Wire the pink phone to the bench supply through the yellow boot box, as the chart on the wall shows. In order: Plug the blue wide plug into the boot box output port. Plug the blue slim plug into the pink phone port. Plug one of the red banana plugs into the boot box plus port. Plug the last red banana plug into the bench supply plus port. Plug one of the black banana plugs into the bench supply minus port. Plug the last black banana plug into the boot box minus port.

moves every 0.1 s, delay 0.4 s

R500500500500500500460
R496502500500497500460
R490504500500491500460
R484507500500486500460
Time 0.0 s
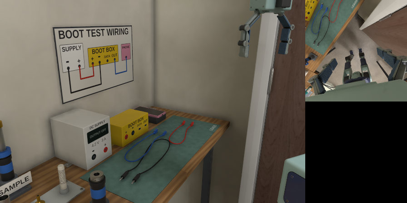C518 R580521429500600500592500540138e582421347

R481509501500483500460
R479509501500482500460
R479509501500482500460
R479509501500482500460
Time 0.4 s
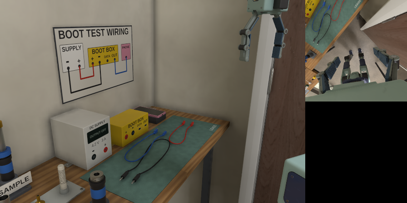C518 R576522429500600500587500550106e581421348

R479510501500481500463
R479510501500481500500
R479509500500482500500
R479509500500482501500
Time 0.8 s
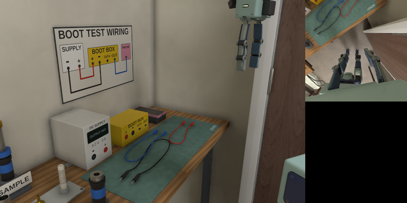C518 R567526430500600499570500572048e578422350

R479509501501482501500
R479509501501482500500
R479509500500481500500
R479510501500481500500
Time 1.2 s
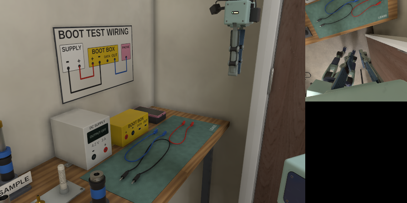C518 R558531430500600499547501588026e574423352

R479510501500482500500
R479509500500482500500
R479509500500481501500
R479510501500481501500
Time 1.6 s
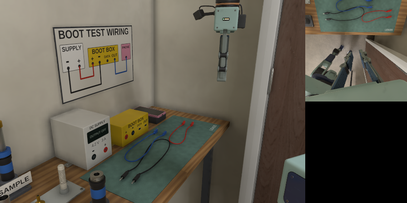C518 R548535430500600500520500598026e570425355

R479510501500482500500
R478509501500482500500e488506505
R479509500500482500500
R479509500501481500500
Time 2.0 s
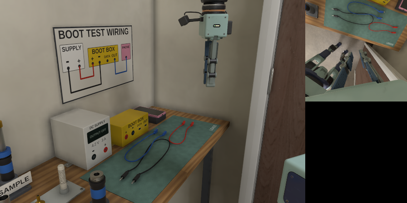C518 R539539430500600500493500600026e567427358

R479509501500481501500
R479509501500482501500
R479510501500482500500
R479510500500481500500
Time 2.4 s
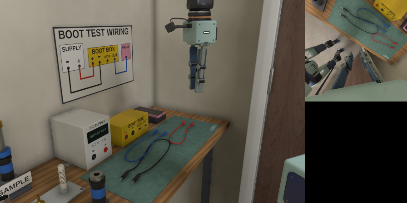C518 R530543430501600500465500594026e562430361

R479509501500482500500
R479509501500482501500
R478509500501481501500
R479510501501482500500
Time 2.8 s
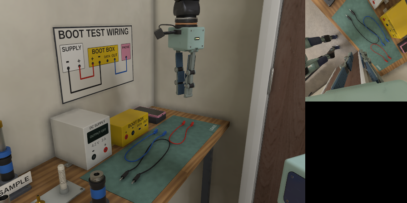C518 R521547431501600500440501580026e558433364

R479509501500482500500
R481509501500483500500
R484507501500485501500
R489505500500490501500e494505502
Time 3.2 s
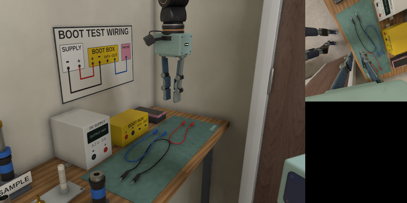C518 R512551431500600500421500561026e554437368

R495502500
hold
hold
hold
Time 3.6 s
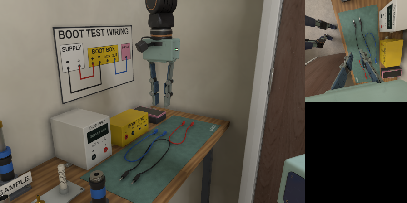C518 R505554431500600500410500543026e551440371

B505500500
B517499500
B532498500
B546497500
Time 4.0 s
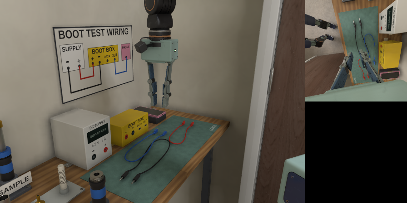C518 R504554431500600500409500542026e550440370

B554497500
B556496500
B551497500
B540497500
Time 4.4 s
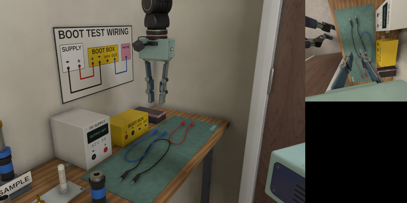C518 R500554442500600500409500542026e546440382

B525498500
B510499500
hold
hold
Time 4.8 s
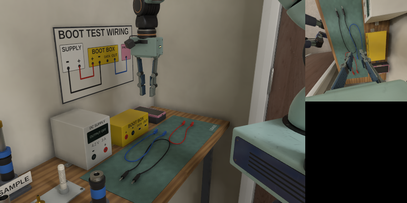C518 R493555464500600500409500542026e539440402

hold
hold
hold
R500501500500500500488
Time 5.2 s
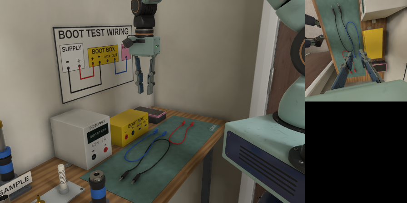C518 R492554465500600500409500542026e538440405

R499508499500501500500
R497519498500502500500
R494534495500503500500
R491545494500504500500
R490551493500505500500
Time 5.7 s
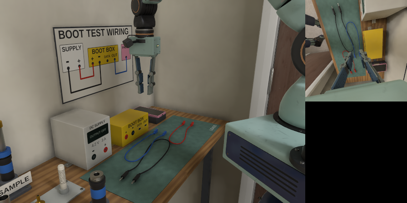C518 R492555465500600500409500543026e538441405

R491550494500505500500
R494539495501504501500
R496524497501503501500
R499511498e493506499
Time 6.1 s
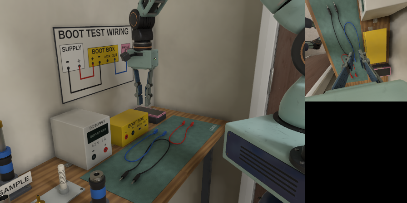C518 R490571463500600499412501547014e531449410

Re496502498
hold
hold
hold
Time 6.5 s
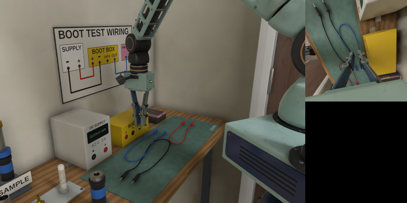C518 R487585461500600500415500552014e526455412

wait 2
R499508502
R498519504
R497535507500501500500
R497544509
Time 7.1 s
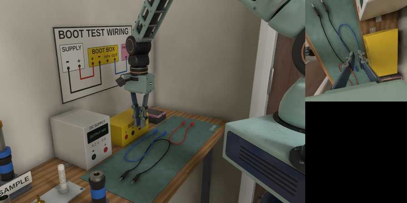C518 R487586461500600500415500552014e526455412

R498538507500501500500
R498524504
R499512501
hold
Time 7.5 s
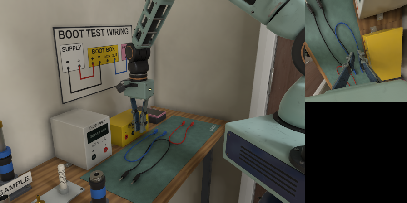C518 R486597464500600500415500553014e522465417

R500503500
hold
R500503500500500500493
R500503500500500500493
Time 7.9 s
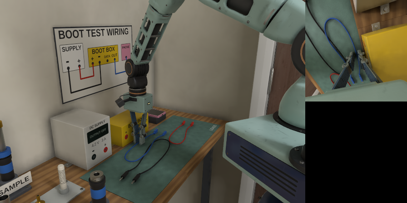C518 R486605465500600500415500553013e521470419

R500503500500500500493
R500502500500500500492
R500502500
hold
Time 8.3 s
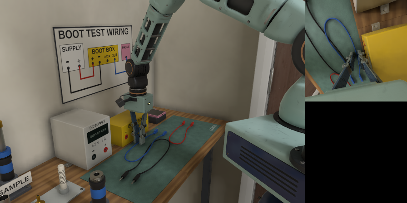C518 R486605465500600500415500553008e521470420

hold
hold
R501495500
R502485499
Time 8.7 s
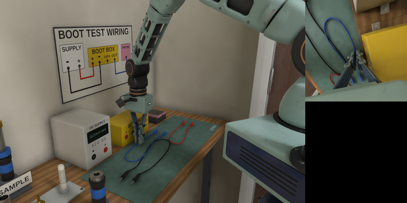C518 R486606465500600500415500553003e521470420

R505470495
R508459490e509467482
R512458483e512463477
R516463476
R520467473
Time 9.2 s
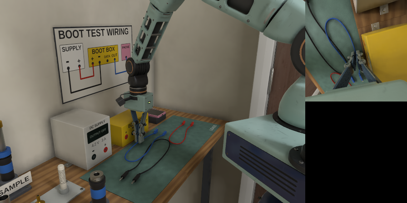C518 R486601465500600500415500553003e523464418

R519468473
R515476479
R510485487
R504494494
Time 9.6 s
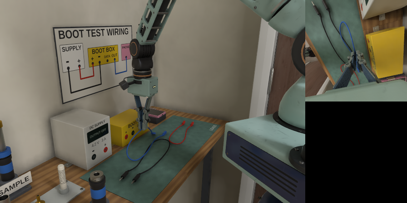C518 R492585457499600500415499553003e530448408

R501498498
hold
hold
hold
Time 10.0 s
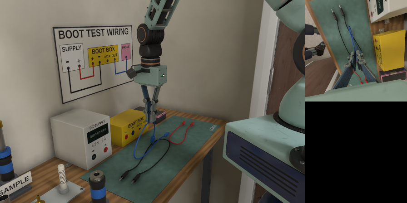C518 R498575449500600500415500553003e535441402

hold
hold
hold
hold
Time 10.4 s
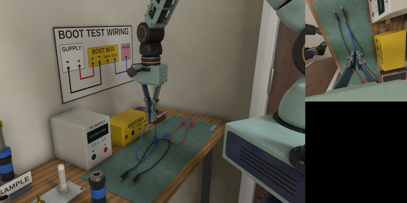C518 R498575449500600500415500553003e535441402

hold
R499500500
R492500500
R482500500
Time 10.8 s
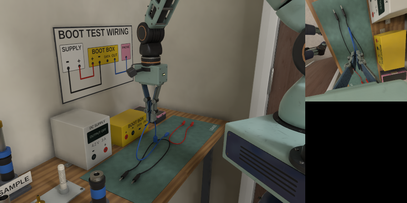C518 R498575449500600500415500553003e535441402

R469500501
R464501504
R475508511
R491515515
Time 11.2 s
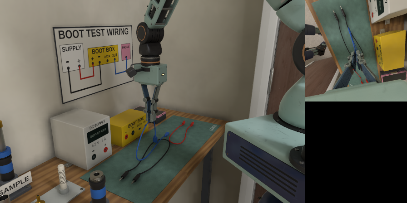C518 R496575449500600500415500553003e533442402

R498519505
R497519489
R495520476e488504490
R495522472
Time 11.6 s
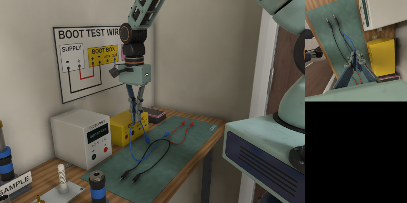C518 R484578452501600499415501553003e527449405

R496525474
R496527478
R496529480
R496528481
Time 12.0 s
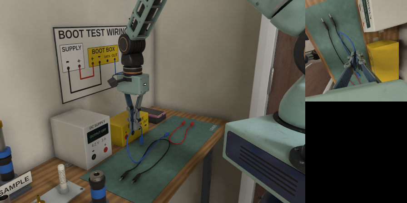C518 R482586446500600500415500553003e523452403

R497525483
R498519488
R499510494
hold
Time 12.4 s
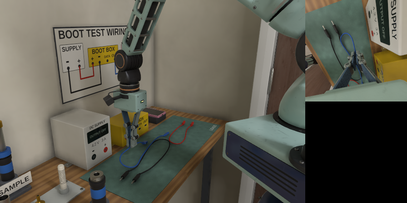C518 R481598437500600500415500553003e517457402

hold
hold
hold
hold
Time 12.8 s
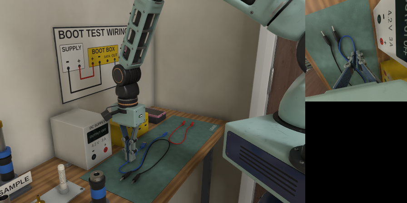C518 R480605433500600500415500553003e515460402

R499500500500500500513
hold
hold
hold
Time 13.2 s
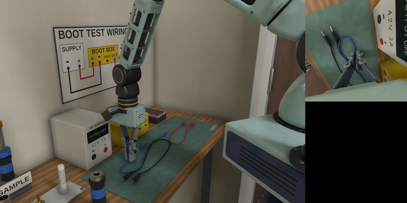C518 R480605433500600500415500553003e515460402

hold
hold
R500495500
R500487500
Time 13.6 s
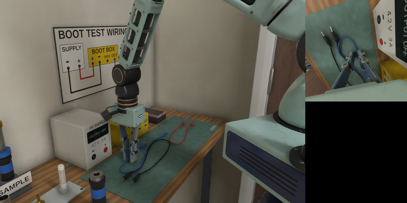C518 R480605433500600500415500553016e515460402

R501482501500503500514
R501481502500509500500
R502485503500513500500
R502490504500517500500
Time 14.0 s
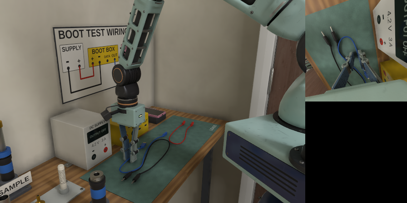C518 R480603433500600500415500553016e516458401

R501493504500519500500
R501494505500519500500e497499491
R501494504500519500500
R502494505500519500500
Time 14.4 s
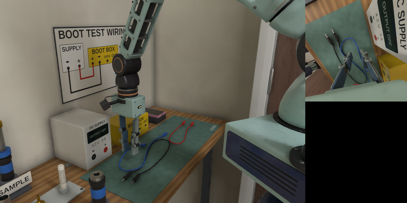C518 R480596434500600500424500565030e518454399

R502494505500519500500
R502495505500519500500
R501495504500519500500
R502495505500519500500
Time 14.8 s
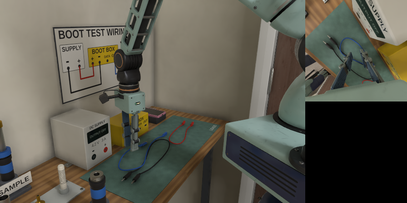C518 R481593435500600500446500584030e517453396

R503496506500519500500
R503497506500519500500
R502498506500519500500
R502499506500519499500
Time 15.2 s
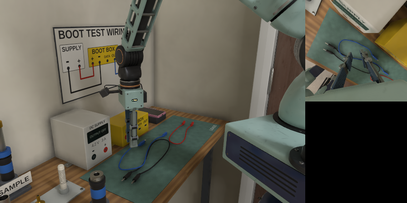C518 R482591438500600500472500596030e517453394

R502499505500519500500
R502499506500519500500
R502499506500519500500e494504495
R502500506500519500500
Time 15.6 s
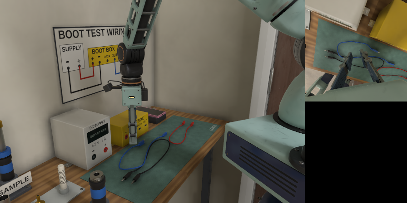C518 R483590440500600500501500600030e515454393

R502501505500519500500
R503501507500519500500
R502501505500515500500
hold
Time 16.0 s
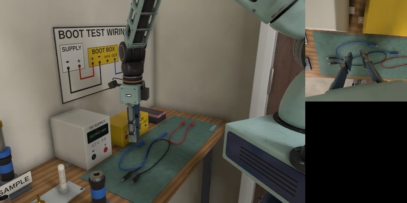C518 R483589443500600500529500596030e514455391

hold
hold
hold
R501501503500508500500
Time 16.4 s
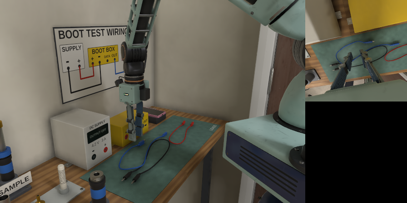C518 R484590445500600500551500586030e512456391

R502502506500516500500
R503502507500519500500
R503502507501519500500
R503502507501520500500
R502502507500519500500e494507498
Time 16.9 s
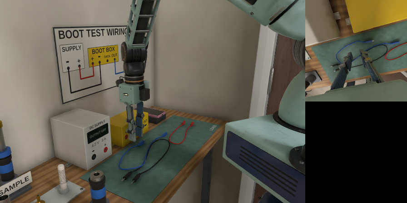C518 R485590446500600500558500581030e512457391

R502502507500519500500e494508499
R502503506500519500500e495507500
R503503507500519500500e496506500
R503502507500519501500e496506500
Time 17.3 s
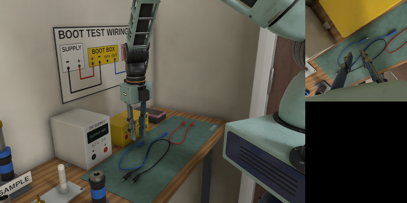C518 R486591449500600500579500561030e510460391

R503502507500519501500e496506500
R503502507500519500500e496507500
R502502507500519500500
R502503506500519500500
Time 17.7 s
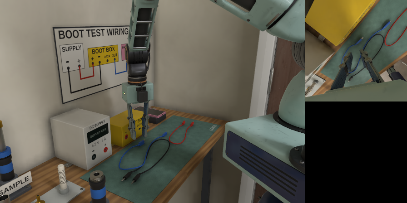C518 R487592452500600500593500536030e508463391

R503503507501519500500
R503502507500519500500
R502502507500518500500
R503502506500516500500
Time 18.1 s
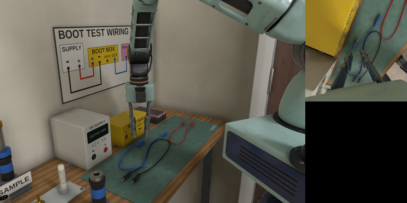C518 R488593454500600499600500508030e506466391

R502501503500510500500
hold
hold
hold
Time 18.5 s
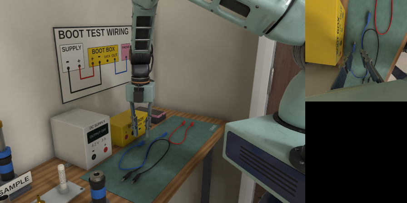C518 R489594458500600500598500480030e505468392

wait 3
R495501493500501501484
R489502485501503501500
R482502476501504502500
R477502470501505503500e495496476
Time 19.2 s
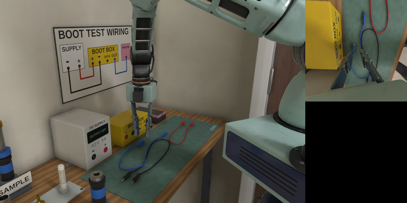C518 R489594458500600500597500475030e505468392

R476505469501506503500e494499475
R477509471501505503500e494502478
R481516477
R485521483
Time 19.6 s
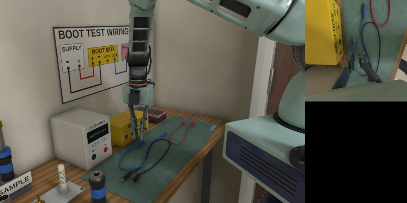C518 R484595451497600501595503470014e503467385

R490521490
R495517495
R498510500
R500504500
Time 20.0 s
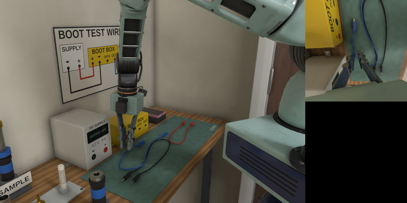C518 R475600439495600502593506465014e500470378

hold
R500503500500500500486
hold
hold
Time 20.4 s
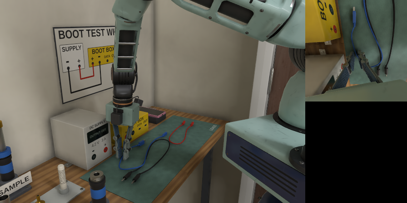C518 R473605437495600502593506465014e499473379

hold
hold
hold
hold
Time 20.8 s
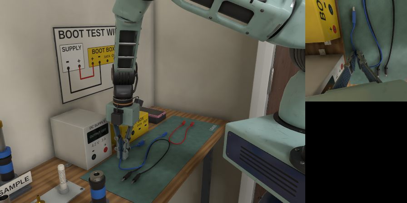C518 R473606437495600502593506465003e499473379

hold
hold
R501493500
R503481500500500499500
R507464503499500498500
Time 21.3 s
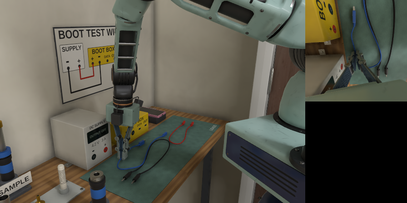C518 R473606437495600502593506465002e499473379

R509453506499500497500
R510447512499501497500e512476493
R509449516499500497500e511481496
R507461514498500497500e508487500
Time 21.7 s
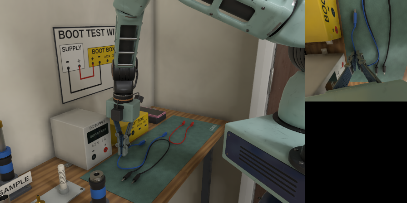C518 R474598438496600502594505465002e501468377

R506475510e505493501
R503488505e502497500
R500496501e501499500
hold
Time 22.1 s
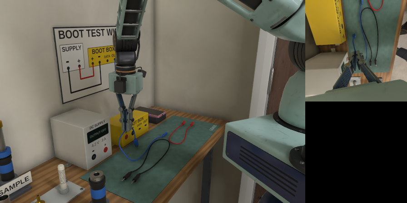C518 R478577443499600500594501465002e506459375

hold
hold
hold
hold
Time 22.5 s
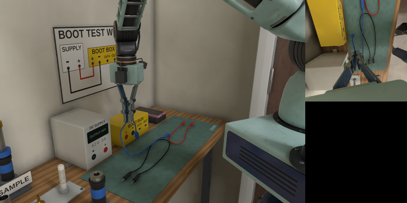C518 R479574444500600500593500464002e507458375

hold
hold
hold
hold
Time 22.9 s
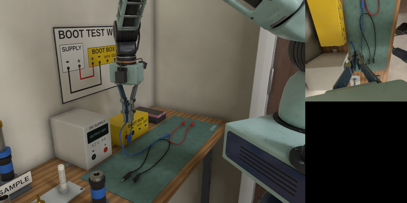C518 R479574444500600500593500464002e507458375

hold
hold
hold
hold
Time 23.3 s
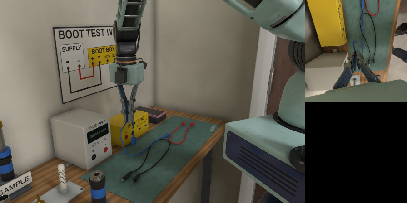C518 R479574444500600500593500464002e507458375

hold
hold
hold
hold
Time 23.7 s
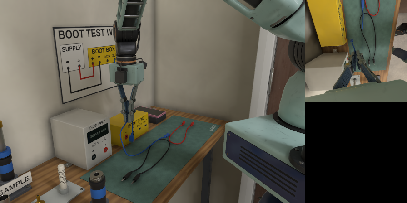C518 R479574444500600500593500464002e507458375

hold
hold
hold
hold
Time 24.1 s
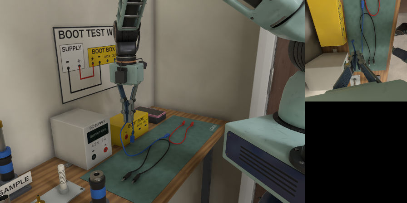C518 R479574444500600500593500464002e507458375

hold
hold
R507500506500497500500
R514500513500493500500
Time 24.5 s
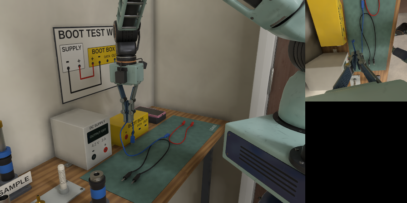C518 R479574444500600500593500464002e507458375

R523500521500488500500
R529501526500485500500
R531501529500484500500
R532500530500483500500
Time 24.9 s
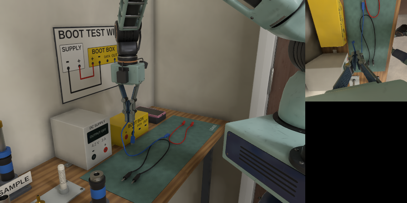C518 R481574447500600500595500469002e508457378

R532500529500483499500e510499525
R532500529500483499500e510501524
R532500530501483499500e512500525
R531501529501484500500e513500526
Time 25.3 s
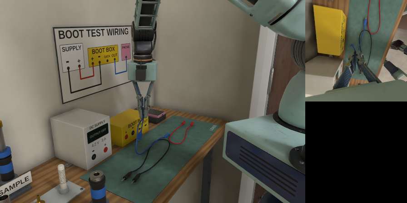C518 R494575459499600500600500493002e513455389

R526504526500486500500e511503525
R518509522500489500500e507508522
R509514514
R503518504
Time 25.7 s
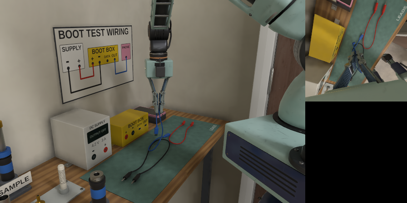C518 R508575472500600500598500518002e518455400

R504519493
R509519484
R511520481500501500500
R510523484
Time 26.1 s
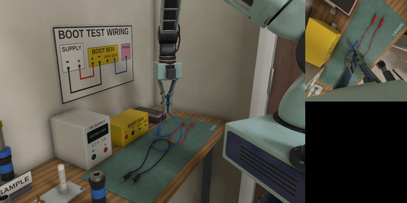C518 R513580478500600500596500528002e519459407

R507528489500503500500
R505530493500504500500
R504527496500503500500e494516509
R503521498500503500500
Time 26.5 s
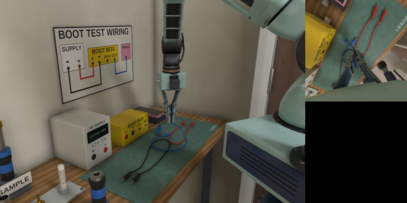C518 R517589471500600500596500527002e519459408

R501511500
R500503500
R500500500
hold
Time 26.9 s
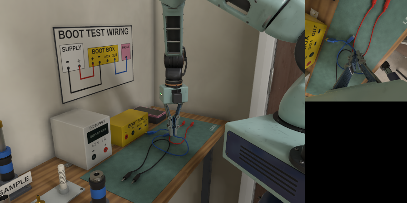C518 R519601469500600500598500522002e517465411

hold
hold
hold
hold
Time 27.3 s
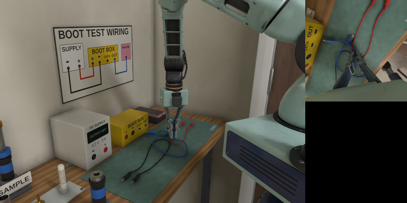C518 R519602469500600500598500521002e517465412

hold
hold
hold
hold
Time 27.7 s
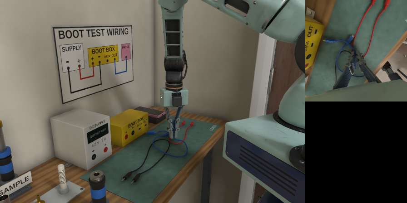C518 R519602469500600500598500521002e517465412

hold
hold
hold
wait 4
R498493504500502500500
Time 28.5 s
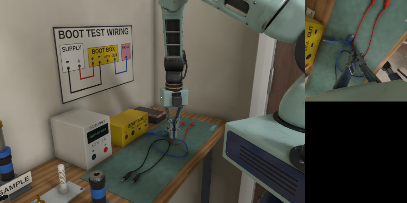C518 R519602469500600500598500521002e517465412

R496484509500504500500
R494475514500505500500
R494470518500506500500
R495470520500507500500
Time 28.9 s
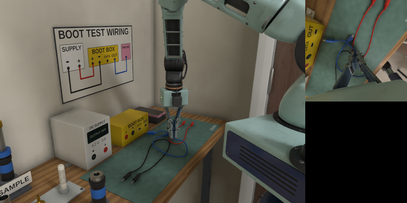C518 R519601470500600500598500520002e517465411

R499473522500508500500
R502478523500508500500
R505481523500508500500
R507484523500508500500
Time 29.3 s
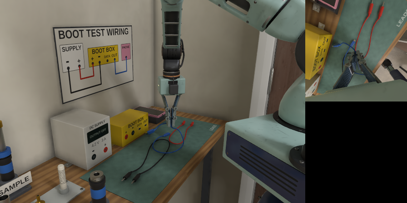C518 R516589477500600500599500511002e518462410

R507485523500507500500e504506510
R507487521500506500500e504506509
R506490517500505500500e504505508
R504495509e502502504
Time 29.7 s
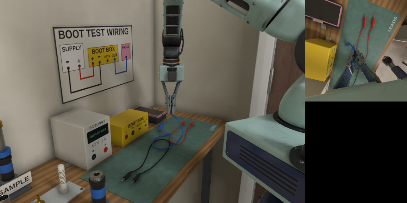C518 R518580487500600500600500499002e520463413

hold
hold
hold
hold
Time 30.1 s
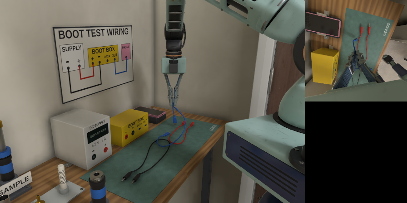C518 R520576494500600499600500492002e521465416

hold
hold
hold
hold
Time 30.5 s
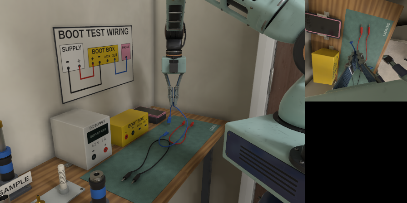C518 R520576494500600500600499492002e521465416

hold
hold
hold
hold
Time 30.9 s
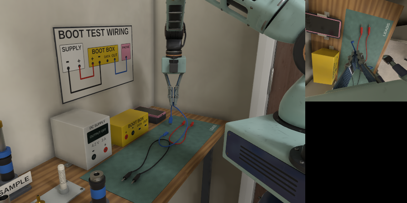C518 R520576494500600500600500492002e521465416

hold
R501501506500501500500
R503502511500502500500
R504504514500503501500
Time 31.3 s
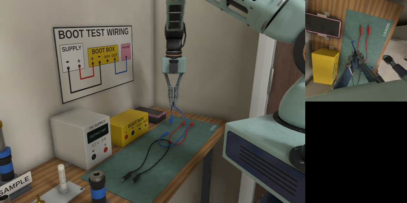C518 R520576494500600500600500492002e521465416

R503504515
R503503515501502500500
R503504513501503500500
R500506503500503500500
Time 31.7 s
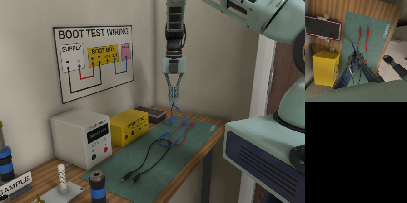C518 R521577498500600499599500489002e522468419

R496508494500503500500
R493510487501504500500
R493512484501504500500
R491515482
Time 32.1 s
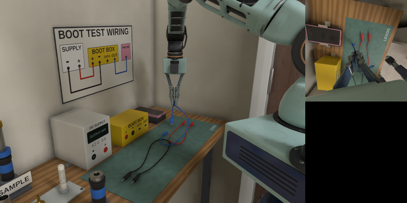C518 R522579503500600500599500486002e523471423

R490518481499501500500
R490519481499501500500
R491520482500500500500e490506492
R494522484500492500500e492506494
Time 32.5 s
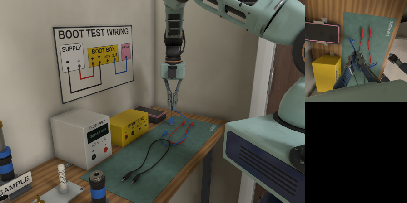C518 R519584496500600501598500481002e520471419

R497522487500485500500
R501518491499481500500
R505513494500480500500
R507508497500481500500
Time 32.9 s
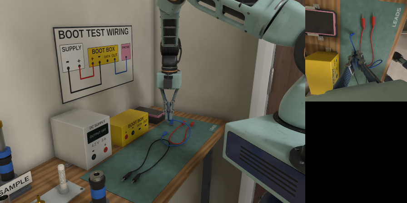C518 R515593488500600500599500485002e516473416

R508505499500481500500
R508504500500480500500
R508504500500481500500
R509503499499481500500
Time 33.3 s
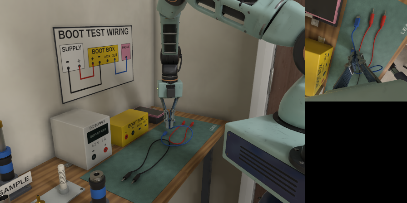C518 R517599485500600500599500513002e518473418

R510503500500481500500e506498505
R509504500500480500500e506498505
R509504500500481499500
R509503500500482499500
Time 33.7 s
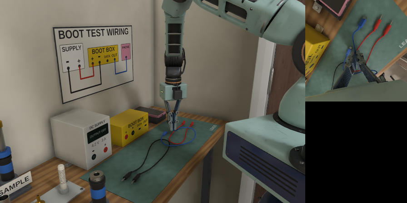C518 R520601485500600500591500542002e522471421

R507503499500484500500
R504502500500490500500
hold
hold
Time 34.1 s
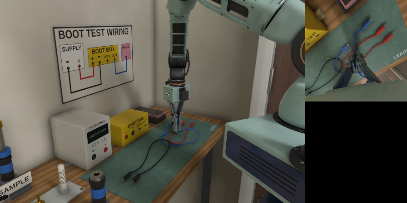C518 R524602485500600500575500566002e525470423

hold
hold
hold
R501500500500500500513
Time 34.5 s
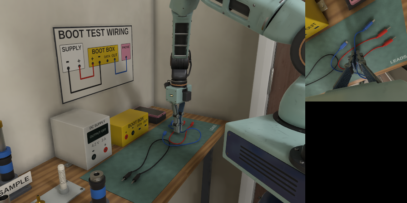C518 R525603485500600500569500572002e526469424

hold
hold
hold
R500496500
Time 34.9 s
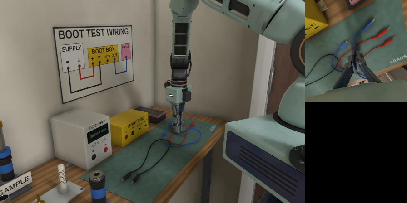C518 R525603485500600500569500572005e526469424

R500489500
R499484502500503500514
R499485507500507500500
R498489512500512500500
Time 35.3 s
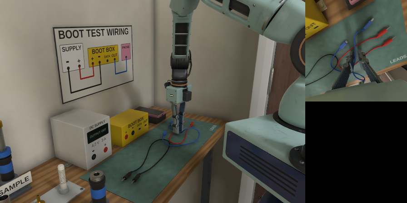C518 R525602485500600500569500572016e526469424

R498494513500515500500
R497497514500517500500
R497499515500518500500
R497499516500518500500
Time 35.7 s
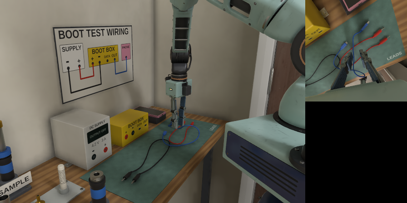C518 R525596488500600500576500565030e526467423

R498498516500518500500e496514504
R498498516500517501500e497513504
R498499515501517501500
R498499516501517500500
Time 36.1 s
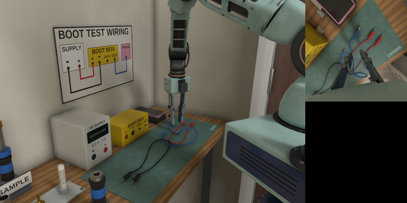C518 R524595494501600500590500543030e525472425

R498499515500517500500
R497498516500518500500
R498498516500518500500
R498499515501517500500
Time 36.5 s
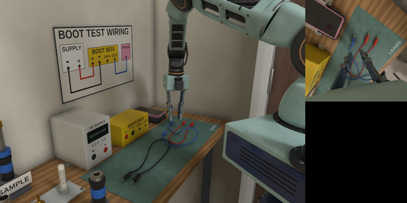C518 R523595501500600500598500518030e524478427

R498499513501515500500
R498499509500510500500
hold
R501500501501501501500
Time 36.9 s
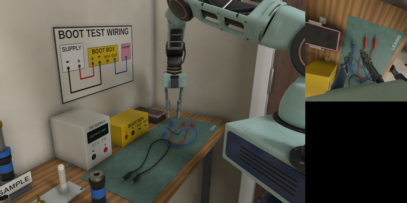C518 R522594508500600500600500491030e525483430

hold
R500500500500500500500
hold
hold
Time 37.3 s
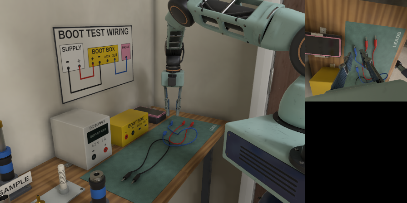C518 R521594510500600500598500482030e525485431

hold
hold
R498503495500495500483
R496505490500489500500
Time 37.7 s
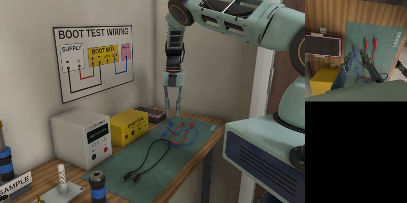C518 R521594510500600500598500482030e525485431

R495507487500485500500
R495507485500484500500
R495508484500483500500e493495492
R494508485500482500500
R495508485500483500500
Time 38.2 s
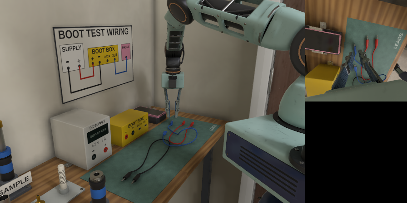C518 R520596507500600500600500496012e524483430

R495509485500484500500
R495510487500485499500
R496511490499488499500
R498512494499494500500
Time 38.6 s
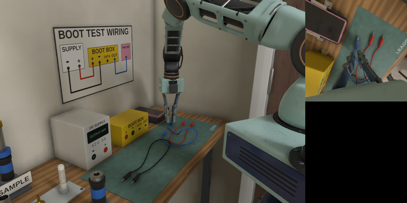C518 R518599500500600500598500521013e522481426

R500512498
R500507500
R500502500500500500500
hold
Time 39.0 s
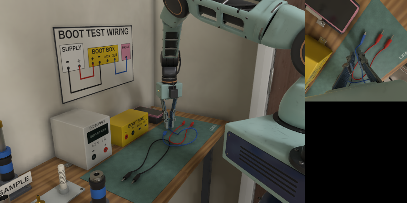C518 R516604496500600500593500538013e521481426

R500501500500500500487
hold
hold
hold
hold
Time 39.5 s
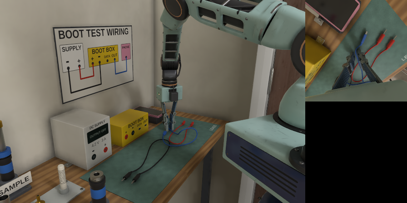C518 R516606496500600500593500538012e521482426

hold
hold
hold
R500493500
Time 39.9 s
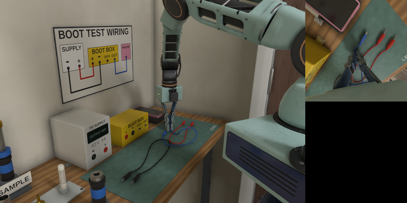C518 R516606496500600500593500538002e521482426

R498484501
R494475500
R490471499
R483473497
R477477496e491493486
R479483495
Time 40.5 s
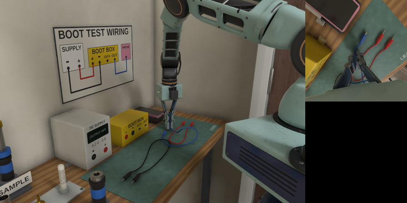C518 R516601496500600500593500538002e521478425

R484489496
R492494498
hold
hold
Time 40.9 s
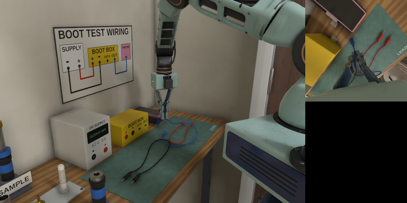C518 R508590494500600500593500538002e518474420

hold
hold
hold
hold
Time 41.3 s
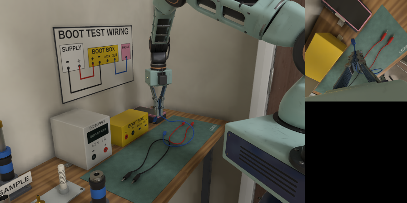C518 R505588493500600500593500538002e518474419

R507501501
R514502502
R518504508
R517506514
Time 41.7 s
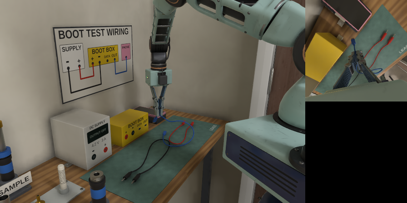C518 R505588493500600500593500538002e518474419

R515509517
R513510516
R510511504498500499500
R506512492496500499500
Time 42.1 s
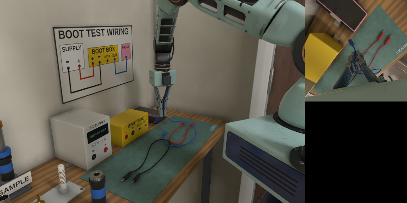C518 R511589496500600500593500538002e521474422

R504514487496500498500
R504515487496500498500
R503517490496500498500
R502517493496500498500
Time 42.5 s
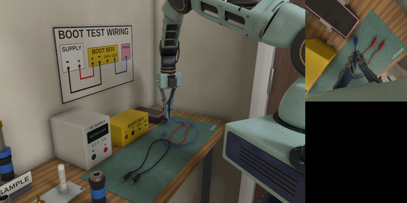C518 R516594500501600497593500538002e523479427

R502516495497500499500e497514503
R502513497499501500500
R503507500500507500500
R506502503500514500500
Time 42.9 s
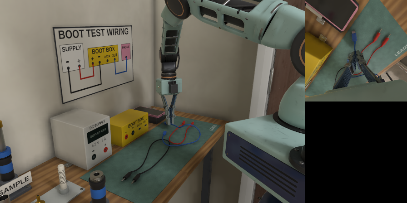C518 R517601495504600491593500538002e522483428

R507500505501517500500
R507500506501519501500
R507500507502519501500
R506500508503519500500
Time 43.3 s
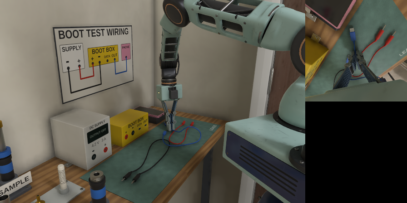C518 R519605494504599489595500531002e522486429

R505500509503519500500
R504500509503519500500
R503500510504517499500
R502500509504515499500
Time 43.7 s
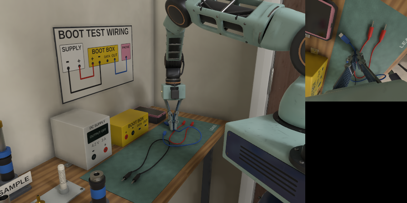C518 R522605497500600490600500504002e523486430

R501500505502509499500e496503497
R500500501501504500500e497502498
Re498500498
hold
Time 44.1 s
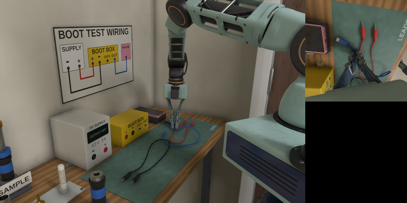C518 R523605501499600496597500477002e523487430

hold
hold
R500500501500500500513
hold
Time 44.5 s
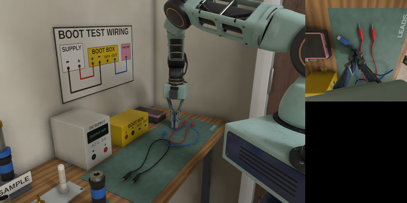C518 R523605501499600497596500471002e522487429

hold
hold
hold
hold
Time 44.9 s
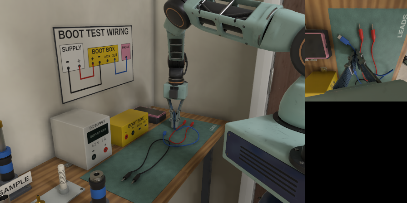C518 R523605502499600497596500471006e522488430

R501496499
R501489499
R499483503500497500514
R499482506500492500500
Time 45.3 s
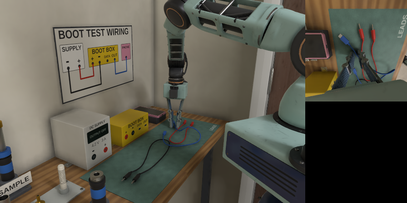C518 R523605502499600497596500471015e522487430

R499485511500488500500
R498491514501484500500
R498496515501482499500
R497497515501482499500
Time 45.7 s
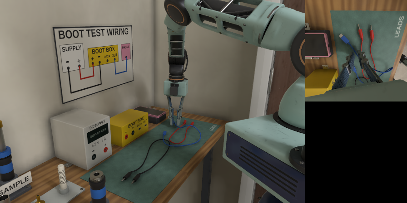C518 R523600502499600497597500474020e523484429

R497497516501482500500
R498497515501482501500
R499497515501483500500
R498497514501484500500
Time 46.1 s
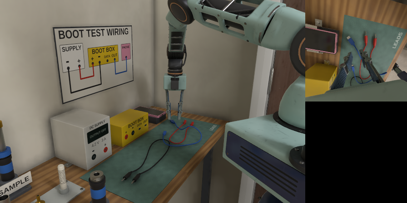C518 R522596508500600498600499498029e526485432

R498498510500488500500
hold
hold
hold
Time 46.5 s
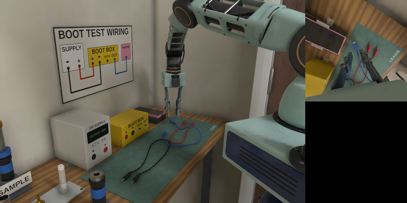C518 R522595515501600500597500524029e530488436

hold
hold
hold
hold
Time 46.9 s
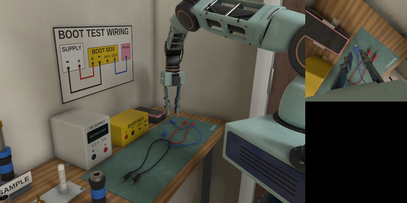C518 R521594516500600500595500531029e531489437

R500505499500501500497e497504499
R501511499501503500500e495507499
R502519498501504500500
R502522498500505499500
R501520499
R500513500500501500500
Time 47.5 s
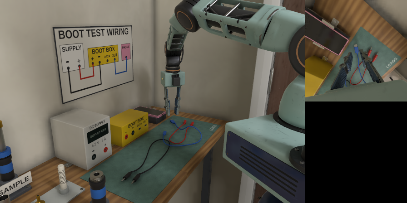C518 R521597516501600500596500529026e530491436

R500506500
hold
R500500500
R500500500500500500473
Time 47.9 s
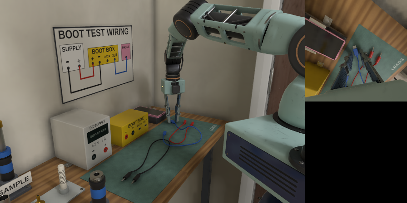C518 R522605516501600500597499525026e529496437

hold
hold
hold
hold
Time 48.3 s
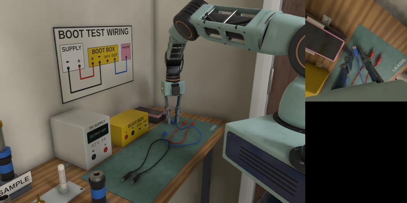C518 R522605516501600500597499524025e530496437

hold
hold
hold
R500492500
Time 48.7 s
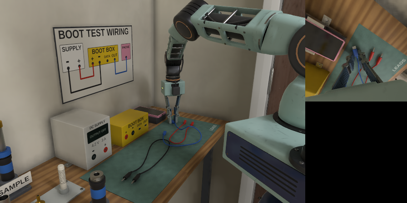C518 R522605516501600500597499524015e530496437

R500483498501499500500
R497474491501493500500
R494471483500487500500
R491473476499484500500
R490479472499482500500
R489488468499481500500e490472478
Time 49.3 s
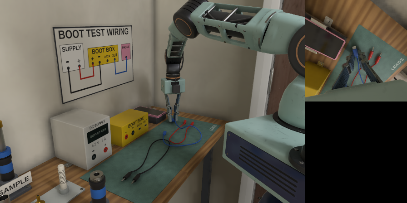C518 R522600515501600501596499526015e528489435

R488494465500481501500e490474477
R487499465500481501500e493478480
R487503465499481500500
R487509465499481500500
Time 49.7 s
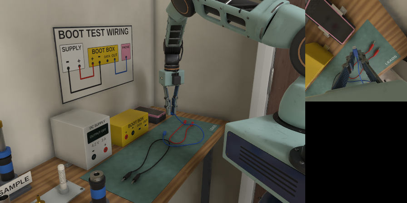C518 R518590504500600501587500549015e525475426

R487514466500482500500
R486515474499485501500
R485513485499489500500
R483510498499494500500
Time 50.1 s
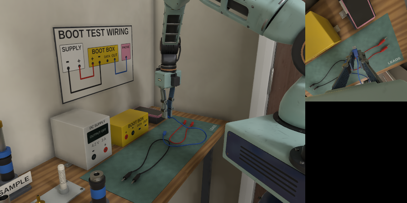C518 R513590489498600501569500572015e522466418

R480506508
R482504511
R486503510501500501500
R492502505
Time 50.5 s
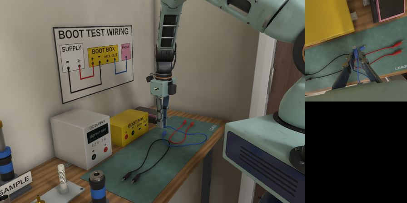C518 R506596480498600500553501585015e520467416

R497500502
hold
hold
hold
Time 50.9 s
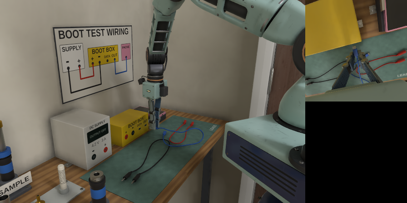C518 R499598484497600500553501585015e518472418

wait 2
R498500503499500499500
R497499506498500499500
R496500506
R496500504
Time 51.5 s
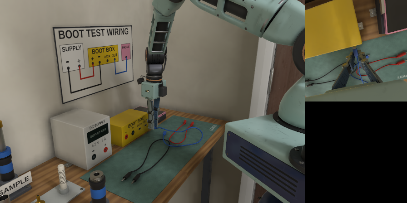C518 R499598484497600501553501585015e519472418

R495500503
R495500504
R493500505
R491500506
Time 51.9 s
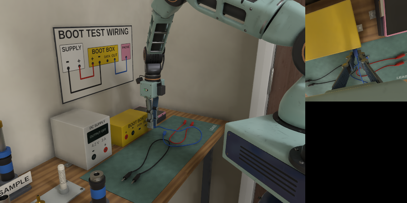C518 R498598486498600499553502585015e518474419

R488500507
R486500508
R487500508
R491500505
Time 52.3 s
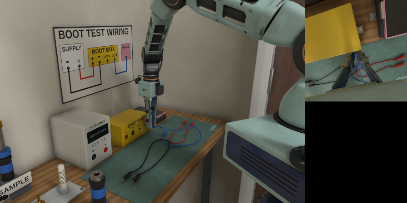C518 R497598486499600498553502585015e518477420

R493500504
R496500502
R499500500
R501500499
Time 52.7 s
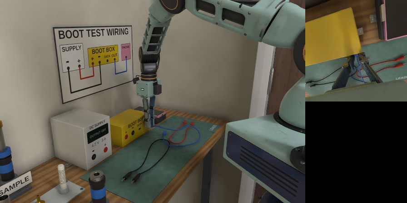C518 R495598487500600497553502585015e517478421

R501500499
hold
R501499499
hold
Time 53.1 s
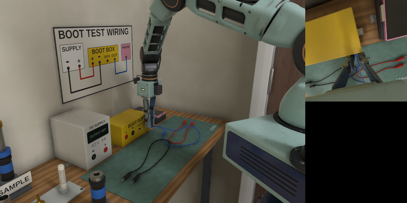C518 R496598487498600499553502585015e518476420

R501499499500500500513
hold
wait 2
R500499500
R501493500e498497496
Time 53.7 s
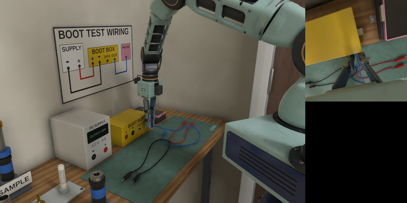C518 R496598487498600499553502585020e518475420

R501486500
R503486499500506500500
R505491500500513500500
R507497500500517500500
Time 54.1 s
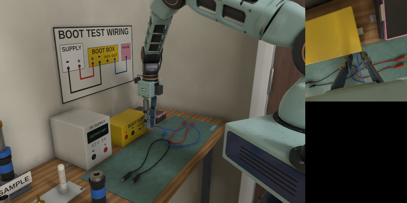C518 R496597487498600499553502585028e518475419

R507498499500518500500
R508499499500518499500
R508499499500519499500
R508500499500519500500
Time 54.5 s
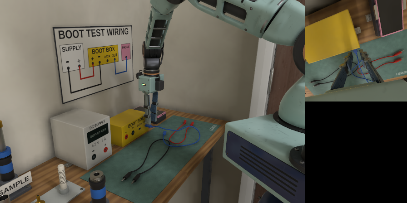C518 R498592487498600499563502578028e518472417

R508500500500519500500
R508500499500518500500
R508500499500518499500e495502495
R508499500500519499500e495503495
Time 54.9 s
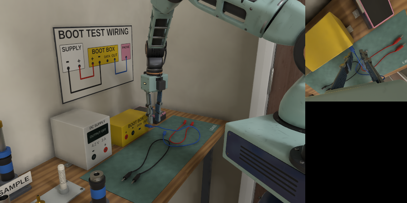C518 R501592486498600500582501557028e517471416

R508500499499519500500e497502497
R509500499500519500500
R509500499500518499500
R508500499500518499500
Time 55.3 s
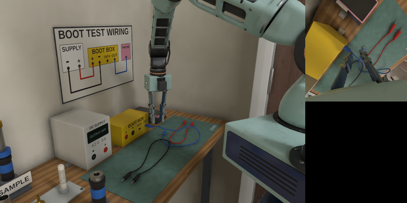C518 R504592486499600500595501532028e516472414

R508500500500518500500
R508500499500518500500
R506499499500516500500
R504500499500510500500
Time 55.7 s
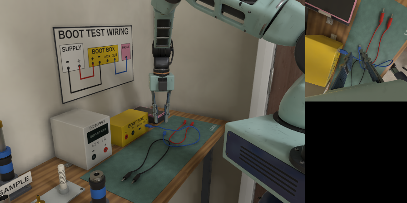C518 R508592486500600500600500505028e515472413

hold
hold
hold
hold
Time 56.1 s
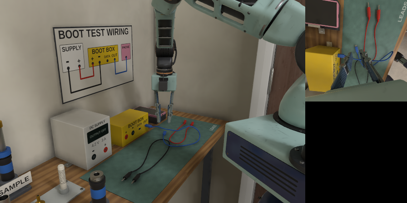C518 R511591486500600500598500480028e514472413

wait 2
R500506500499500499493
R499514500
R499525499500499499500
R499530498500499499500e493521504
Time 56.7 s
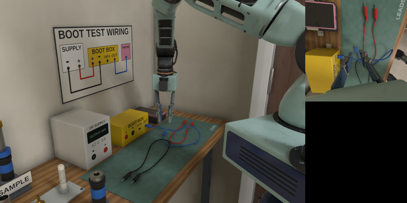C518 R511592486500600500598500479028e514472413

R499526497
R499516497500500499500
R500507498
hold
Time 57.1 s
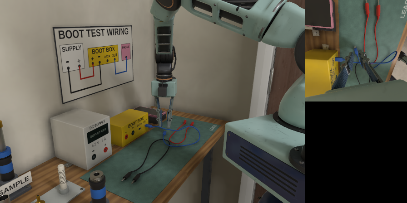C518 R511601485502600499598498479021e512479415

hold
hold
R499500500500500500479
hold
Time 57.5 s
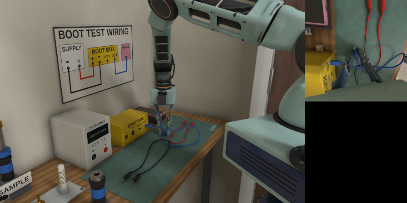C518 R511605484503600499598497479021e511482415

hold
hold
hold
hold
hold
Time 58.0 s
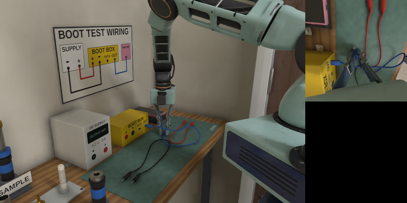C518 R511605484503600499598497479012e511482415

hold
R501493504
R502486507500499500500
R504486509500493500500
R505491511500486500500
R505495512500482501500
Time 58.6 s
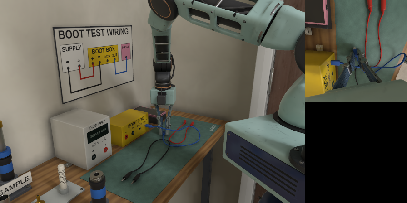C518 R511604485503600499598497479011e512481415

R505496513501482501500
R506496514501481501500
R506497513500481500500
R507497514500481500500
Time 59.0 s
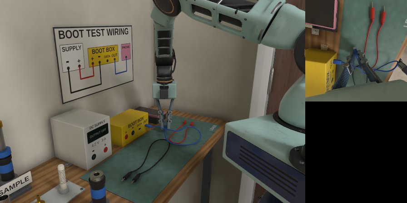C518 R513600489502600500600498497012e515479418

R505497513500481501500e508501509
R505497513500481501500
R506497513500481501500
R506498513500482501500
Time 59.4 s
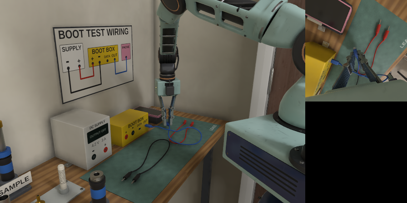C518 R515598495501600501597499525011e519478423

R506497514501481500500
R505498514501481500500
R505499514500481501500
R506500515500481501500
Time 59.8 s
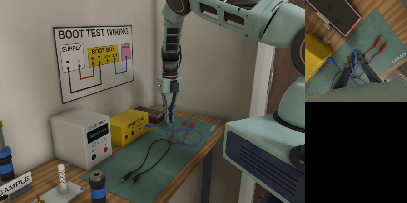C518 R518597501499600501586500551011e524479427

R505501515500482501500
R502501514500484500500
R497503513500488500500
R493503512500493500500
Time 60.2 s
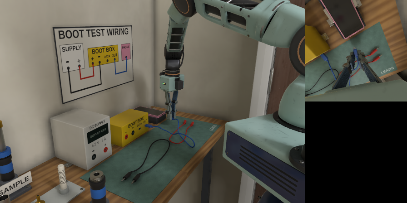C518 R520597507498600501568501574011e529480432

R490504510
R492503506
hold
hold
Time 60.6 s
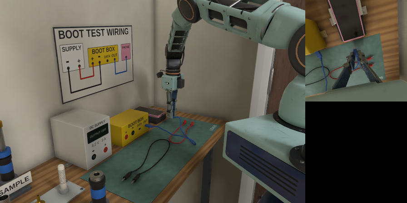C518 R519597513498600500553501585011e532486437

hold
hold
hold
hold
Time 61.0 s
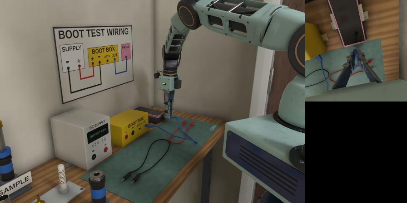C518 R517598515498600500553501585011e532488437

R499499504501500499500
R498498507501500498500
R497498506
R497500504
R497500503
R496500503
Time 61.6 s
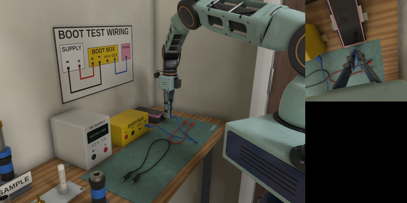C518 R516598516499600501553500585011e532489438

R494499504
R491499505
R489499506
R488499507
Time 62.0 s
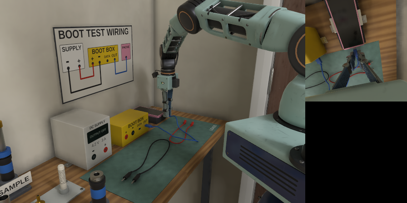C518 R516598517500600501553499585011e532492438

R488500507
hold
R494500503
R496500502
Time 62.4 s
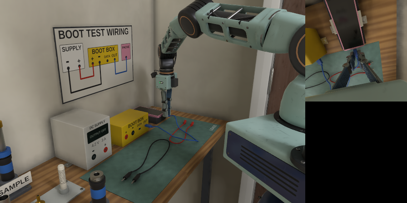C518 R514598518501600499553500585011e533495439

R499499500
R501499499
R501499498
hold
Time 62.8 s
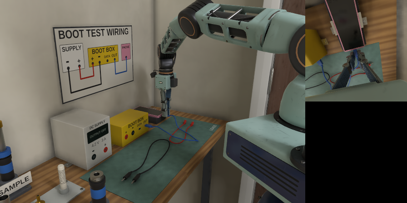C518 R514598518500600500553500585011e533494439

R501499499500500500500
hold
R501499499500500500513
hold
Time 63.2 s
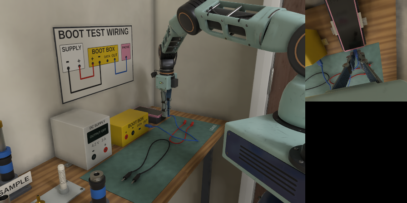C518 R514598518499600501553499585011e532492439

hold
hold
R500499500
R500492500
R502485500500501500500e498492497
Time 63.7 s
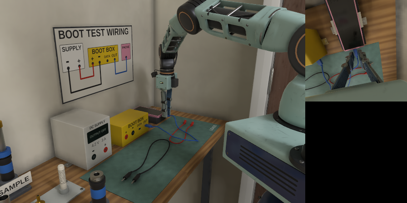C518 R515597518499600502553499585024e532492438

R505486499500507500500e497492496
R507492498500514500500
R510496498500518500500
R510498498499519500500
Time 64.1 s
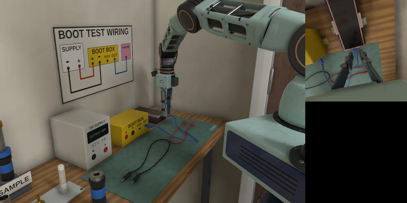C518 R515594518499600502553499585024e532490438

R511499498499519500500
R512500499500519500500
R511500498500519500500
R511500498500519500500
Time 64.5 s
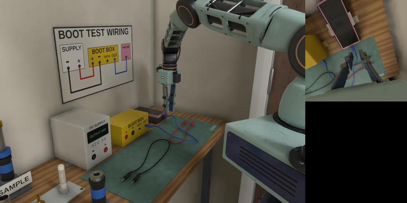C518 R519592517500600501572499569024e531487436

R512500498500519500500
R512499498500519500500
R511499498500519500500
R511499499499520500500
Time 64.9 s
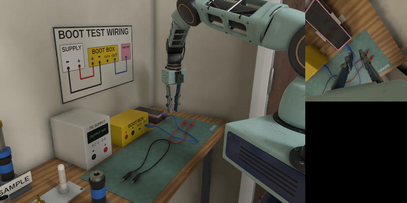C518 R524592516500600501589500546024e531485436

R512500499499520500500e499501499
R512500498500519500500e497501500
R511500497500519500500
R511499498500519500500
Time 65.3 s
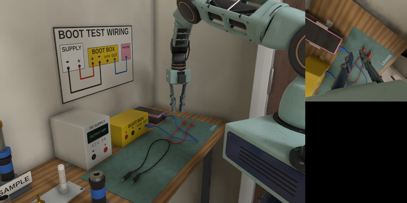C518 R528591516500600501598500518024e532484436

R511499499500518500500
R509500499500516500500
R505500499500509500500
hold
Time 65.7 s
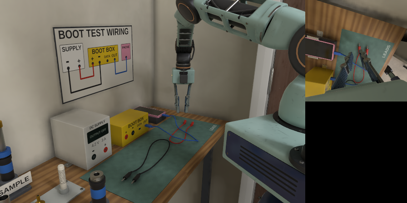C518 R534591515500600500599500489024e531484435

hold
R500500500500500500500
hold
hold
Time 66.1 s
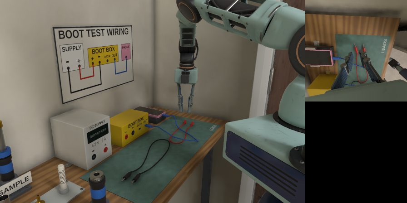C518 R536591514500600500597500474024e531483435

hold
R500506499
R499514498
R499525496
R498530495
R499526496
R500516499
R500507500
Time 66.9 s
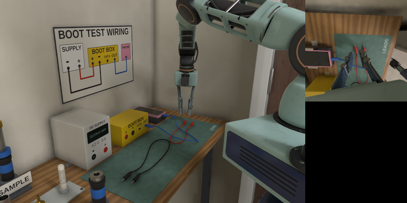C518 R536597514500600500597500474024e531486436

hold
hold
R500500500500500500475
hold
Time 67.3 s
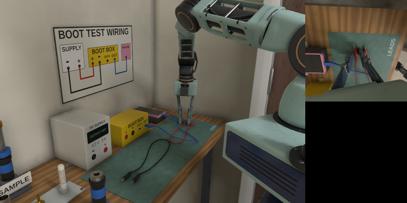C518 R536605513500600500597500474024e531490437

hold
hold
hold
hold
hold
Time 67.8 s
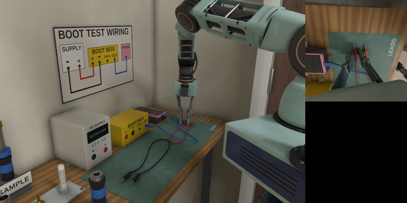C518 R535605513500600500597500474011e531490437

hold
R500492500e497497497
R499484499500499500500
R495475492500494500500
R490470485500488500500
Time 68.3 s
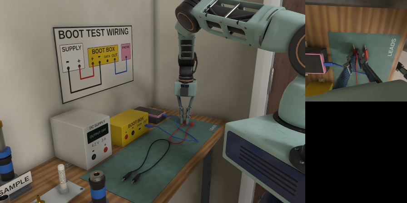C518 R535605513500600500597500474010e531490437

R485472478499484499500
R483479474499483499500
R481487471499482500500
R478493468499482500500
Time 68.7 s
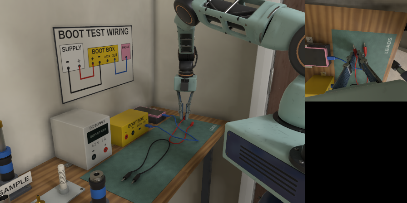C518 R533595509499600501599501483010e529481433

R477498465499482499500e487483476
R477500465500482499500e487486477
R476501465500482500500e490485477
R477500466499482500500e492486479
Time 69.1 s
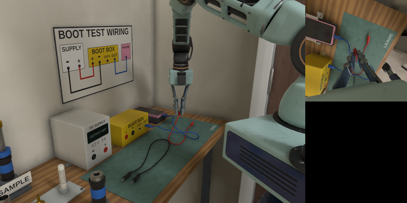C518 R525589497500600500599500510010e524470423

R477500465499482500500
R477500465499482500500
R477500465499482500500
R477500466500482500500
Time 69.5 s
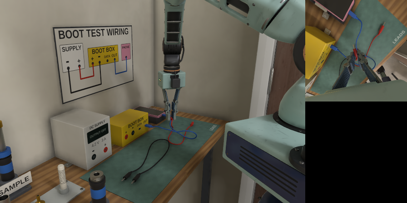C518 R515589482500600501593500537010e520464413

R477502466500481500500
R478505467499482500500
R479510469499482500500e492500485
R479516470499483500500e490504487
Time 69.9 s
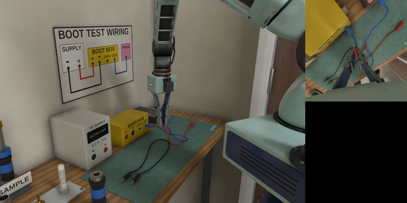C518 R505589467500600501580500560010e518458404

R479517478500486500500e491507493
R480513489500490500500
R480509501500495500500
R480506509
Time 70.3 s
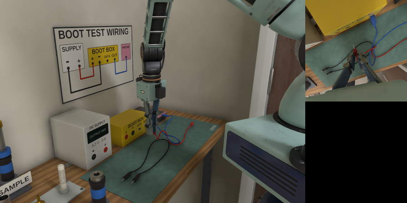C518 R496593453500600500560500580010e515457398

R483503511
R487502509
R493501505
R497501502
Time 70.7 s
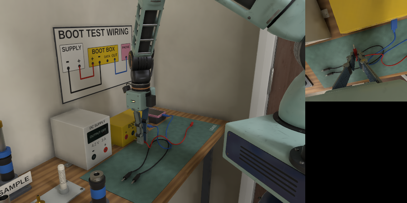C518 R487597451500600500553500585010e511462398

hold
hold
hold
hold
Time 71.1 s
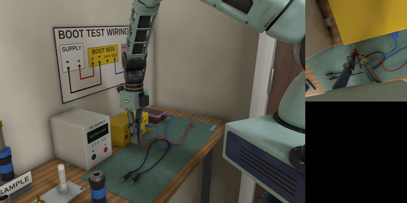C518 R483598454500600500553500585010e510465399

hold
R499500504499500500500
R498500508
R497500508499500499500
R496500505
R495500503
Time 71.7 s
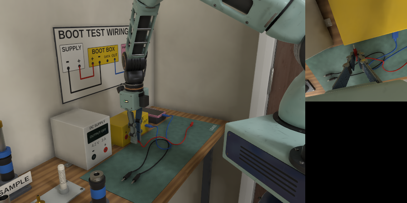C518 R483598454500600500553500585010e510465399

R495500503
R494500504
R492500505500500501500
R489501507
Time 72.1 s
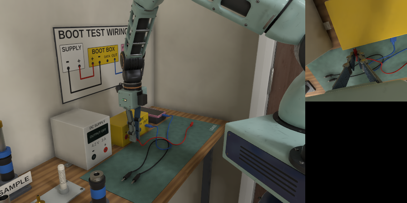C518 R482598457501600499553500585010e509468401

R489501507
R490501507
R488501508
R489501507
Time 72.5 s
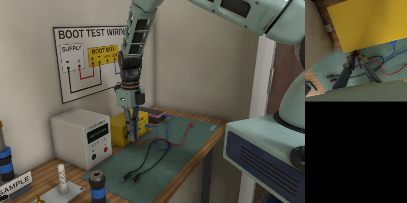C518 R480598458501600498553501585010e509470402

hold
R494500504
R497500502
R499500501
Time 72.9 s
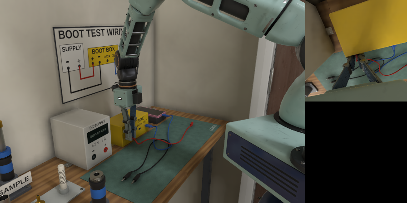C518 R478598459502600497553501585010e508472402

R501500499
R502500499
hold
hold
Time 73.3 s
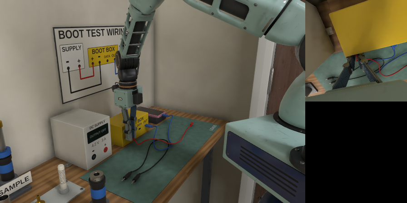C518 R478598459501600498553501585010e508470402

R501500499500500500513
hold
hold
hold
R501495501
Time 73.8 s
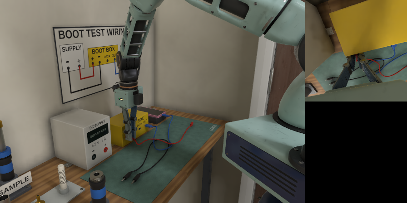C518 R478598459500600499553501585010e509470402

R501487501
R507481505500504500500
R517479512500511499500e506489499
R525483519500516500503e507492504
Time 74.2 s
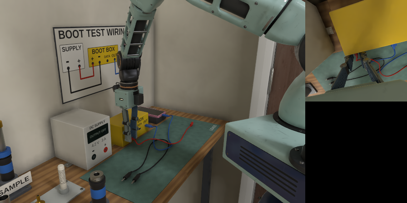C518 R479598459500600499553501585024e509469402

R529490522500518500500
R531496524500518500500
R533498525500519500500
R534500526500520500500
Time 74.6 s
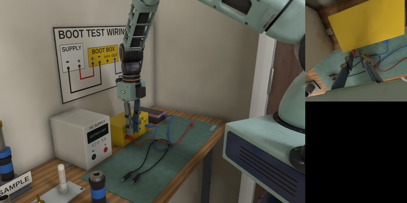C518 R483590463500600499562500579024e512464402

R534500526500519500500
R533500526500518500500e507506515
R533500525500519500500
R534501525501519499500
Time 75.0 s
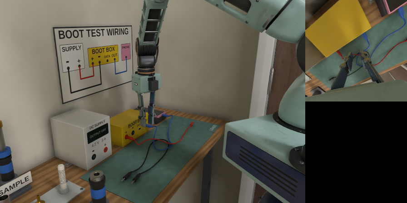C518 R497588473500600499581501558027e516464408

R534500525501519499500
R534499526501519500500
R534500526500519500500
R534501525500519500500
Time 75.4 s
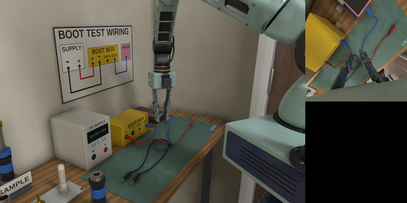C518 R511588484500600499594501533027e519467415

R533502525501519500500e510513518
R531506524501519500500
R531511524501519500500
R528514521500517500500
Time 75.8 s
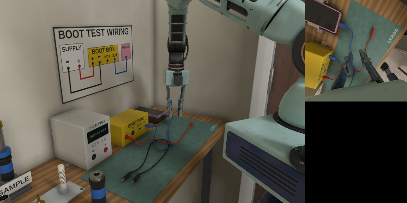C518 R526588495500600499600500505027e525470424

R521512515500512500500
R511508509501507499500
R505503504
R501501501501501500500
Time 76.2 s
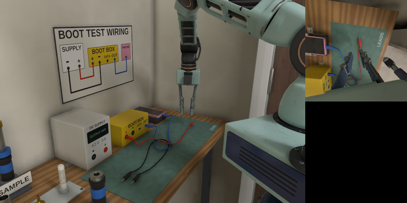C518 R540592506500600499597500476027e530478432

hold
hold
hold
hold
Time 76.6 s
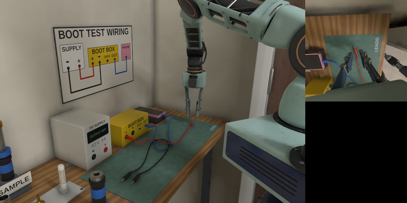C518 R544595509500600500595500468027e532480434

hold
R499505498500500500496
R497511496
R495518494
R495522494
R497520496
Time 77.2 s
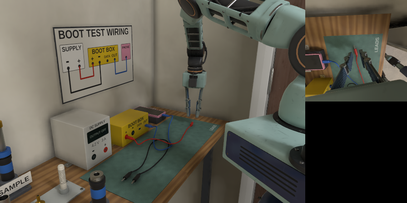C518 R544595509500600500594500467027e532481434

R499514498
R500506500
hold
hold
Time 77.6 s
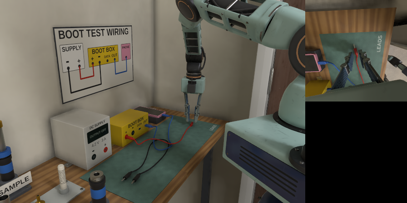C518 R542603507500600500594500467023e530484435

R500500500500500500477
hold
hold
hold
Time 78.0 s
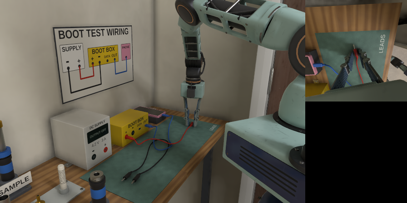C518 R542605507500600500594500467023e530485435

hold
hold
hold
hold
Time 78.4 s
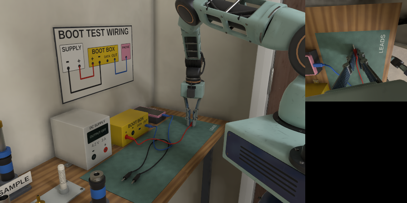C518 R542605507500600500594500467011e530485435

R500492500e497497497
R498482498500498500500
R491470490500493500500
R485465480500487500500
R477471471499483499500
R472482464499482499500
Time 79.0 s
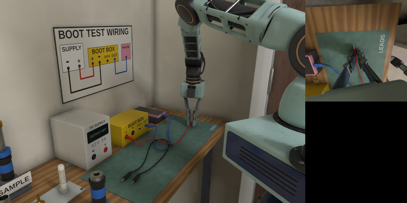C518 R542603507500600500595500467010e530483434

R468492460499481500500e484478470
R467497458499481500500
R466500457499481499500
R466501456499481499500
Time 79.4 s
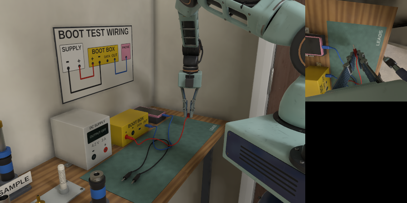C518 R535590497500600501599500487010e525469423

R466501456499481500500
R466500456499481500500
R466500456499481500500e491489470
R466500457500482500500e491491470
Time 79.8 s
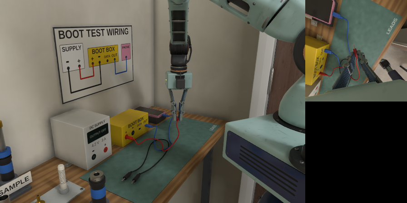C518 R520589479500600500599500516010e519461410

R465500457500482500500e493491472
R465500456499481500500e494492473
R466500457499481500500e494494474
R466502457499481500500e494496474
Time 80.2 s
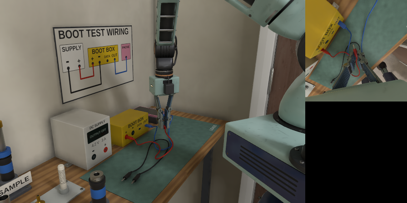C518 R506589460500600500590500543010e516456397

R468507458499481500500e492500478
R469513461500482501500
R470517471500485501500
R474518482500488501500
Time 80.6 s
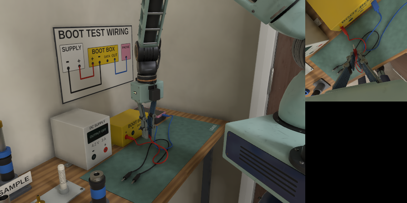C518 R491589441500600500575500567010e513453386

R476513496499493500500
R479507507
R482503511
R486503510
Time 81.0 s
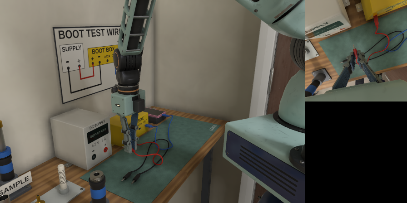C518 R478595426500600500556500583010e508457380

R492501506
hold
R500500501
hold
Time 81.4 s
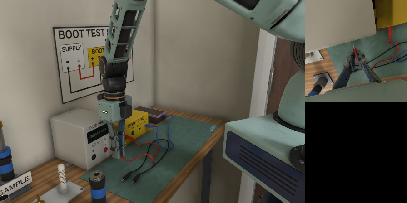C518 R470598428501600499553500585010e505463382

hold
hold
hold
R499500504
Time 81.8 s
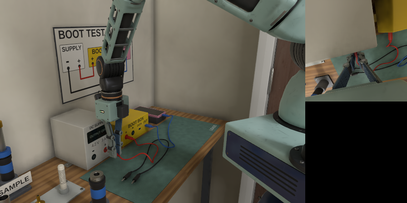C518 R468598429500600499553500585010e505464383

R498500508499500500500
R497500508
R495500505
R495500503
R495499503
R495500504
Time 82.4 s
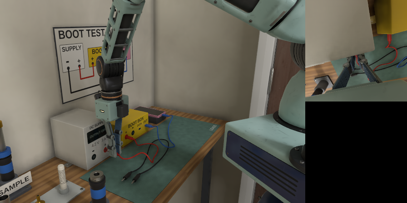C518 R468598431500600499553501585010e504465385

R493500505
R491501506
R489501507
R490501507
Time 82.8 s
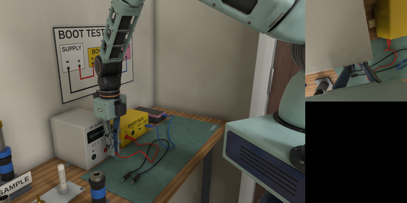C518 R466598433500600499553501585010e504466385

R489501507
R489501507
hold
R494501504
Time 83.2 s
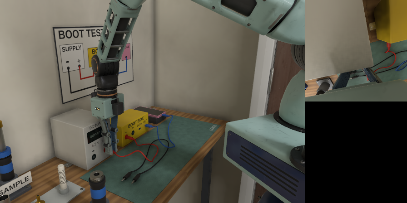C518 R464598434501600498553501585010e503468386

R497501502
R500500500e500498496
R502500499
R502500499
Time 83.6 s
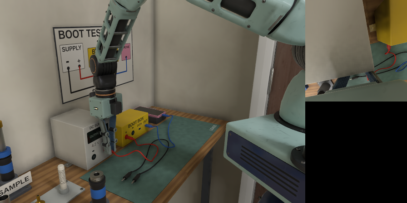C518 R463598435502600497553501585010e503469386

hold
hold
R502500499500500500513
hold
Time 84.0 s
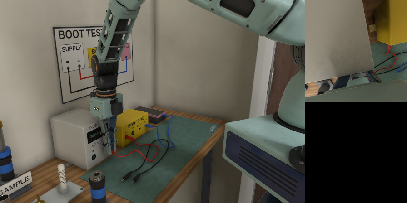C518 R463598434500600499553501585010e503468385

hold
hold
R500496500
R500488500
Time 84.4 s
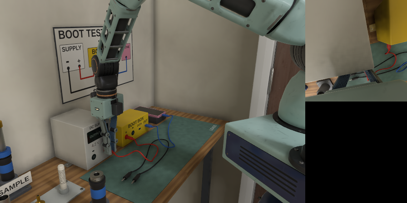C518 R464598434500600499553501585021e503468385

R501484498500496500500
R503485495500490499500
R504489493500486499503
R505491492500483500500
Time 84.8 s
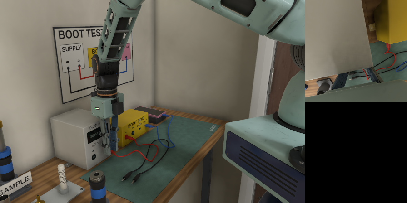C518 R464596434500600499553501585023e504466385

R506493491500482500500
R507495490500481500500
R507497489500481500500
R507498490500482499500
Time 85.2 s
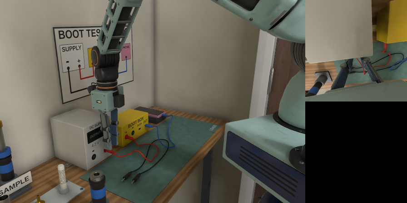C518 R465591432500600499535501594026e507461384

R506499490500482499500e504494498
R506501491500482500500e504495499
R506501490500481500500e504494500
R507501491500481500500e505494501
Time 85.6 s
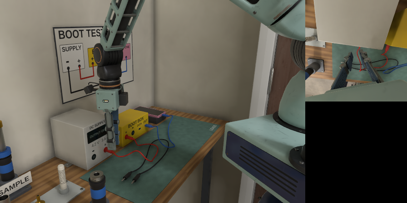C518 R468589427500600499508500600026e510456383

R506502490500482500500
R506503490500482500500
R506503490500482500500
R507504490500482500500
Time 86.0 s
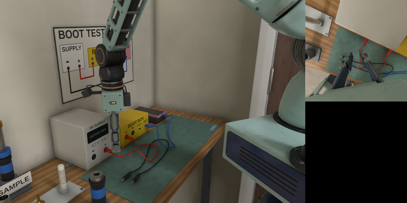C518 R471589423500600500480500598026e512453383

R507503490500482500500
R507502490500482500500
R507503489500481500500
R507504490500482499500
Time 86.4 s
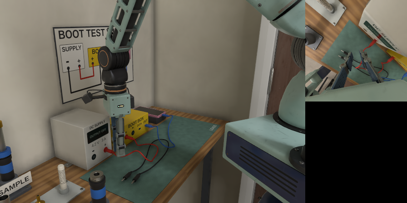C518 R474591419500600500454500589026e514451384

R507503490500482499500
R506502489499482500500
R506503490499483500500
R506503492500484500500
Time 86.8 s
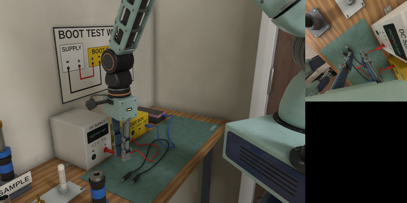C518 R477592414500600500431500573026e516449385

R505502493500488500500
R502501497500494500500
hold
hold
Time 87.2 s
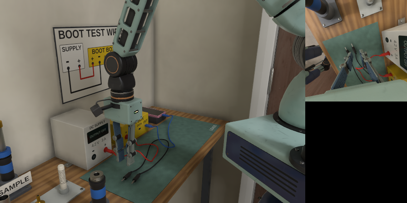C518 R480593410500600500415500553026e518448386

hold
hold
hold
hold
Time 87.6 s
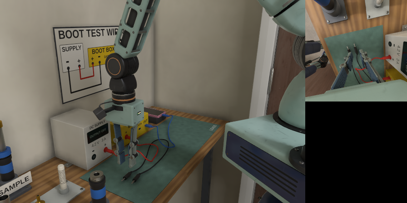C518 R480594409500600500412500548026e518448387

R500505500500500500496
R501512502e493508502
R502521503e489514506
R501526504e488517509
R501522502e490515508
R500515501e494510505
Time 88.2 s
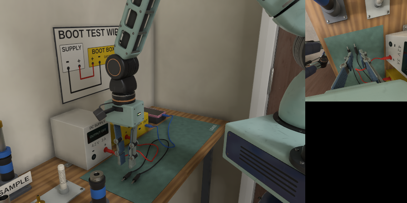C518 R480596410501600500412500548023e517449387

Re497504502
R500502500
R500502500500499500477
hold
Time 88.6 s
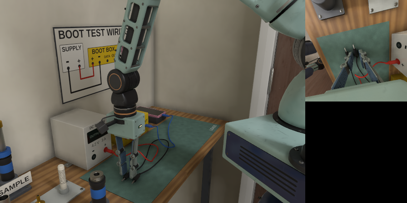C518 R481605411501600500412501548022e513456390

R500502500500500500500
hold
hold
hold
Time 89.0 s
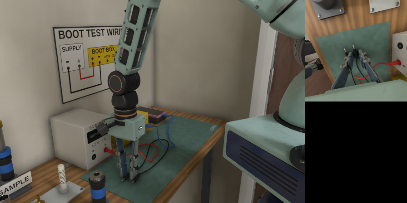C518 R481605411500600500412500548014e512456391

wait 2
R500492500
R500485500500501500500
R498484501500507500500
R497488501500513500500
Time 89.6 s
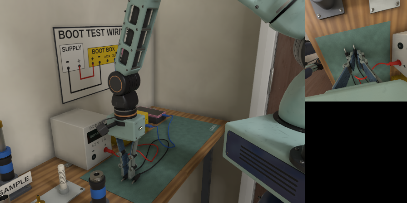C518 R481605411500600500412500548010e512456391

R495492501500517500500
R496494501500518500500
R496495501500518500500
R495495501500519500500
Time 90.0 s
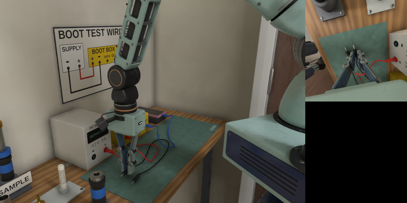C518 R480600411500600500416500554010e515452388

R495495502500519500500e496501488
R494496502500519500500e496502488
R494498501500519500500
R494499501500519500500
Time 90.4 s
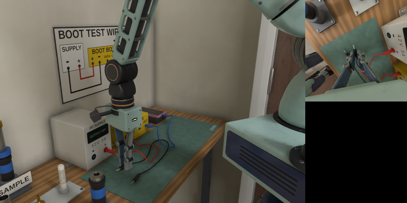C518 R478597411500600500434500575010e514451385

R494499502501519500500
R495499502500519500500
R495500501500519500500
R494500502500519500500
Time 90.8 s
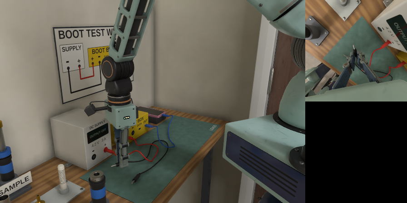C518 R476596412500600500457500590010e512452381

R493500502500519500500
R494500502500519500500
R494501502500518501500
R493501501500519501500
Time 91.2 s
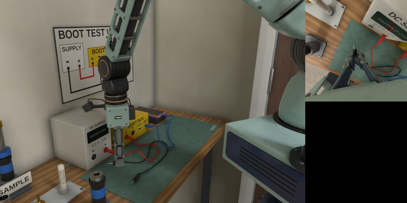C518 R474596413500600500485500599010e510454378

R494501502500519500500
R494501502500519500500e492508489
R493501502501519500500e493508489
R493501502501518500500e494507493
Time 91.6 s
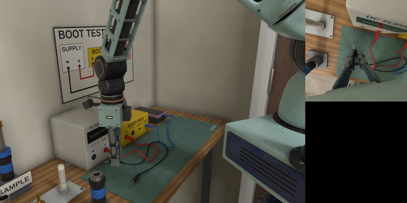C518 R471596413500600500513500599010e508456376

R491503504500514500500e494509496
R487504506500510501500
R486505508500505500500
R488504508
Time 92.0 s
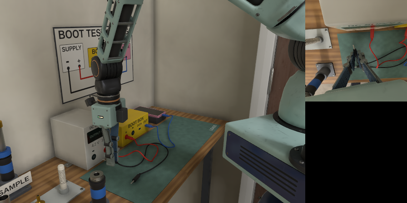C518 R468596414500600500541500591010e505460372

R493503505
R497501502500500501500
hold
hold
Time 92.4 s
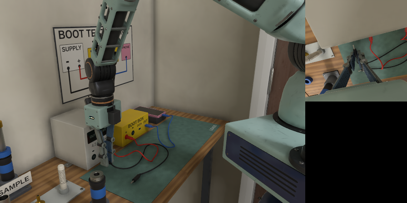C518 R462598417500600500552500585010e502465372

hold
hold
hold
R498500503499500500500
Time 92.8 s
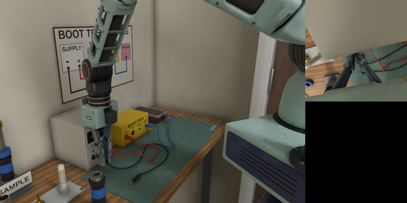C518 R461599418500600500552500585010e502465373

R497500507
R496500507
R496500504
R495500503
R495500503
R495500504
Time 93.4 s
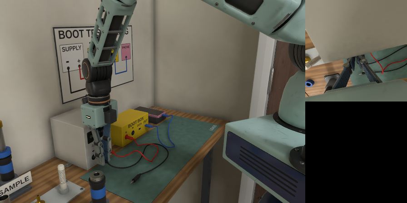C518 R460599420500600499552501585010e502466375

R493500504
R491500506500500500500
R489500506
R490500506
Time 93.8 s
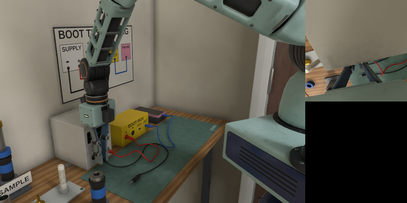C518 R458599421500600499553501585010e501468376

R488500507
hold
hold
R494500503
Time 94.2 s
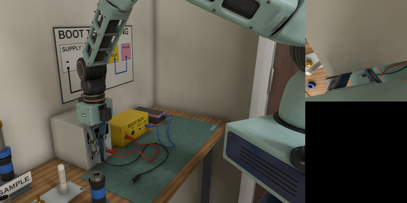C518 R457599422502600498553501585010e500470377

R497500502
R499500500
R501500499
R502500499
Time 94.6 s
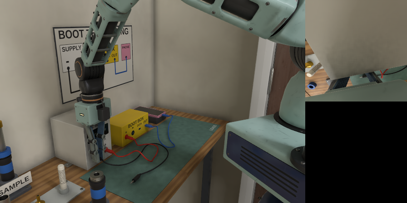C518 R456599423502600498553501585010e500471377

hold
hold
R501500499500500500513
hold
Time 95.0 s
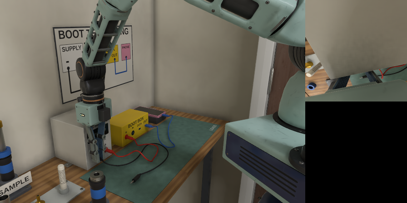C518 R456599423500600499553501585010e501469377

hold
hold
R501496499
R501488499
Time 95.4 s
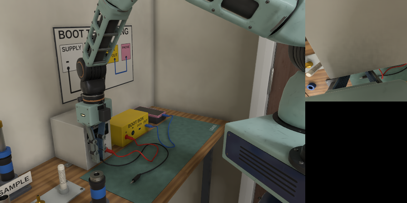C518 R456599422500600499552501585016e501469376

R502484499500497500500
R505485498500491500500
R508487496500486499503e507487497
R510490495500483499500e507487497
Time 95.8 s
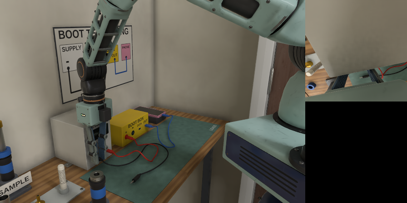C518 R456597422500600499552501585023e501467376

R511492494500482500500e508487499
R513494494500482500500
R513496493500482500500
R511498494500482499500
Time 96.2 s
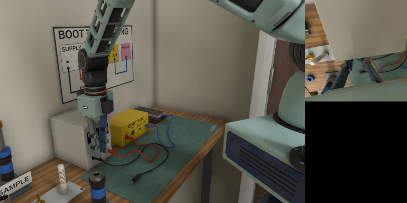C518 R459591421500600499539501592026e505461375

R511500494500482499500
R511501494500481500500
R512502494500481500500
R512502494500482500500
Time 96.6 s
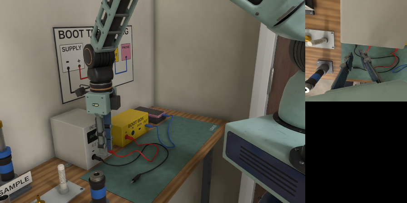C518 R464589418500600499512501599026e509456376

R512503493500482500500
R513503493500482499500
R513503493500482499500
R512503493500482500500e505494503
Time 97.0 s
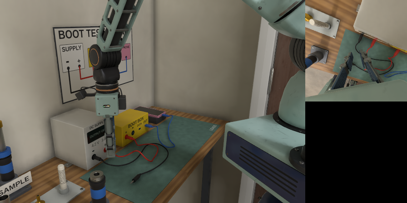C518 R469589416500600500484500599026e512452378

R513503494500482500500e505494503
R513503493500482500500e506495504
R513503493500482500500
R512502493500482500500
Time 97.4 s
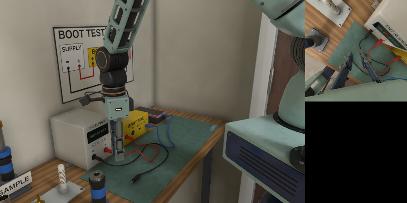C518 R475591413500600500458500591026e514449379

R512502494500482500500
R513503493499482500500
R513503493499482499500
R511503495500484500500
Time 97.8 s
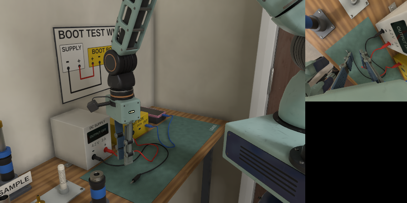C518 R480592410500600500435500576026e517447381

R508502496500489500500
R504501498500495500500
hold
hold
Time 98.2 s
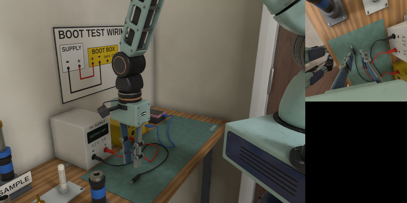C518 R485593407500600500417500555026e520445384

hold
hold
hold
hold
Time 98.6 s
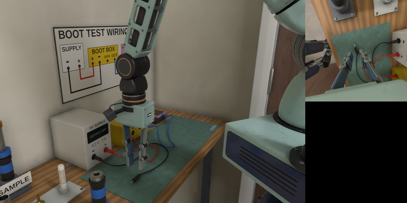C518 R487593406500600500413500549026e520445385

R500505501500500500496
R501512502
R502521503
R502527504500501500500
R501524503
R500515501
hold
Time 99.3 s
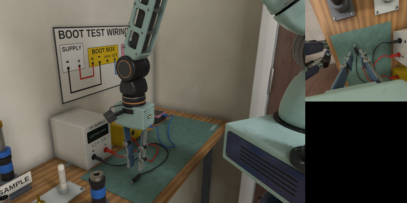C518 R487597407500600500413500549022e518448387

R501502499
R500502500500500500490
R500502500500500500490
R500502500500500500490
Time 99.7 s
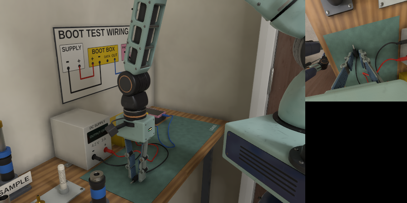C518 R488605408500600500414500550022e514453390

R500502500500500500484
hold
hold
hold
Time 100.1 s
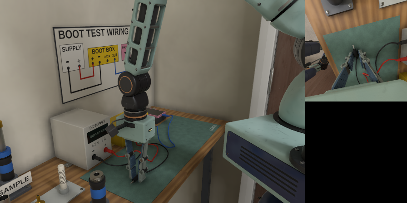C518 R488605408500600500414500550012e514453390

hold
hold
hold
R500494500
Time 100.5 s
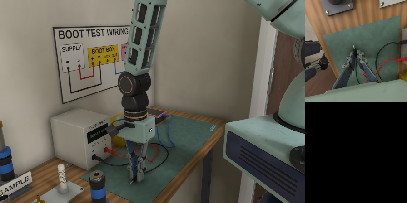C518 R488605408500600500414500550010e514453391

R500485501500501500500
R502478504500506500500e510485489
R504477507500512500500e510484489
R505478509500516500500
R505480512500518500500
R505482515500519500500
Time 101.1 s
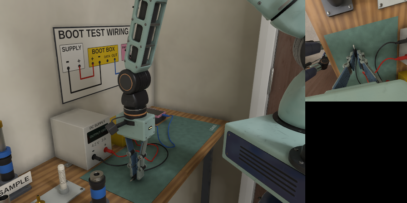C518 R488601408500600500414500552010e517449388

R505486515500518499500
R505490518500518499500
R505494520500518500500
R506497522500519500500
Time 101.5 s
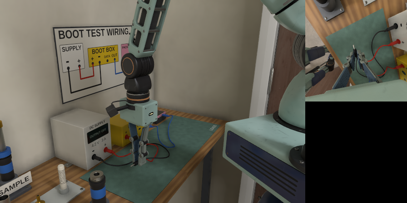C518 R490592412499600500429500571010e522444386

R505499524500519500500
R505500524500518500500
R505501523501518500500
R505500524501518500500
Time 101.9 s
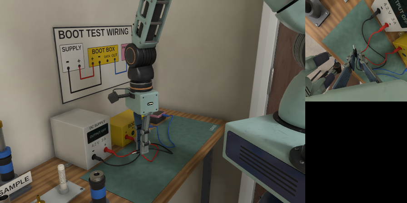C518 R492588421500600500451500587010e523443387

R505500524500519500500
R505501524500518500500e495508506
R505502523500518500500
R504503522501518500500
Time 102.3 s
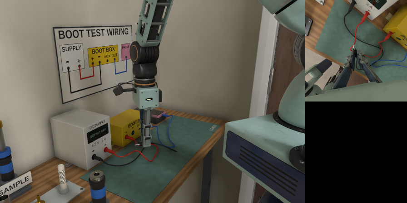C518 R494588431500600500478500597010e522445391

R505504522501519500500
R504507522501519500500
R504510522500518500500
R503512521500518501500
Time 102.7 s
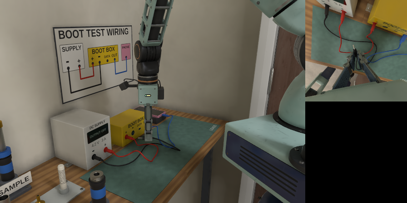C518 R496589441500600500505500600010e520449394

R502513520501518501500
R499512519501515500500
R494511518500512500500
R488508515500507500500
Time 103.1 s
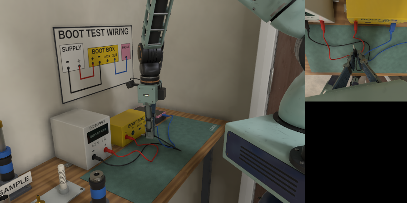C518 R498592451500600500533500594010e517455399

R483505513e490516502
R483504510e491514501
R486503508e494511502
R493502505
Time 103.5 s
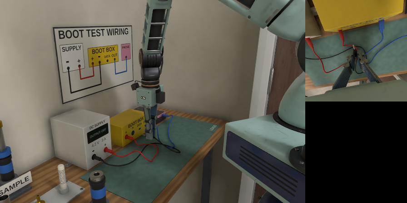C518 R496597459500600500552500586010e514462403

R498500502
hold
hold
hold
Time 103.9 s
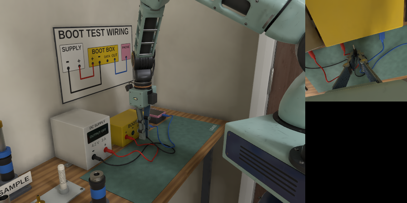C518 R490599463500600500552500585010e511467404

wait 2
R497500504499501500500
R495500507
R495500507499500500500
R495500505
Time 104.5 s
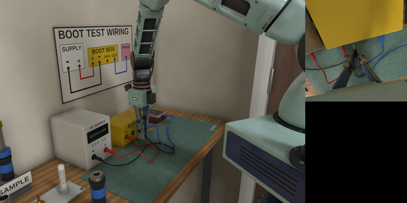C518 R490599463500600500552500585010e511467404

R495500503
R495500503
R494500504
R493500504
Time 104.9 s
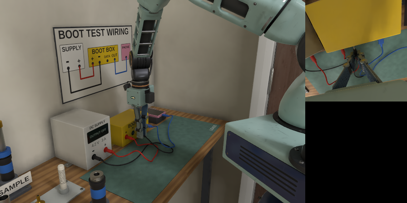C518 R488599465500600499553501585010e511470406

R491500505
R489501506
R490501506
R488501507
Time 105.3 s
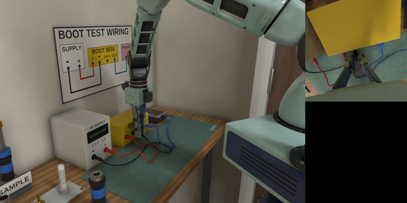C518 R486599467500600498553501585010e510471406

R488501507
hold
R494500503
R497500502
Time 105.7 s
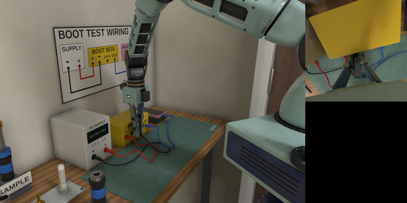C518 R484598468501600498553501585010e510474407

R499500500
R501500499
R502500498
hold
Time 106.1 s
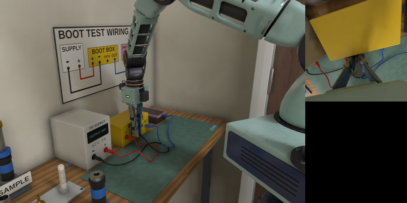C518 R484599468501600498553501585010e510473407

hold
R501500499499500500514
hold
hold
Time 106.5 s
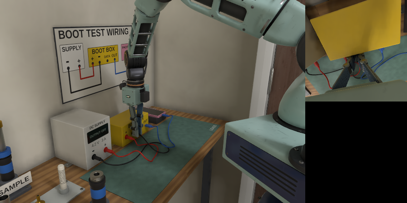C518 R484599468500600499553501585010e510472407

hold
R501499500
R501492500
R502483499500500500520
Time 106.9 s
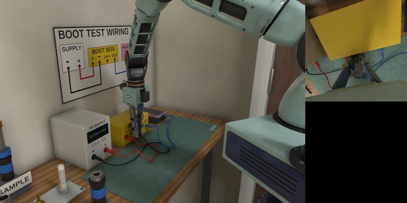C518 R484599468500600498553502585023e510472407

R507470495
R515462490e510469483
R525465484
R533472479
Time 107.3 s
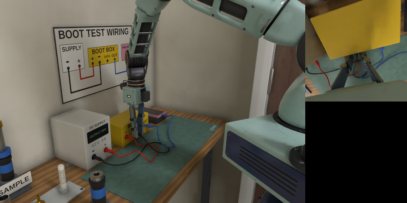C518 R484596468500600498553502585024e511469406

R538477477
R537480477
R529486482
R519491488
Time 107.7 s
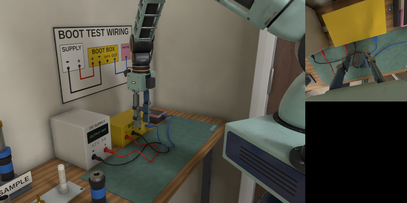C518 R492582463499600499553501585044e518454399

R508496495
hold
hold
hold
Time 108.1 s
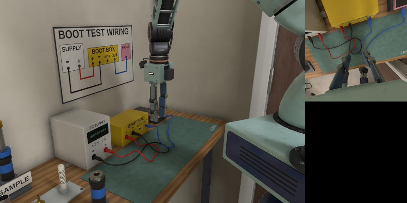C518 R506574454499600499553501585044e526443394

hold
hold
hold
hold
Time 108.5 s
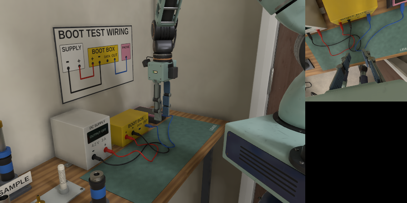C518 R507574453500600498553501585044e526443393

hold
hold
hold
hold
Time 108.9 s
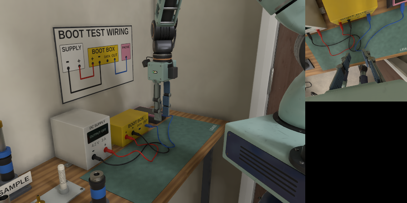C518 R507574453500600498553501585044e526443393

hold
hold
hold
hold
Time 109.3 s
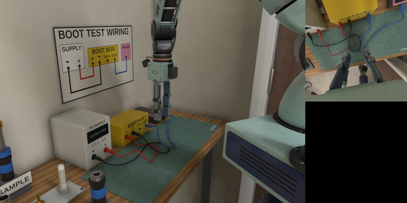C518 R507574453500600498553501585044e526443393

done
